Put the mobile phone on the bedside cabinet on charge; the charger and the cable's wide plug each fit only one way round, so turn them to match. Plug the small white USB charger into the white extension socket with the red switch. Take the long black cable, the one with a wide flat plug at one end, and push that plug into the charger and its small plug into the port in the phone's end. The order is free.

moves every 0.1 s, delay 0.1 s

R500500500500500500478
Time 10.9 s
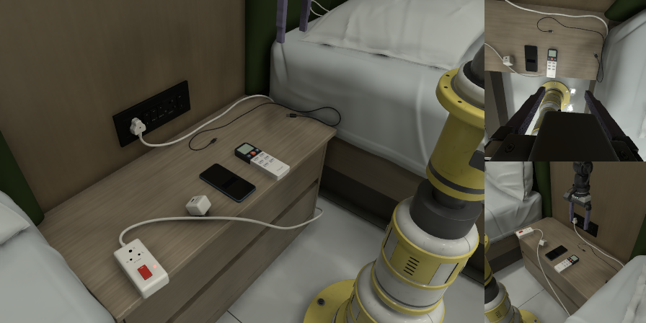C541 R530588465500600500565500576080e560473424

R498502498
R494505495
R488513488499498499500
R480520481499497498500
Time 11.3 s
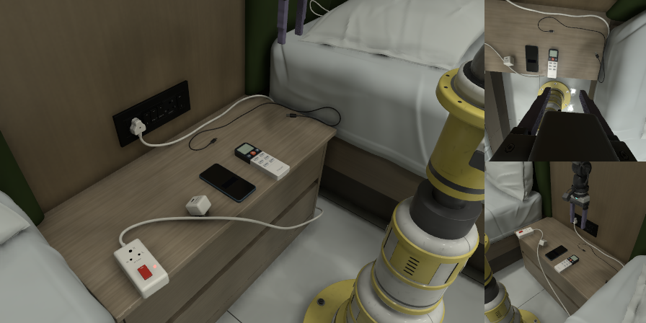C541 R528590464500600500565500576058e559474424

R474527474499497497500
R469532469499497497500
R466535467498496498500
R466534467498496498500
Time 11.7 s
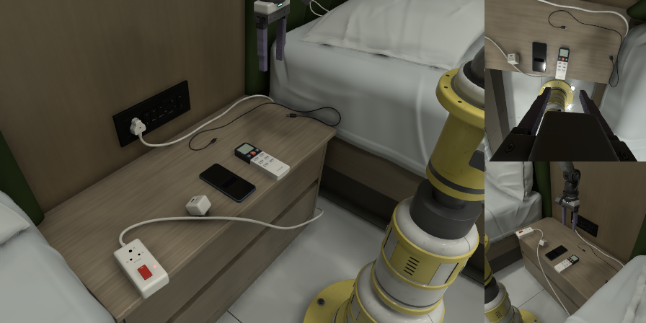C541 R516603452505600498561499580058e548481422

R466534467498496497500
R466535467498496497500
R467534467498496498500
R467533468498496498500
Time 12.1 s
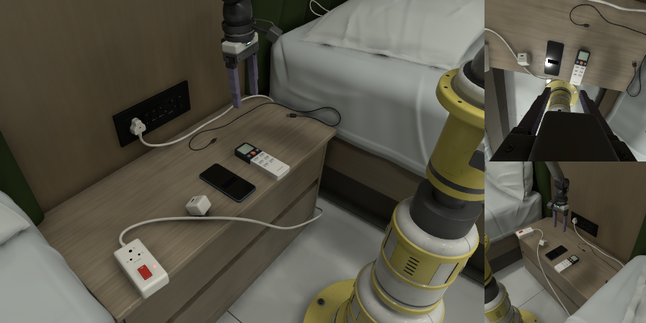C541 R501618437510599496555498583058e533495417

R467533469498497498500
R467534468498497498500
R466534467498496498500
R466534467498496498500
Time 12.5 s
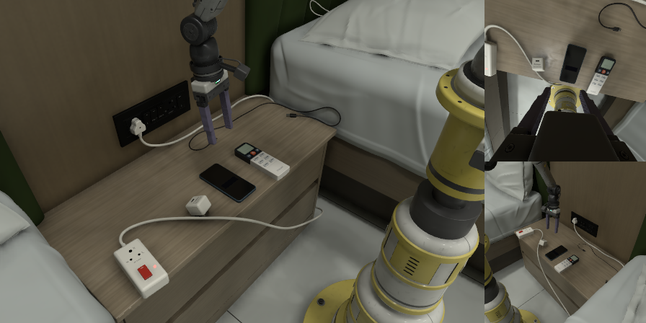C541 R487633422514599494551498586058e520511409

R468535469498496498500
R472536472498496499500
R479534477498497499500
R487531484498498499500
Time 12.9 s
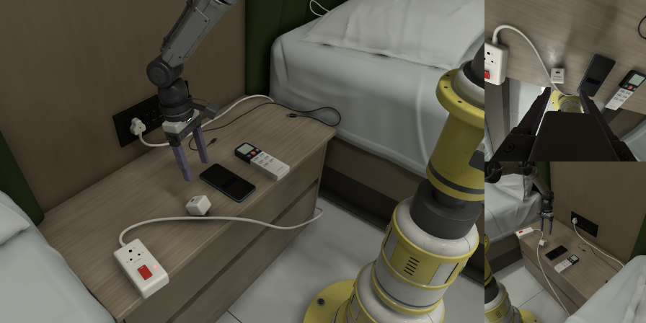C541 R474648409518598492545499589058e512532400

R494524491
R499516497499499500500
R500509499
hold
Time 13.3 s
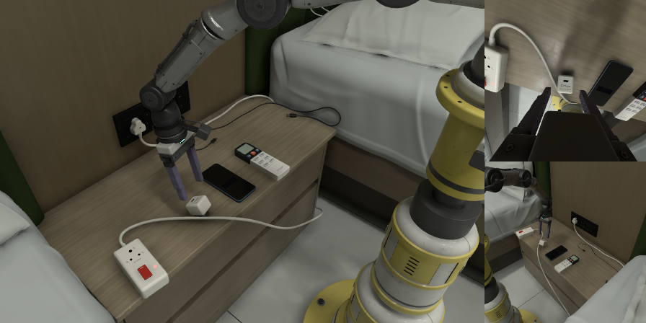C541 R472658406520598490543500590058e511546397

hold
hold
hold
R501503500
R502508500
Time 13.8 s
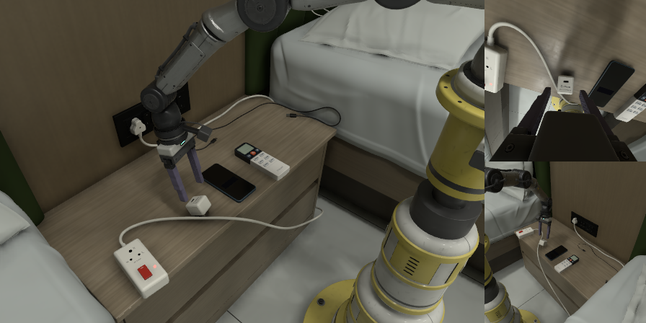C541 R472658406520598490543500590058e511547397

R504516499
R505522498
R504523497
R503520498
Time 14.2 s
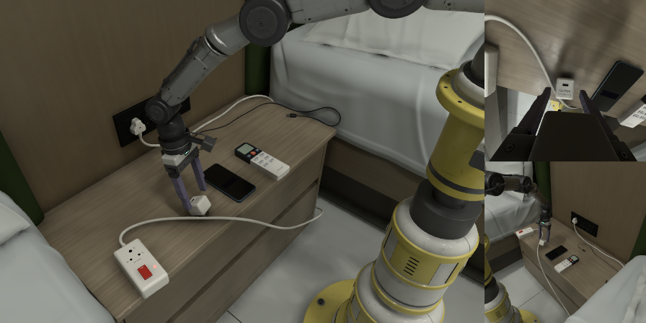C541 R474666405520598490543500590058e511552397

R503514498
R502509499
hold
hold
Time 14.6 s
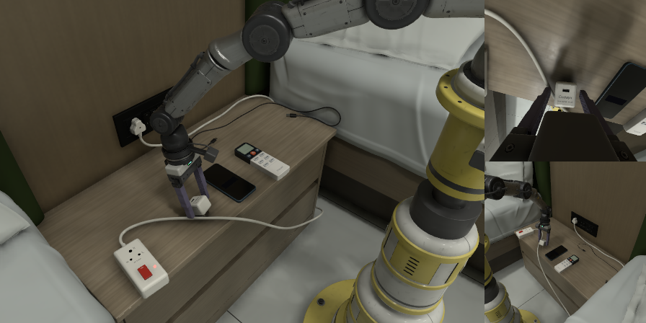C541 R475671404520598490543500590058e512558397

hold
R500500500500500500460
R500500500500500500460
R500500500500500500460
R500500500500500500460
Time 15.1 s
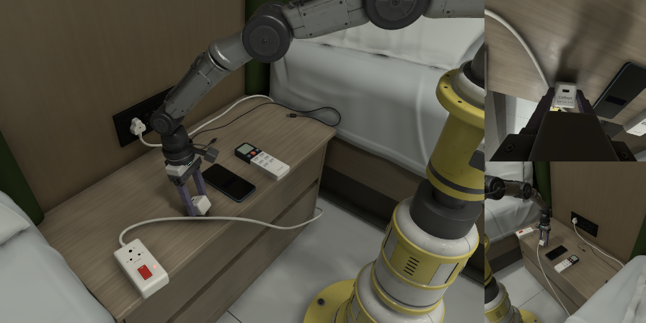C541 R475671404520598490543500590040e513559397

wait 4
R500496500
R500491500501501501500
R498483498502502502500
R495478495503502503500
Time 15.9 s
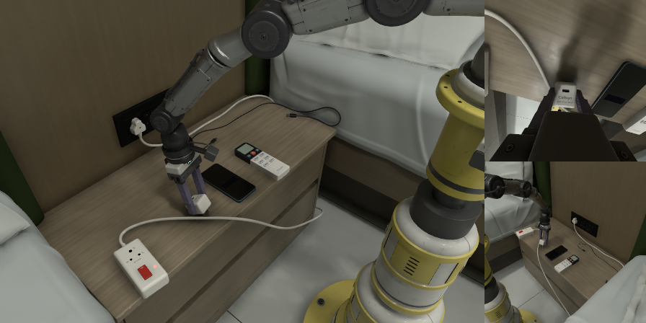C541 R475669404519598491544500590039e512556397

R488476487505504505500
R481478479507507507500
R474482471508509509500
R470488466509510510500
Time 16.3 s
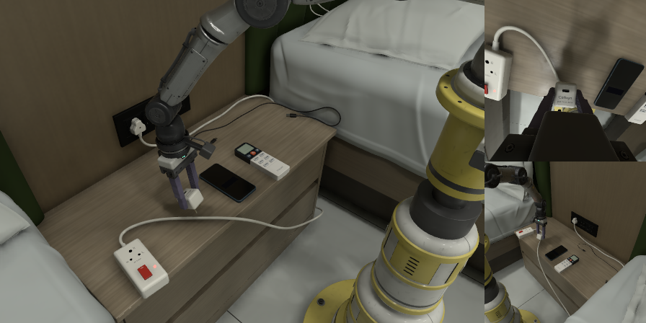C541 R470660399511599497550497587039e510542391

R469490464510511512500
R468491464509511513500
R469493464508510512500
R471496466507509511500
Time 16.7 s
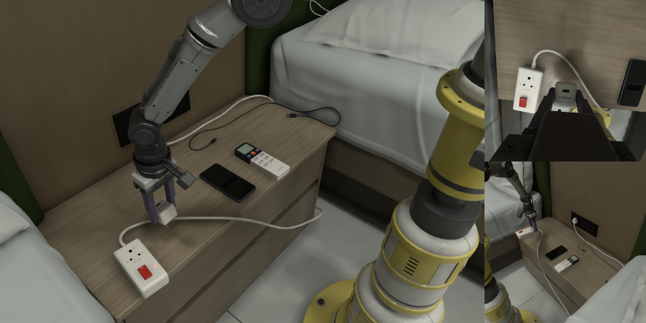C541 R458655385496599509562495578039e508537375

R475502471506508510500
R479508476504506508500
R486511484502504505500
R492510491501502503500
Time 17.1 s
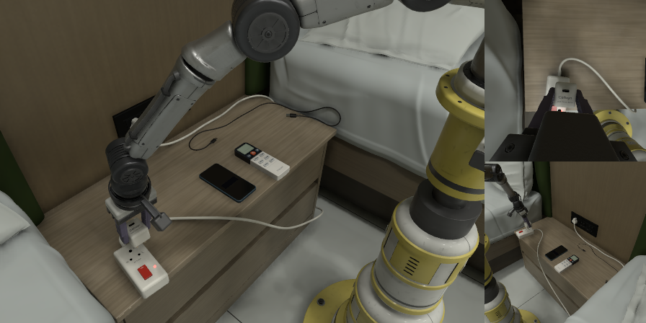C541 R446656370482596521572499569039e509544363

R496507496
R499504499500500501500
R500502500
hold
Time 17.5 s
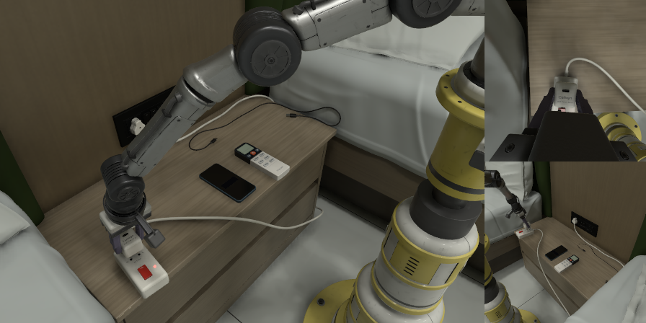C541 R443659368479595522574500568039e509549361

hold
hold
R500502500
R500503500
R501505500
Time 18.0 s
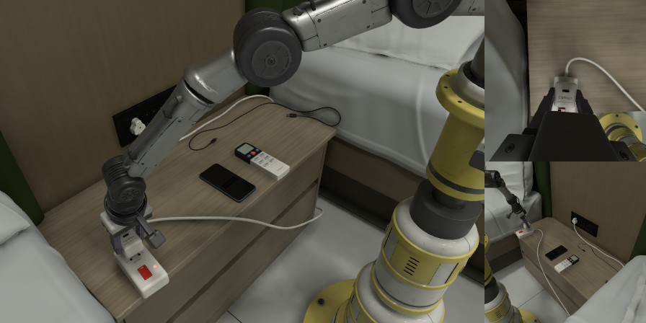C541 R443659368479595522574501568039e509550361

R500506500
R500508500
R499508500
R500509500
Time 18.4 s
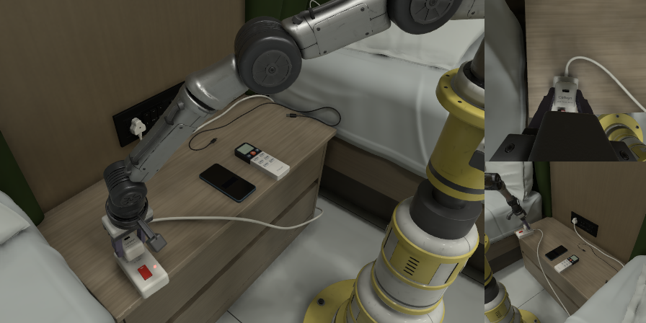C541 R443662368479595522574500568039e510552361

R500510500
R501509500
R503510500500500500500
R504511501
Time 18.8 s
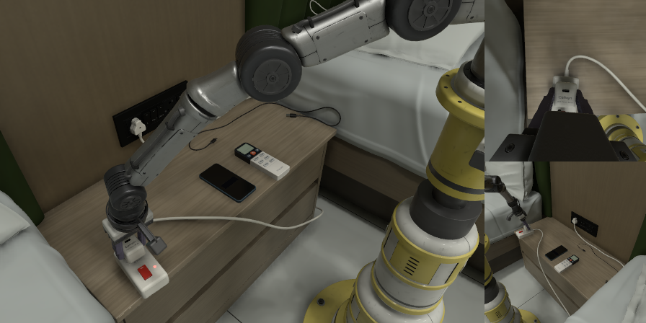C541 R443664368480595522574500568039e510555361

R505513501500500499500
R506515501
R508516501
R509517502
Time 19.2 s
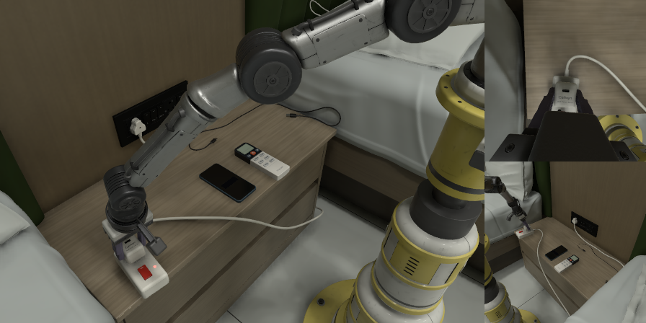C541 R443664368480595522573500568039e510556361

R510517502500500498500
hold
hold
hold
R507511501500500498500
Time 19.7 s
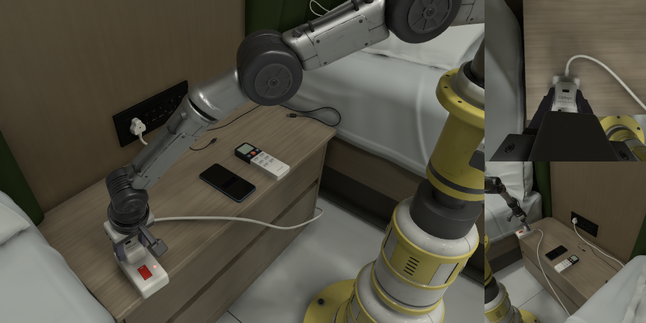C541 R443665368479595523574500568039e510556361

R504506501500501499500
R503503502499503499500
R504501504499506500500
R508501509498513499500
R511501512497519498500
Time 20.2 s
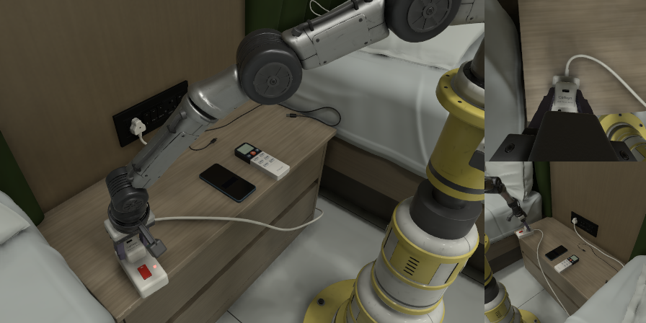C541 R444665369480595523578501563039e510556361

R515501515497524498500
R517502517497527499500
R517502517498528499500
R517502517498528498500
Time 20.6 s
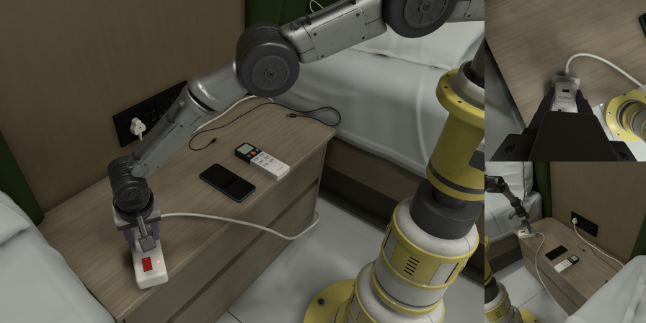C541 R450664375490596525595502531039e510555364

R517502516499527498500
R517502516500527499500
R517502517501528499500
R516502517501529499500
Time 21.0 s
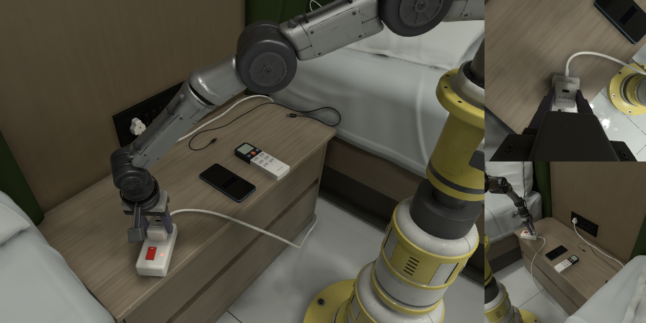C541 R456665383502596527600500490039e510556368

R515502515502526499500
R514501513502522499500
R509501509501516499500
R505500505500510500500
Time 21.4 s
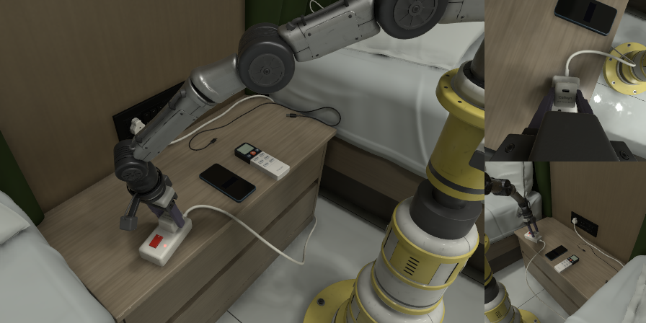C541 R462665389513595528590500456039e510558372

R502500502
R501500501500501500500
hold
hold
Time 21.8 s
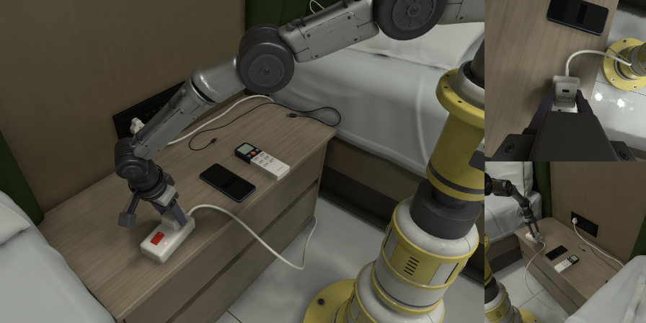C541 R463665390515595527587500451039e510559373

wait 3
R499500500500500500519
hold
R500500500
hold
hold
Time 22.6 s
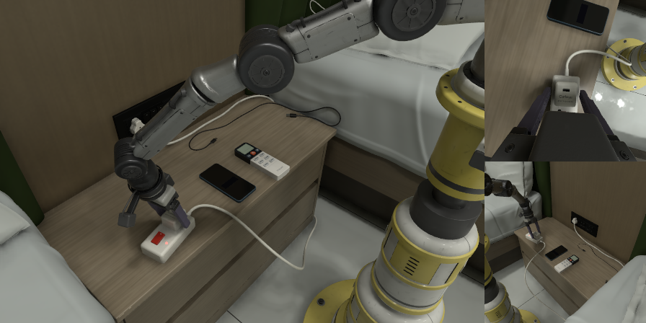C541 R463665390515595527587500452058e510559373

R500496500
R499492499
R499484499
R500478501499499500500
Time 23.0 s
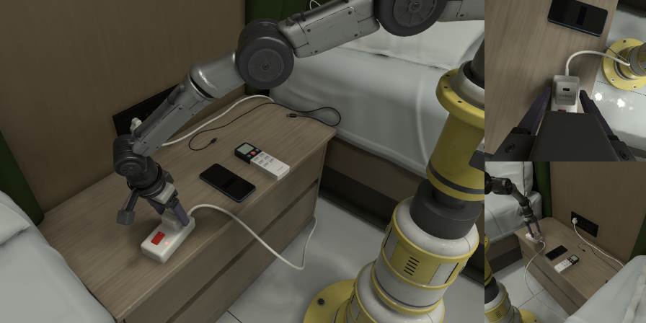C541 R463663390515595527587500451058e510557373

R500475508498493500500
R503476517496486500500
R505482529495478500500
R508490540494471501520
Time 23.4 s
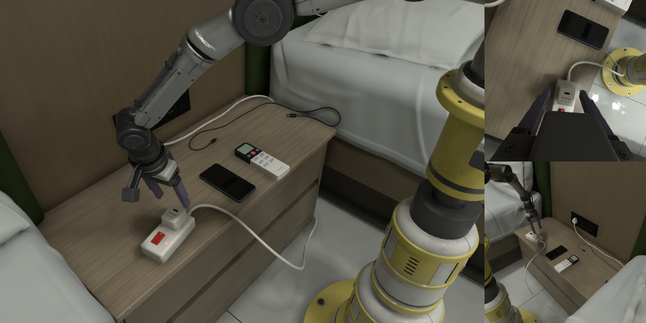C541 R463652395510596525594499465058e509542376

R510496547493466501500
R509499549494464502500
R509502548495464503500
R509503545497466503500e508491540
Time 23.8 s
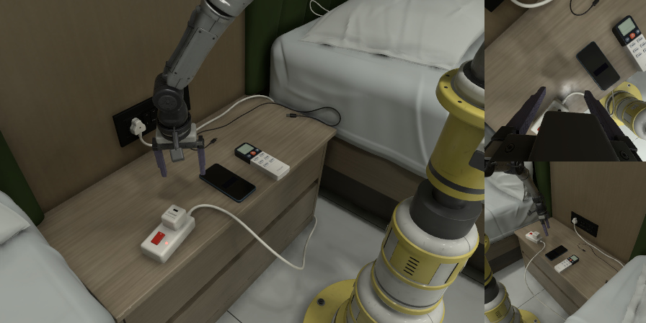C541 R467651415497598517599501516078e512532391

R508504540499470503500
R506505535499473503500
R506505533500475504500
R506506531501476504500
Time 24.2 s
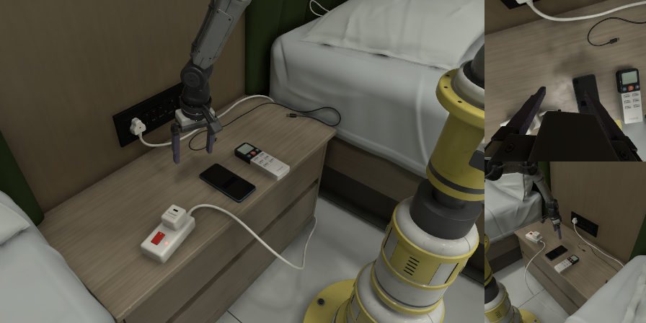C541 R470652432485598510583506556078e516530408

R506507530501477503500
R505507530501478504500
R506508529502477505500
R507509531503476505500
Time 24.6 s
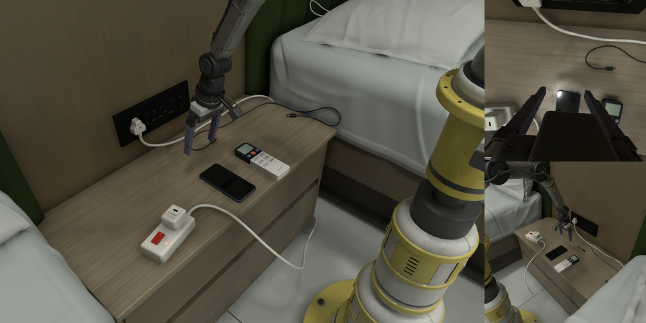C541 R472655446476597505559510580078e521534419

R506510535504474506500
R507513536505472507500
R507518536506470508500
R506520532507470508500
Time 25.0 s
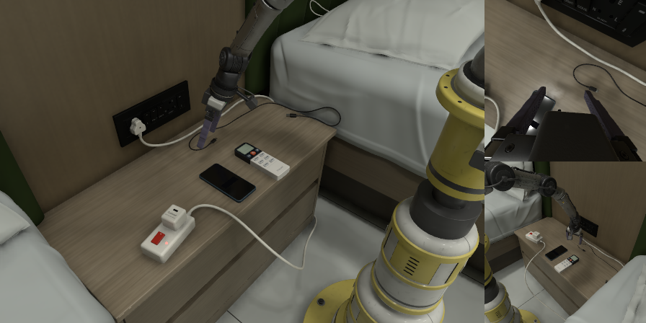C541 R475661461466594499523509597078e531544429

R504520523506474508500
R502517514505480506500
R501512506504488504500
R500507501503494503500
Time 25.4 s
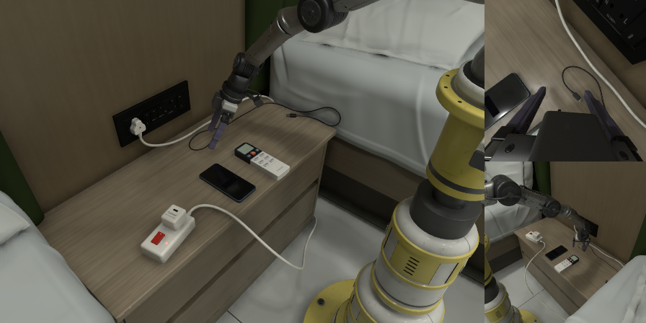C541 R477669470458590493487502599078e540562435

R500503500
hold
hold
hold
R500503500
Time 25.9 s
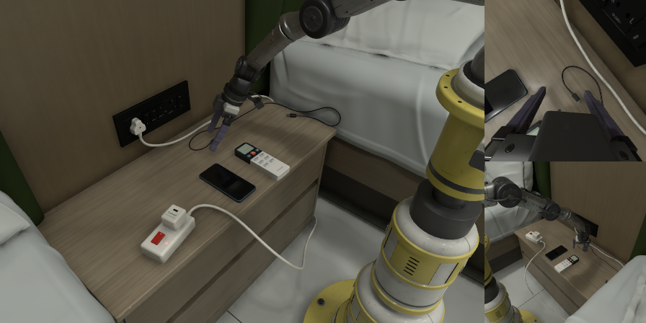C541 R477670470456590493484500599078e541565434

R500506500
R500510500
R500511500
R500509500500501500500
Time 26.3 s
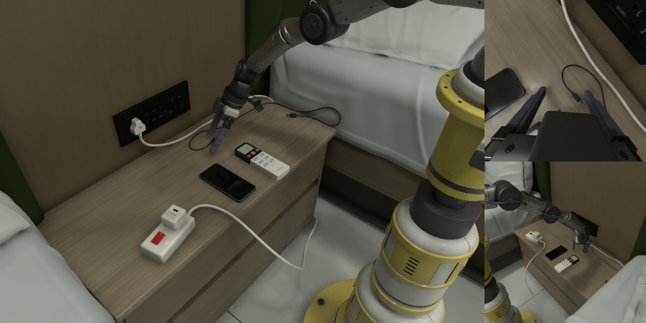C541 R477672470456590493484500599078e541568434

R500505500
R501502500
R501500501500500500460
R502500501500500500460
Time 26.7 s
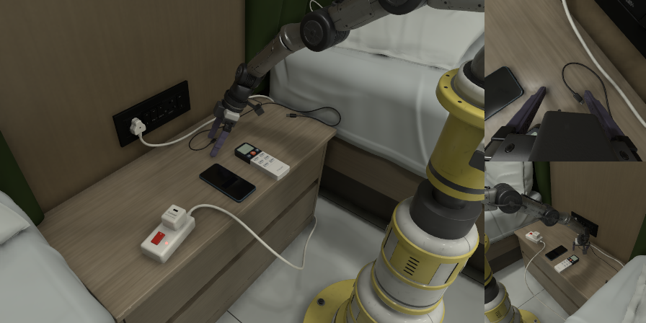C541 R477675470457590493485500599078e542571433

R503500500500500500460
R503500500500500500460
R502500500500500500460
R502501500500500500468
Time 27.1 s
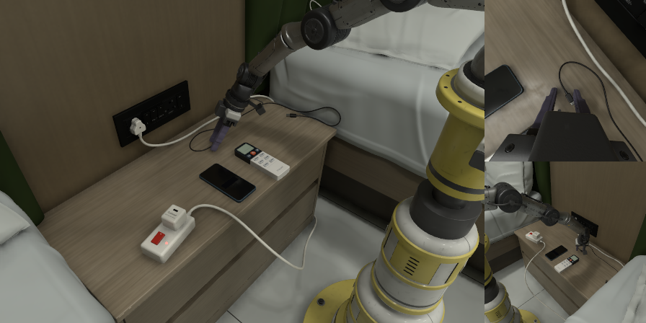C541 R478675470456590493485500599025e542570434

R502500500
hold
R500500500
hold
hold
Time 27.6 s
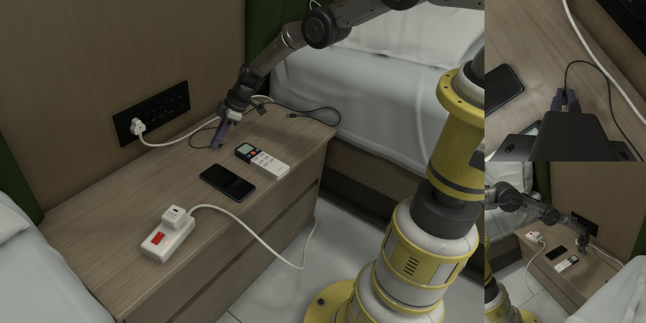C541 R478675470456590494485500599010e543570434

hold
R500498500500501500500
R499496499500503499500
R494495494499509499500
R489494488499516499500
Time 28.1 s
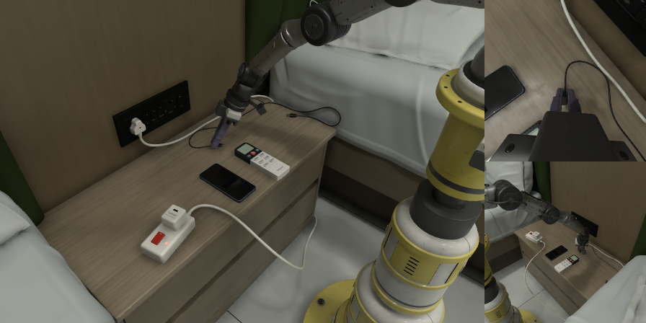C541 R478674470457590495489500599010e542568434

R484496480499526499500
R478497473499534499500
R479500470499536500500
R482502473499533502500
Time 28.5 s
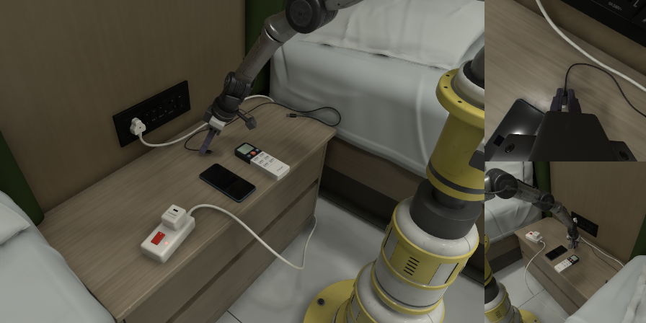C541 R470672460459591512531502595010e533559427

R490505477499527502500
R498505483500519502500
R503504489500511502500
R504502494500505501500
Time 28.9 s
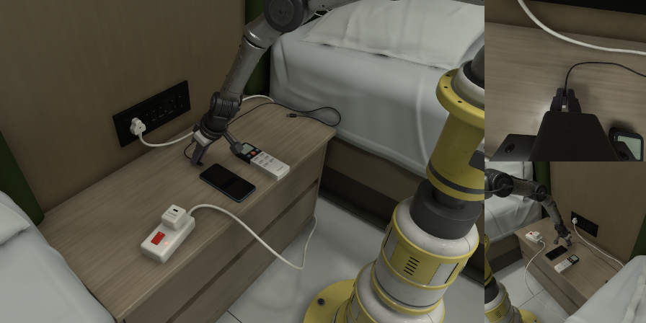C541 R467674451463590524560503580010e522555417

R504501496
hold
R501500499500500500500
hold
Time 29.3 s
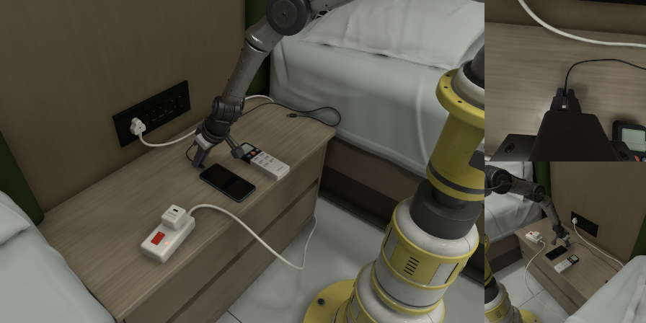C541 R468674449463589526564504577010e523555415

hold
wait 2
R501501500501500499500
R502501499502501498500
R502500499502501498500
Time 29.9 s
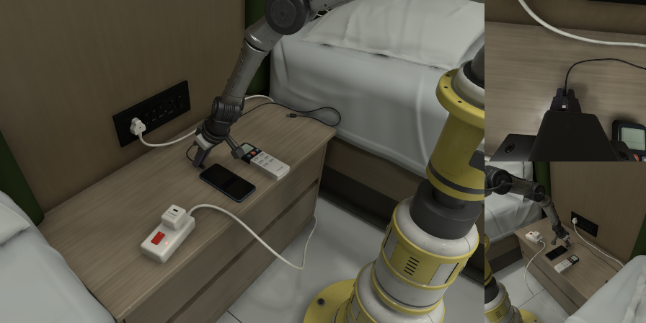C541 R469675449464589527564502577010e523555415

R501500499501500499500
hold
R500499500
R501499500
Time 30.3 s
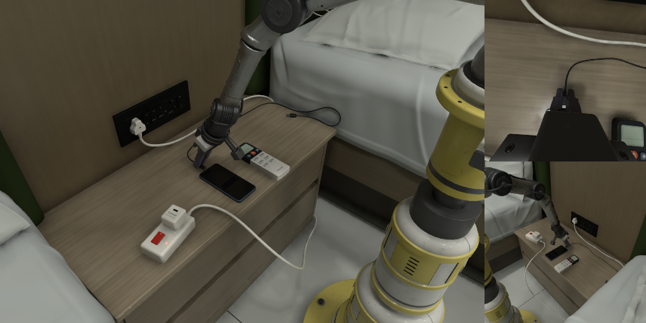C541 R469675449466590529565500576010e521554415

hold
R502500499
hold
R501500499
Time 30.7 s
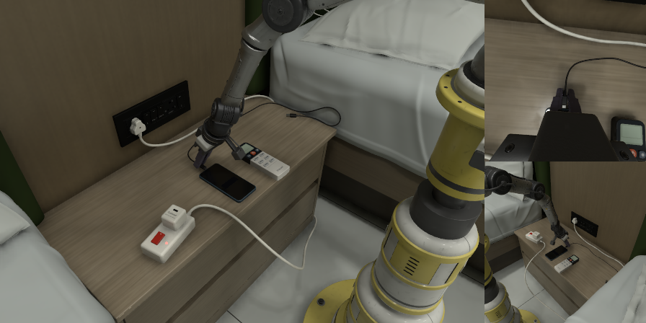C541 R470674449466589529564500576010e521554414

hold
hold
hold
R502500498
R504500497
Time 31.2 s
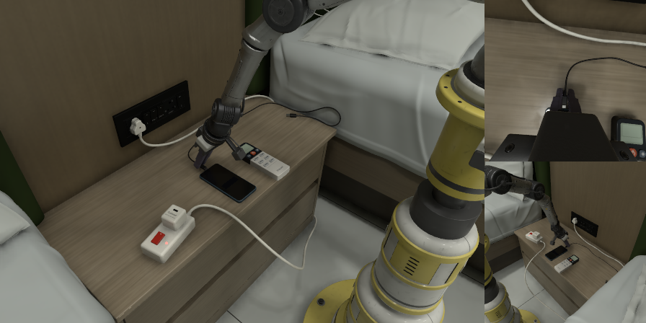C541 R470675448466589529565500576010e522554414

R505500496
R505500496
R504500496
R504500496
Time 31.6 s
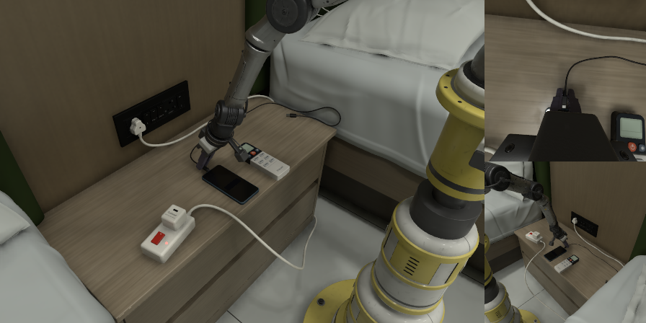C541 R472675447466589529564500576010e523554413

R505500495
R505500495
R505500496
R504500496
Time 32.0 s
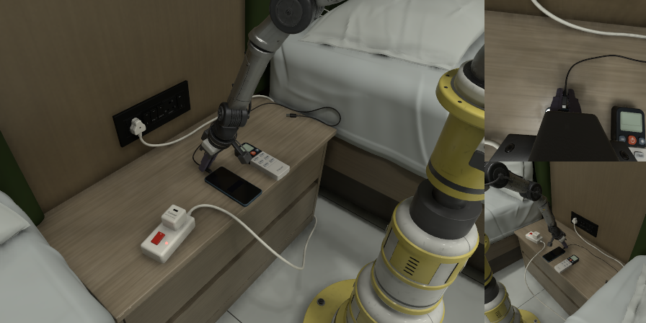C541 R474675445466589529565500576010e524553412

hold
R501500499500500500511
hold
hold
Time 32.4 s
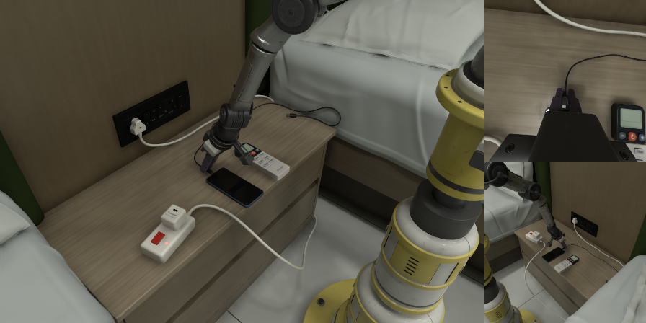C541 R475675444466589529565500576019e525553411

hold
hold
R500498500
R500495500500499499500
R500492499499495498500
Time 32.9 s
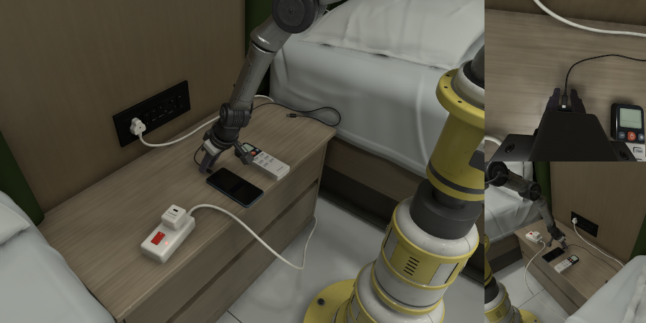C541 R475674444466589529564500576021e525553411

R500490498498490497500
R501490497498480495500
R501492495498470493527e512495509
R502495494497460491500e510500512
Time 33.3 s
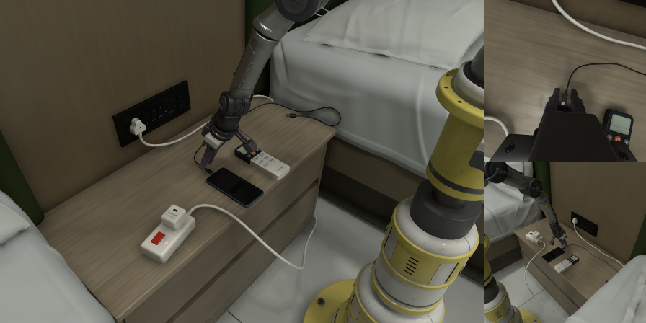C541 R475670443466592519545499589021e527548413

R502498493497453489500
R503500493499450488500
R505502494500450488500
R506503495501451487500
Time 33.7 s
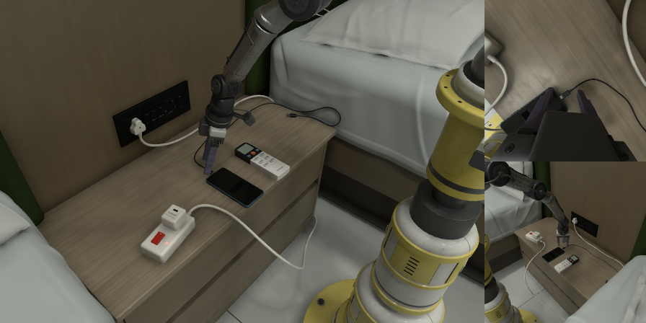C541 R476669440475597497485499599048e529550418

R506503496502453487500
R506503497503458487500
R505503498503465489500
R503503499502475492500
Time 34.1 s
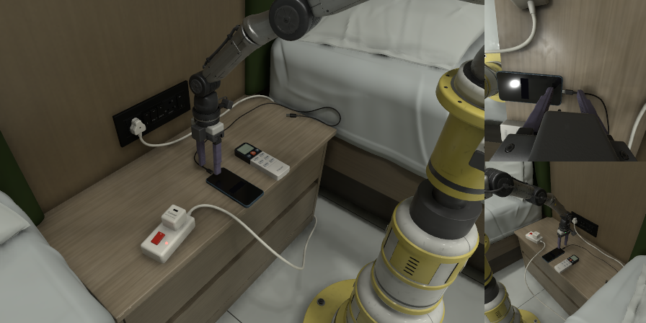C541 R479670439500600491425506566048e525558417

R502502500502485495500
R501501499501493497500
hold
hold
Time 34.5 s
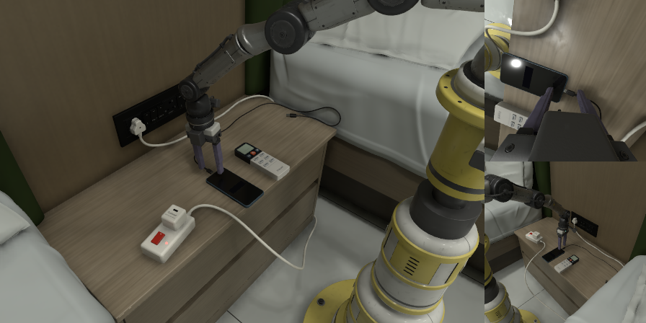C541 R480671438511599495411512544048e523563414

hold
R500504500
R500507499
R500508499
R500507500
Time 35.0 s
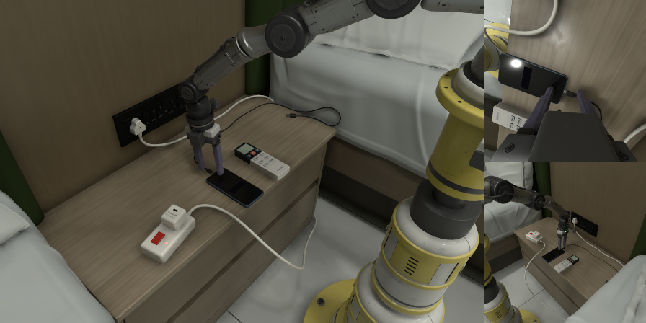C541 R480673438511599495411512544048e523565414

R501507499
R502506499
R503507498
R505509497
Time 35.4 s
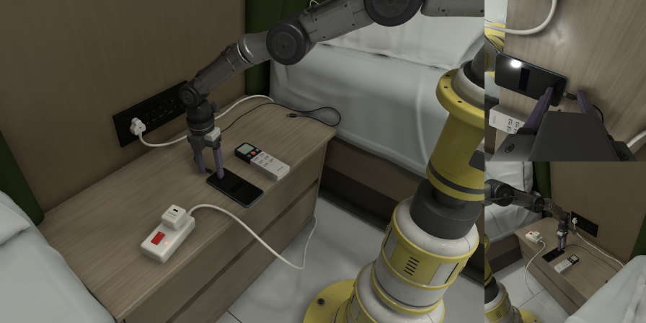C541 R480675438511599495411512544048e524568414

hold
R506510497500500500497
hold
R506510497500500501496
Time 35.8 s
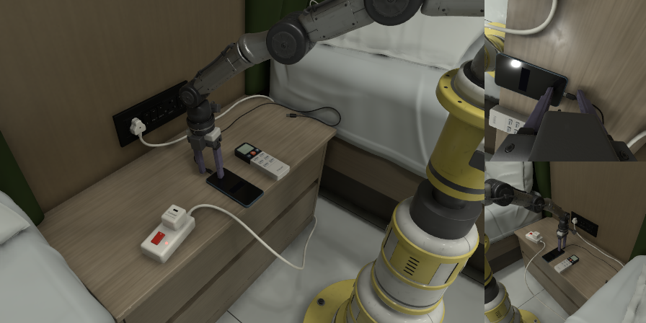C541 R480675438511599495411512544046e524568414

R506510496
R506510497500500500495
R507510496
R506510496500500500494
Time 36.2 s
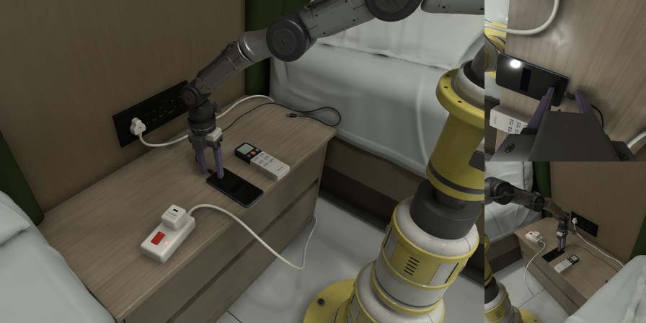C541 R480675438510599495411512544042e524567414

R507510496
R507510496500500500495
hold
hold
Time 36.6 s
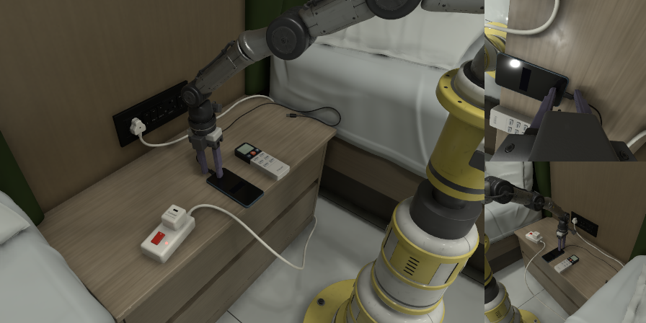C541 R480674438510599495411511544036e524566414

hold
hold
R508510496
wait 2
R505507497
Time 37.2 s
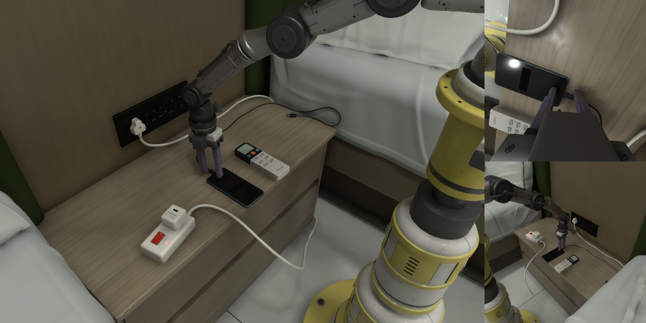C541 R480674438509599496411510544036e524565414

R503504498
R500502500500500500500
R499500501501500501510
R499499501
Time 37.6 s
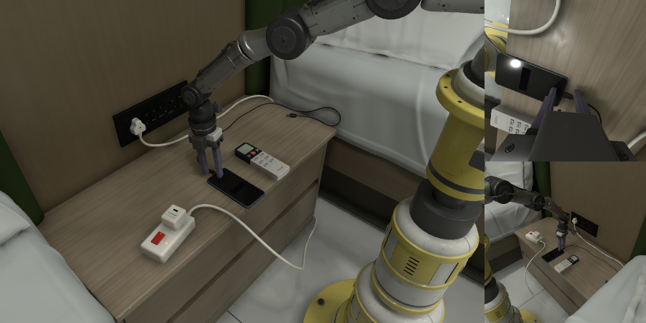C541 R481674438510599495411511544036e524566414

R499499500
hold
hold
R500496500
R501492501
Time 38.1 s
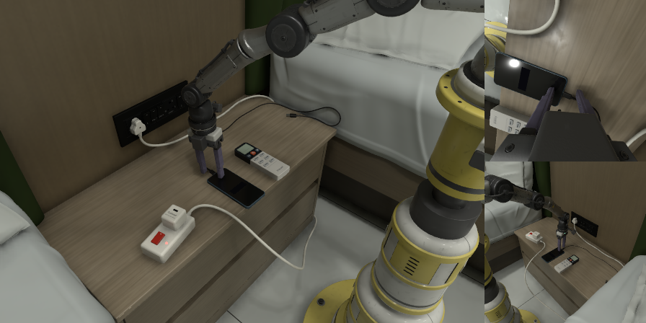C541 R480674438509599496411510544044e523565414

R503486503500503500500
R507482507501506500500
R513480515502512501500
R521482523504520503495
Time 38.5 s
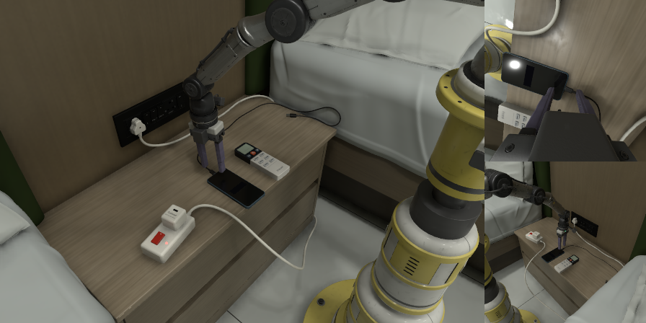C541 R482669439509600496413510548044e523557415

R529486532506528506500
R535490538508532508500
R538494541508535509500
R538495542507535511500e532485519
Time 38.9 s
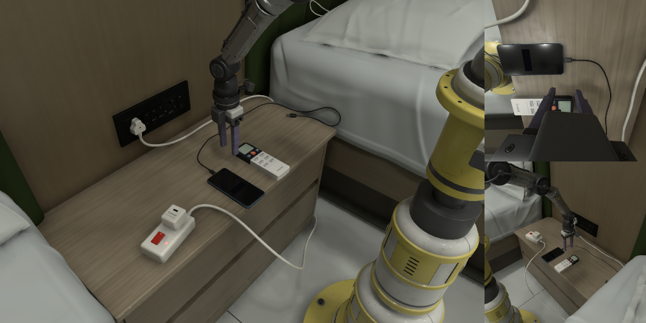C541 R492663451502600501432500574039e530543423

R537496542507534512500
R536498542507534513500
R536500541506534514500
R535501540506532515500
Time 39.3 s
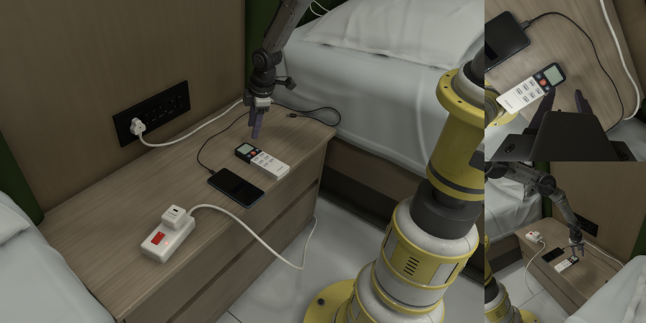C541 R510661471486598517487482597039e544538432

R530502534506527514500
R525502529505522513500
R524502526504520512500e533524486
R519502520503515509500e524519490
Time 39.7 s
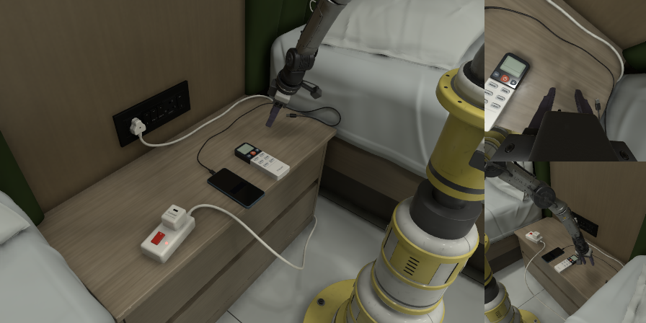C541 R523661487476592532533477591039e560543432

R512502513502509506500e515514492
R507502508502506505500e510511493
R506502507502506504500e509510494
R506501507501506504500e508510494
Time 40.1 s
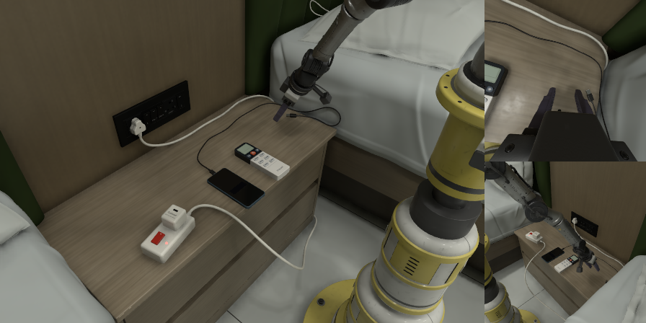C541 R529662494472587540550478584039e568550429

R505501507501505504500e507507497
R506501507502505504500e505505500
R506501507502505504500e505504501
R506502507501505504500e505504502
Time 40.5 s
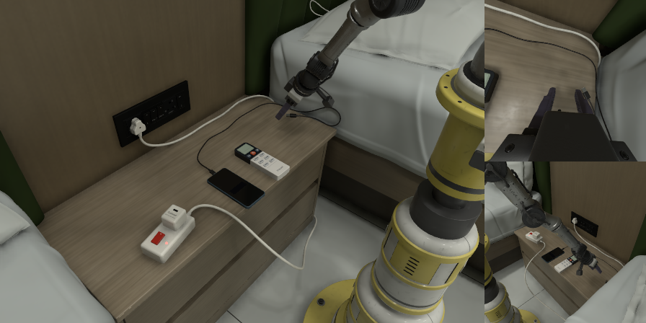C541 R531662497470585543557480579039e571553428

R506501508501505504500e504503502
R507501508501506504500e504503502
R507502507501506505500e504504502
R506503508502506506500e504505503
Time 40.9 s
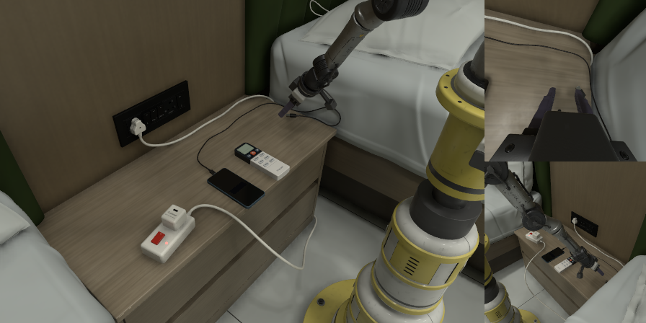C541 R534663500469582548566483573039e573555428

R507503511503507506500e505507504
R508503512503507507500e506510503
R508504512503507507500e506511502
R507504512503508507500e505511502
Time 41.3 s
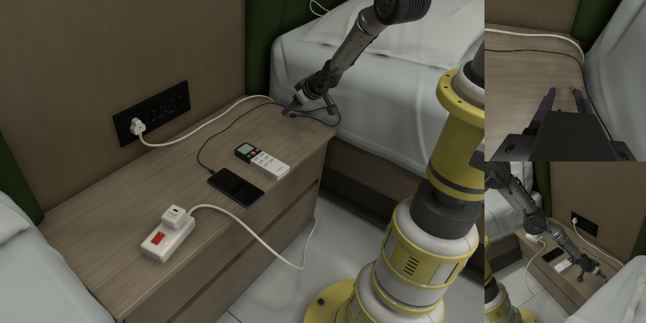C541 R537664504466578553573486567039e575558430

R506505513504508509500e505513503
R505508514504509511500e505519504
R505510514504509511500e504521504
R503507510504506508500e503515503
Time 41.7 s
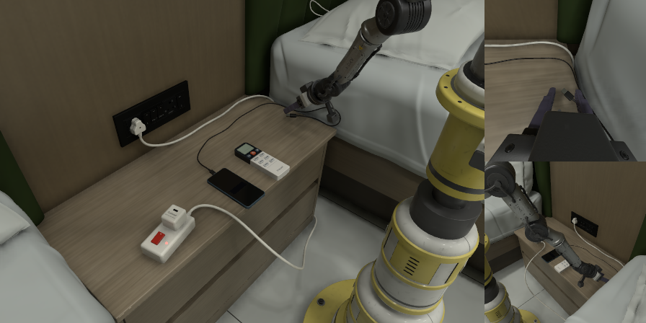C541 R540667510463570562583495555039e577564432

R501504505502503504500e501508502
hold
hold
R500500499500500500500
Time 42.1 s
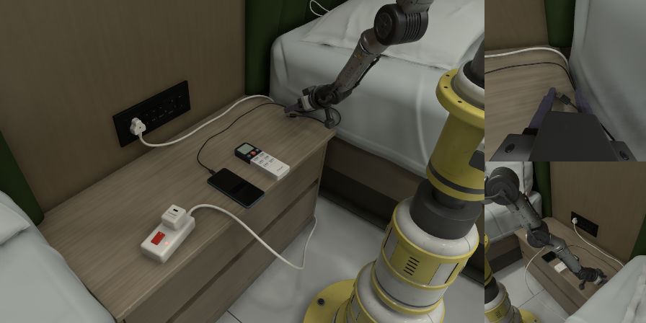C541 R541669513462565566587500550039e578569433

R500500500
R500501500
R500504500500499500500
R500507500500498500500e500504506
R500510499500498500500e499506508
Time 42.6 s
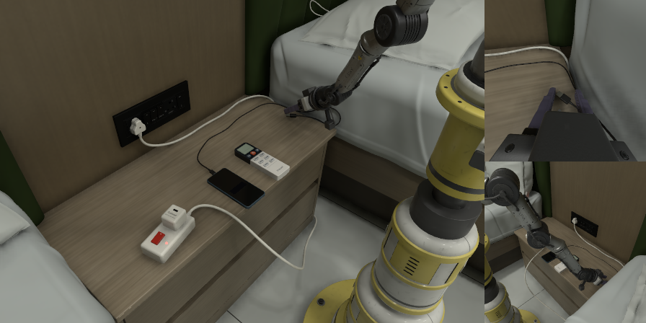C541 R541670513461564566586500551039e578569433

R500511499e499507506
R500508500500499500500e499505505
R500504500e499502504
hold
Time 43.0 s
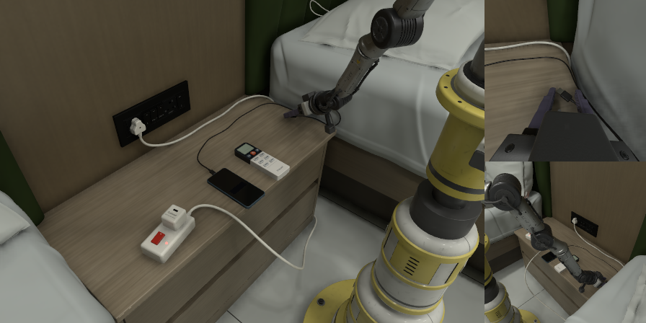C541 R540674513460564565585500553039e578572436

hold
R500500500500500500461
hold
hold
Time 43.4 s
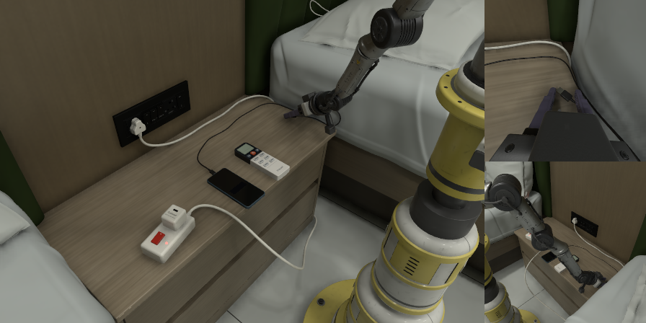C541 R540674513460564565585500553031e578572436

hold
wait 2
R497499498
R492499494500498500500e495495502
R485499487500495500500e491492503
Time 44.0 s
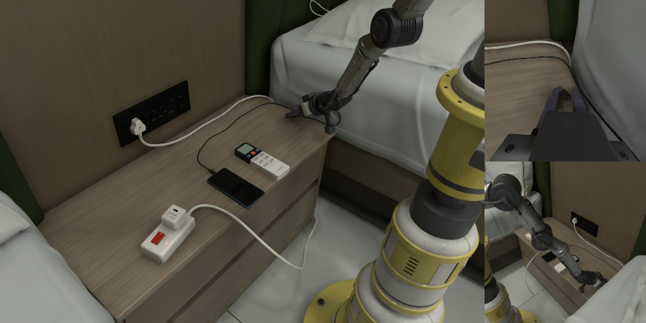C541 R540674513460564565585500553025e577572436

R478499481500493500500
R473498478500493500500
R472498477500492500500
R472500476500492500500
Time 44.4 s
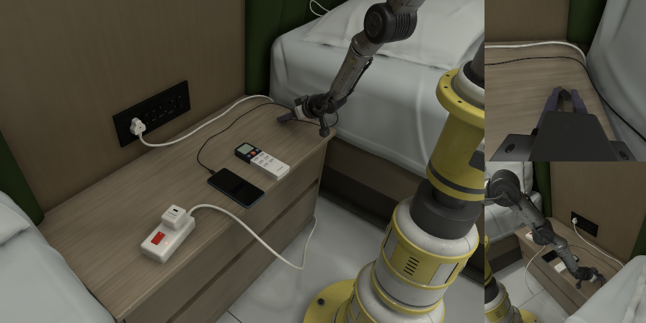C541 R531674505454564561580500560025e573569435

R473501477500492500500
R474502478500492500500
R477502480500493501500
R483501485500495501500
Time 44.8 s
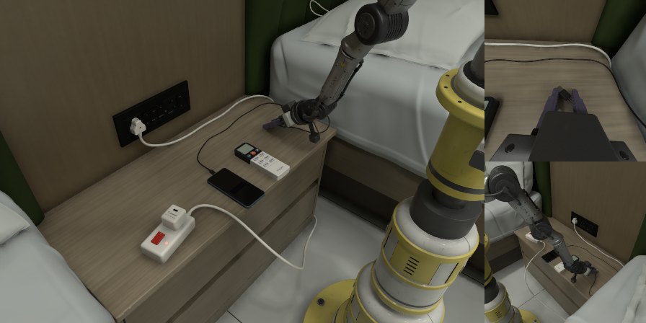C541 R520674495447564556572499569025e567568432

R489501491500497500515
R495500496
hold
R500500500
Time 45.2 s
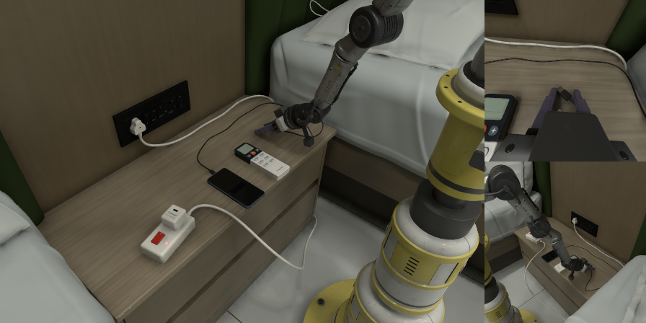C541 R514674490445564553569500573040e565568430

hold
R500498500500499500500
R500496500500497500500
R500494501499492500500
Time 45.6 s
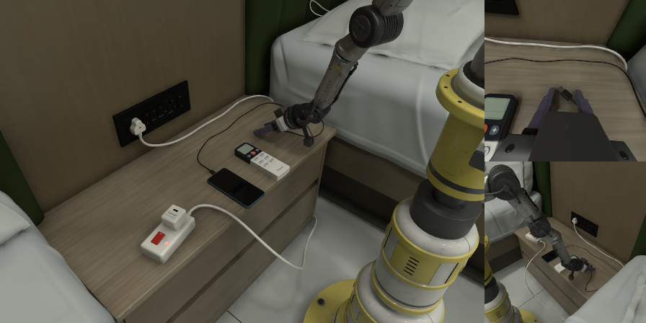C541 R514674490444564553568500573040e565568430

R499492501499487499500
R500493501500481500500
R501496500500478500500
R501498499500482500500
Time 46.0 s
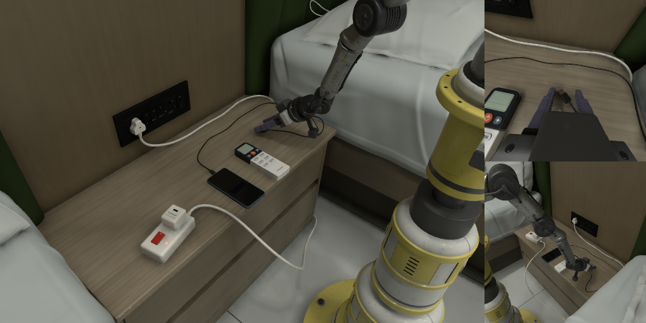C541 R514671491436565541553500585040e568565436

R500498499500489501500
R500500499500494500500
R500500500500498500500
hold
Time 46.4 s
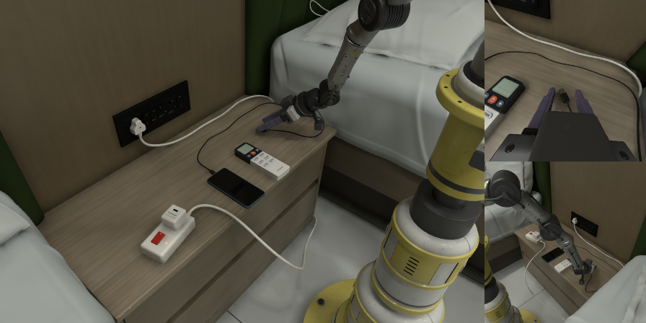C541 R514670491429564528536500593040e571565442

hold
R500501500499496500500
R500503500497492501500
R499505500496488501500
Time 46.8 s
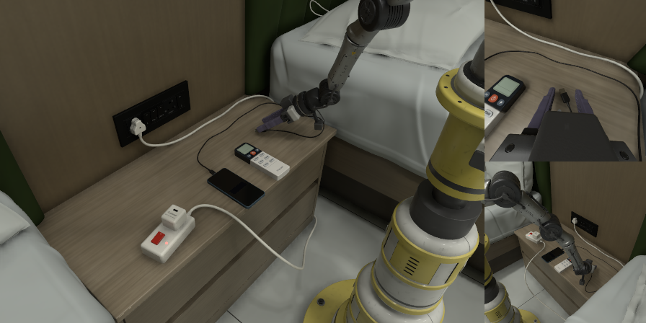C541 R514671490428564526534501594040e572565443

R500507499496487501500
R501507499497491501500
R500505499
R500502500
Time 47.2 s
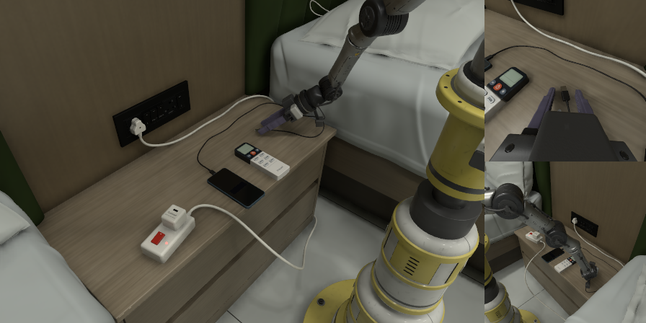C541 R514673490424564510518507598040e574571447

hold
hold
R500500500500500500460
hold
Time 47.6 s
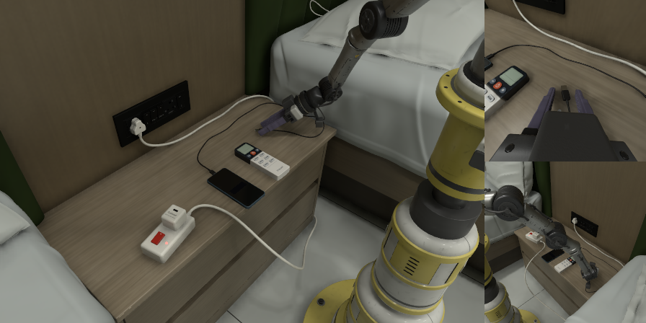C541 R514674490424564510518507598040e574572447

hold
hold
hold
hold
R500496500499500500500
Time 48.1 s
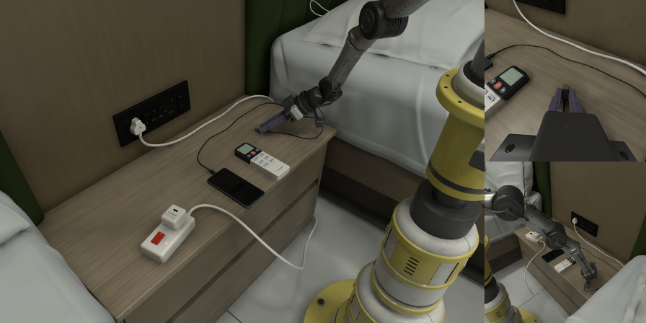C541 R514674490424564509518507598014e574572447

R500490500
R499480499497502499500
R497472495494503499500
R493467486490505498500
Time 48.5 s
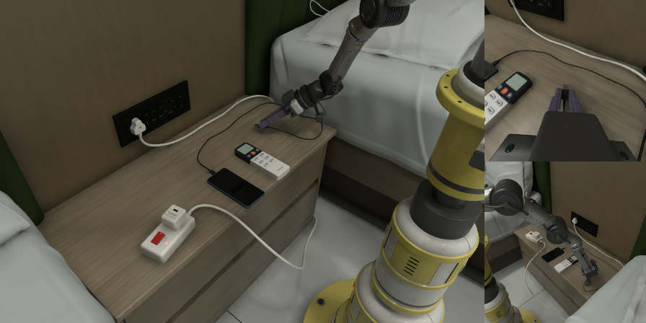C541 R514667490425565509520510597014e574566448

R487466476485508496500
R480468464480511495500
R475471455477513494500
R473475449475515493500
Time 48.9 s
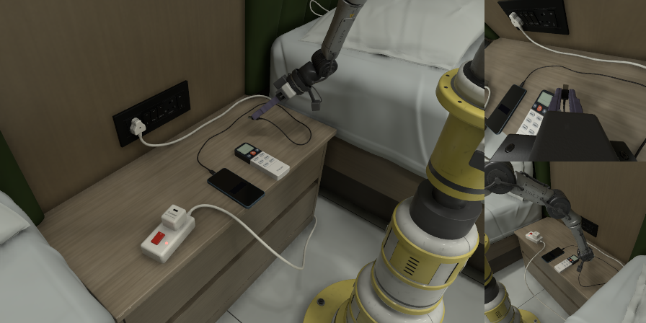C541 R508653477430571503535531588014e566545448

R472478447474517492500e463460486
R471482445474518490500
R470484444474519489500
R469487442473520488500
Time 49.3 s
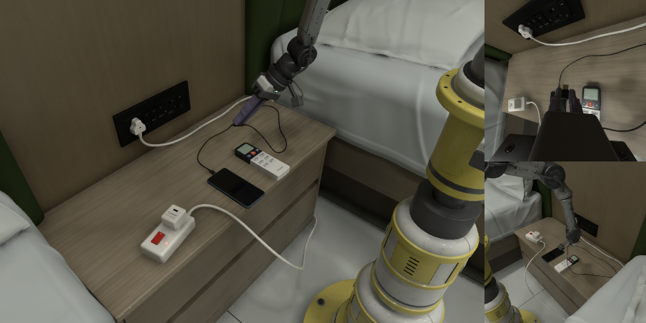C541 R496644453440580491561553559014e550527441

R468490441474521487500
R469495441475522486500
R470499442476522486500
R470502443477522485500
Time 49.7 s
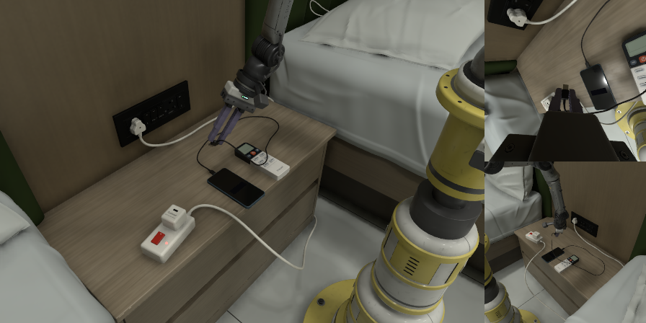C541 R482640428452585478585551515014e533519428

R471505445479521484500
R473509448481521484500
R475513452482520485500
R479516461485517487500
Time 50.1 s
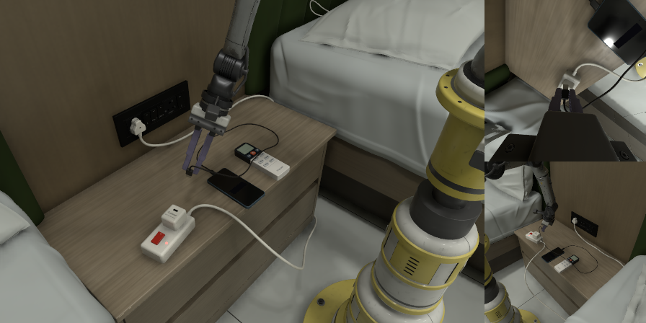C541 R470644404465587465593528475014e519521415

R484518471489514489500
R490516481492510492500
R494513489495506496500
R497509495
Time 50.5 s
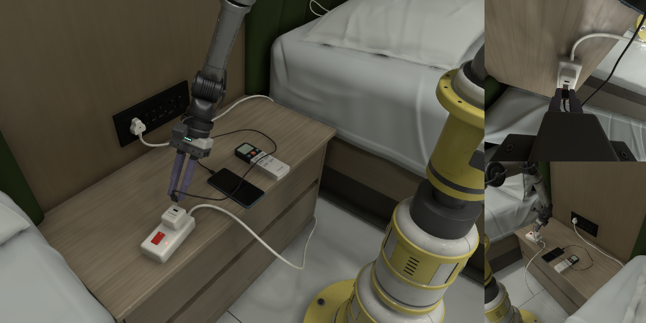C541 R464651392471586458589509456014e513531407

R499505499
hold
hold
R500500501500500499500
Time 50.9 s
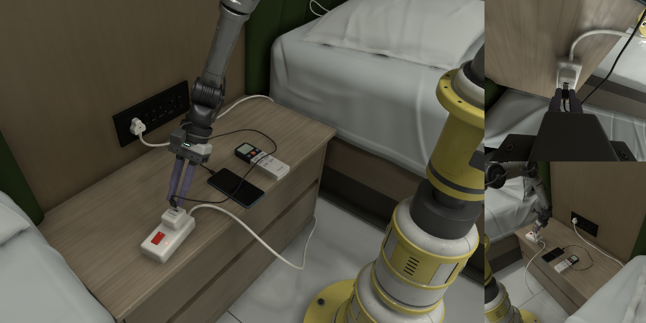C541 R464653391470585457589508455014e513534406

hold
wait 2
R499500500
R500501500
R500503500
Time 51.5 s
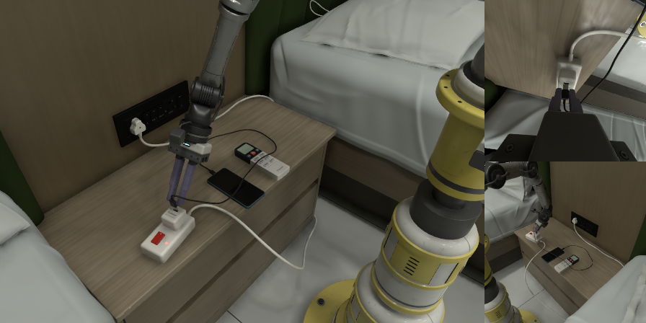C541 R464653391471586457589507455014e512534406

R500503501
R500502500
hold
R501501498
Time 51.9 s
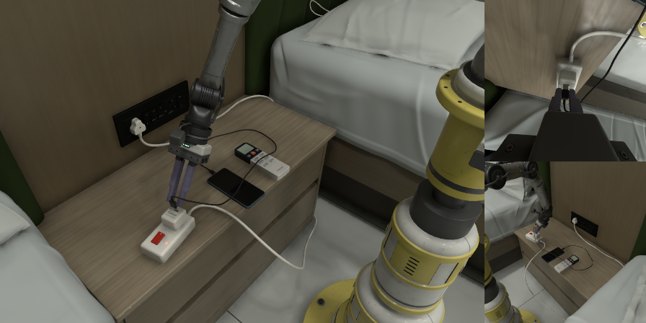C541 R464654392471586457589507455014e513535406

hold
R501500498
R501500499495501500500
R500501501490501501500
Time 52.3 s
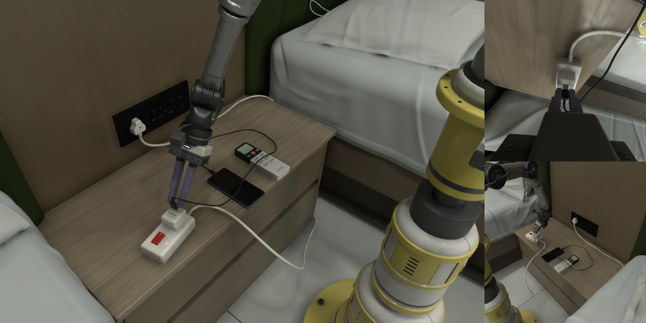C541 R464654391471586457589507455014e512535406

R500501503488500502500
R500501503488500502500
R500501502
R500501501
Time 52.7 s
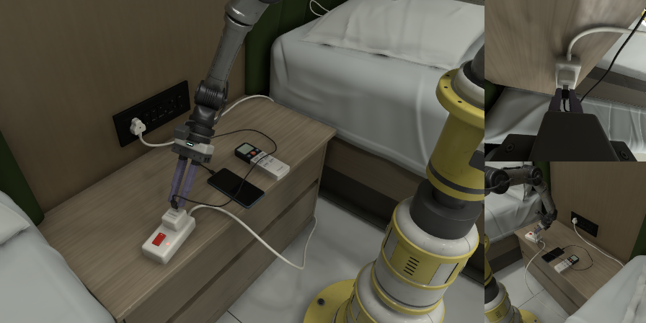C541 R464654392470578446589502454014e515542412

R499501500
hold
hold
R500503500500500500500
R501506499500499500500
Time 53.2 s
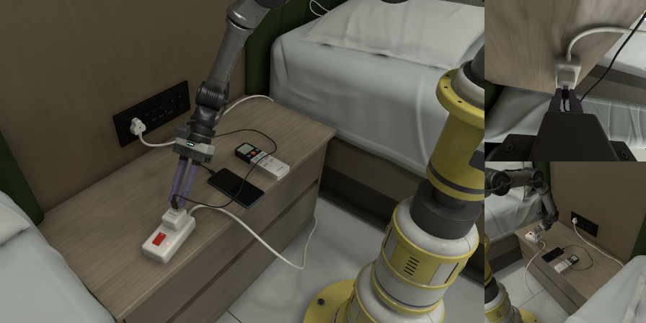C541 R464655392469576443588501453014e515543412

R502508499
R503509499500499499500
R504511498501499499500
R505512498501499499500
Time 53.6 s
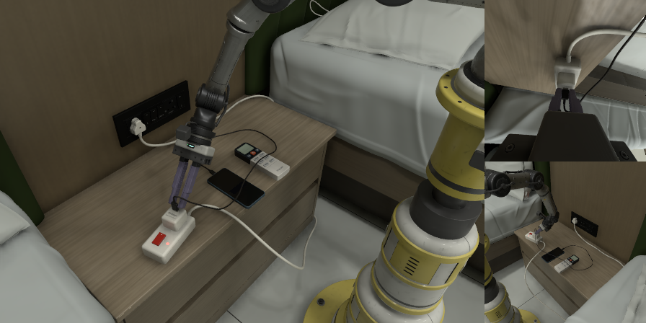C541 R464656392470576442589501455014e516545413

R505510498501499498500
R505510498
hold
hold
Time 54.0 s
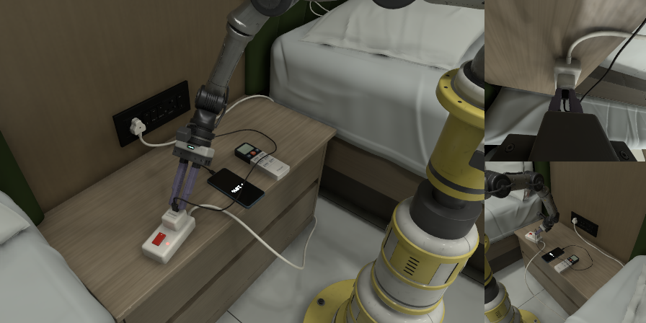C541 R464657392470576442590501456014e516546413

R504507498501500499500
R502504499
R501502499
R501501499500499500512
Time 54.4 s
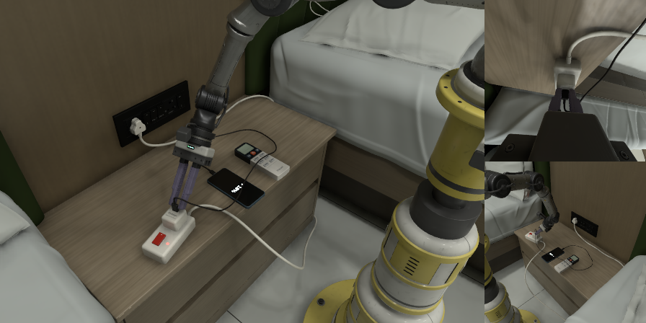C541 R464657392470576442590501456014e516546413

R500500500
R500500500
hold
hold
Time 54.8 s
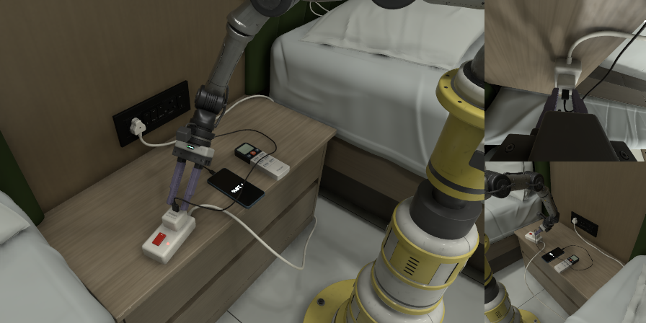C541 R464657392471576441590501456026e516547413

R501498501
R502495503
R504491507
R505486510
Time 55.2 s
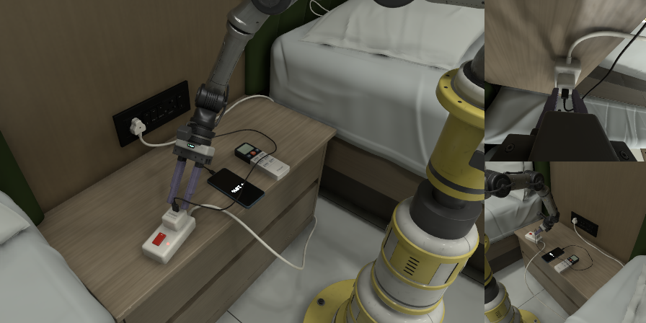C541 R465656392471576442590501456026e516545413

R506479513
R508473515
R508467514
R507465512
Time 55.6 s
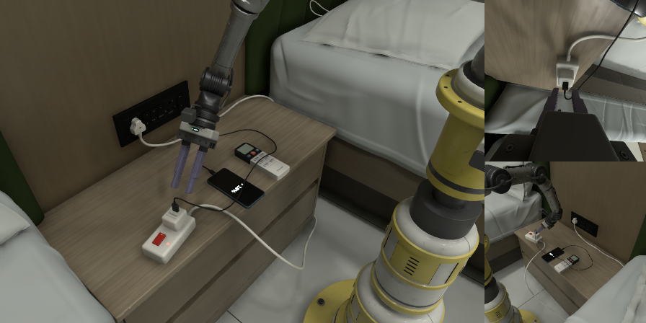C541 R468647398471576442590501456026e517536417

R505467510
R504471508
R503479506
R502487503
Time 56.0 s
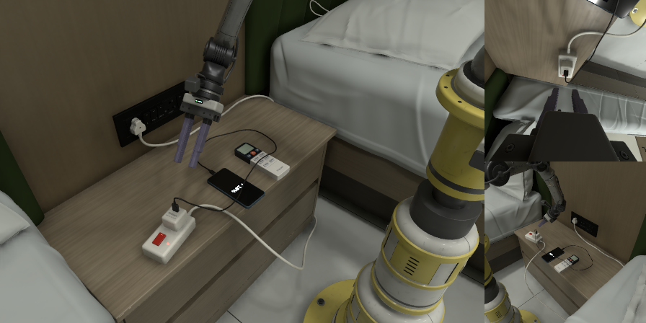C541 R470633403471576442590501456026e520523420

R501494501
hold
hold
hold
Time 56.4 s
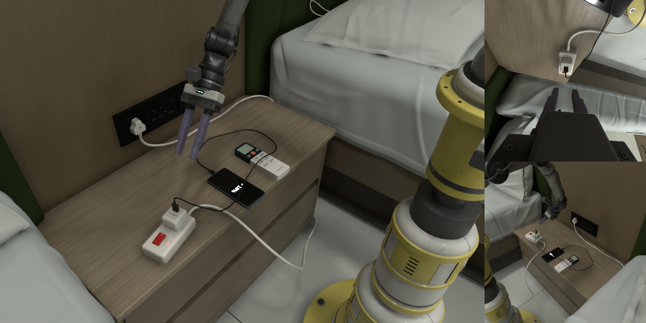C541 R471630403471576442590501456026e521520420

hold
hold
hold
hold
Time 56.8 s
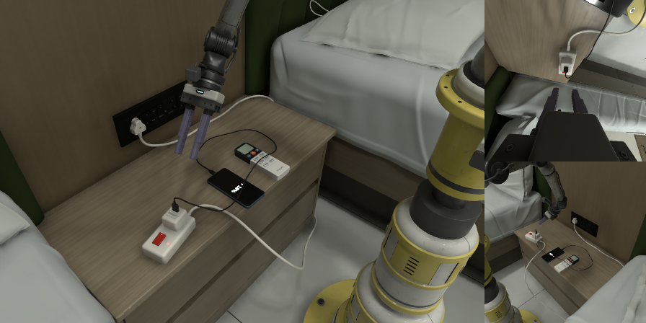C541 R471630403471576441590501456026e521520420

hold
hold
hold
hold
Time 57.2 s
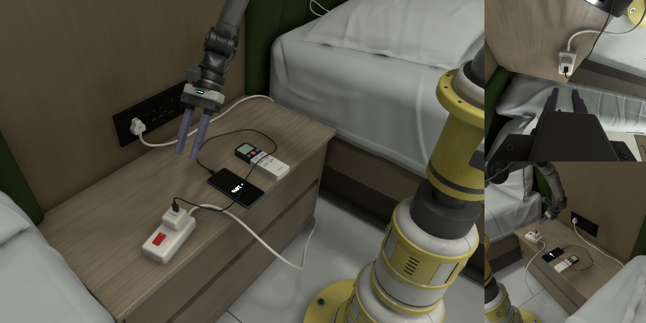C541 R470630403471576441590501456026e521520420

hold
hold
hold
hold
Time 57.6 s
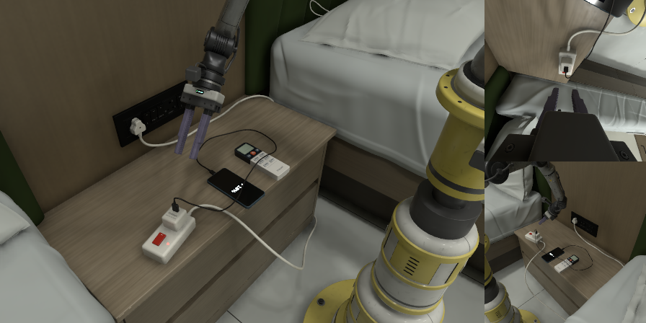C541 R470630403471576441590501456026e521520420

done
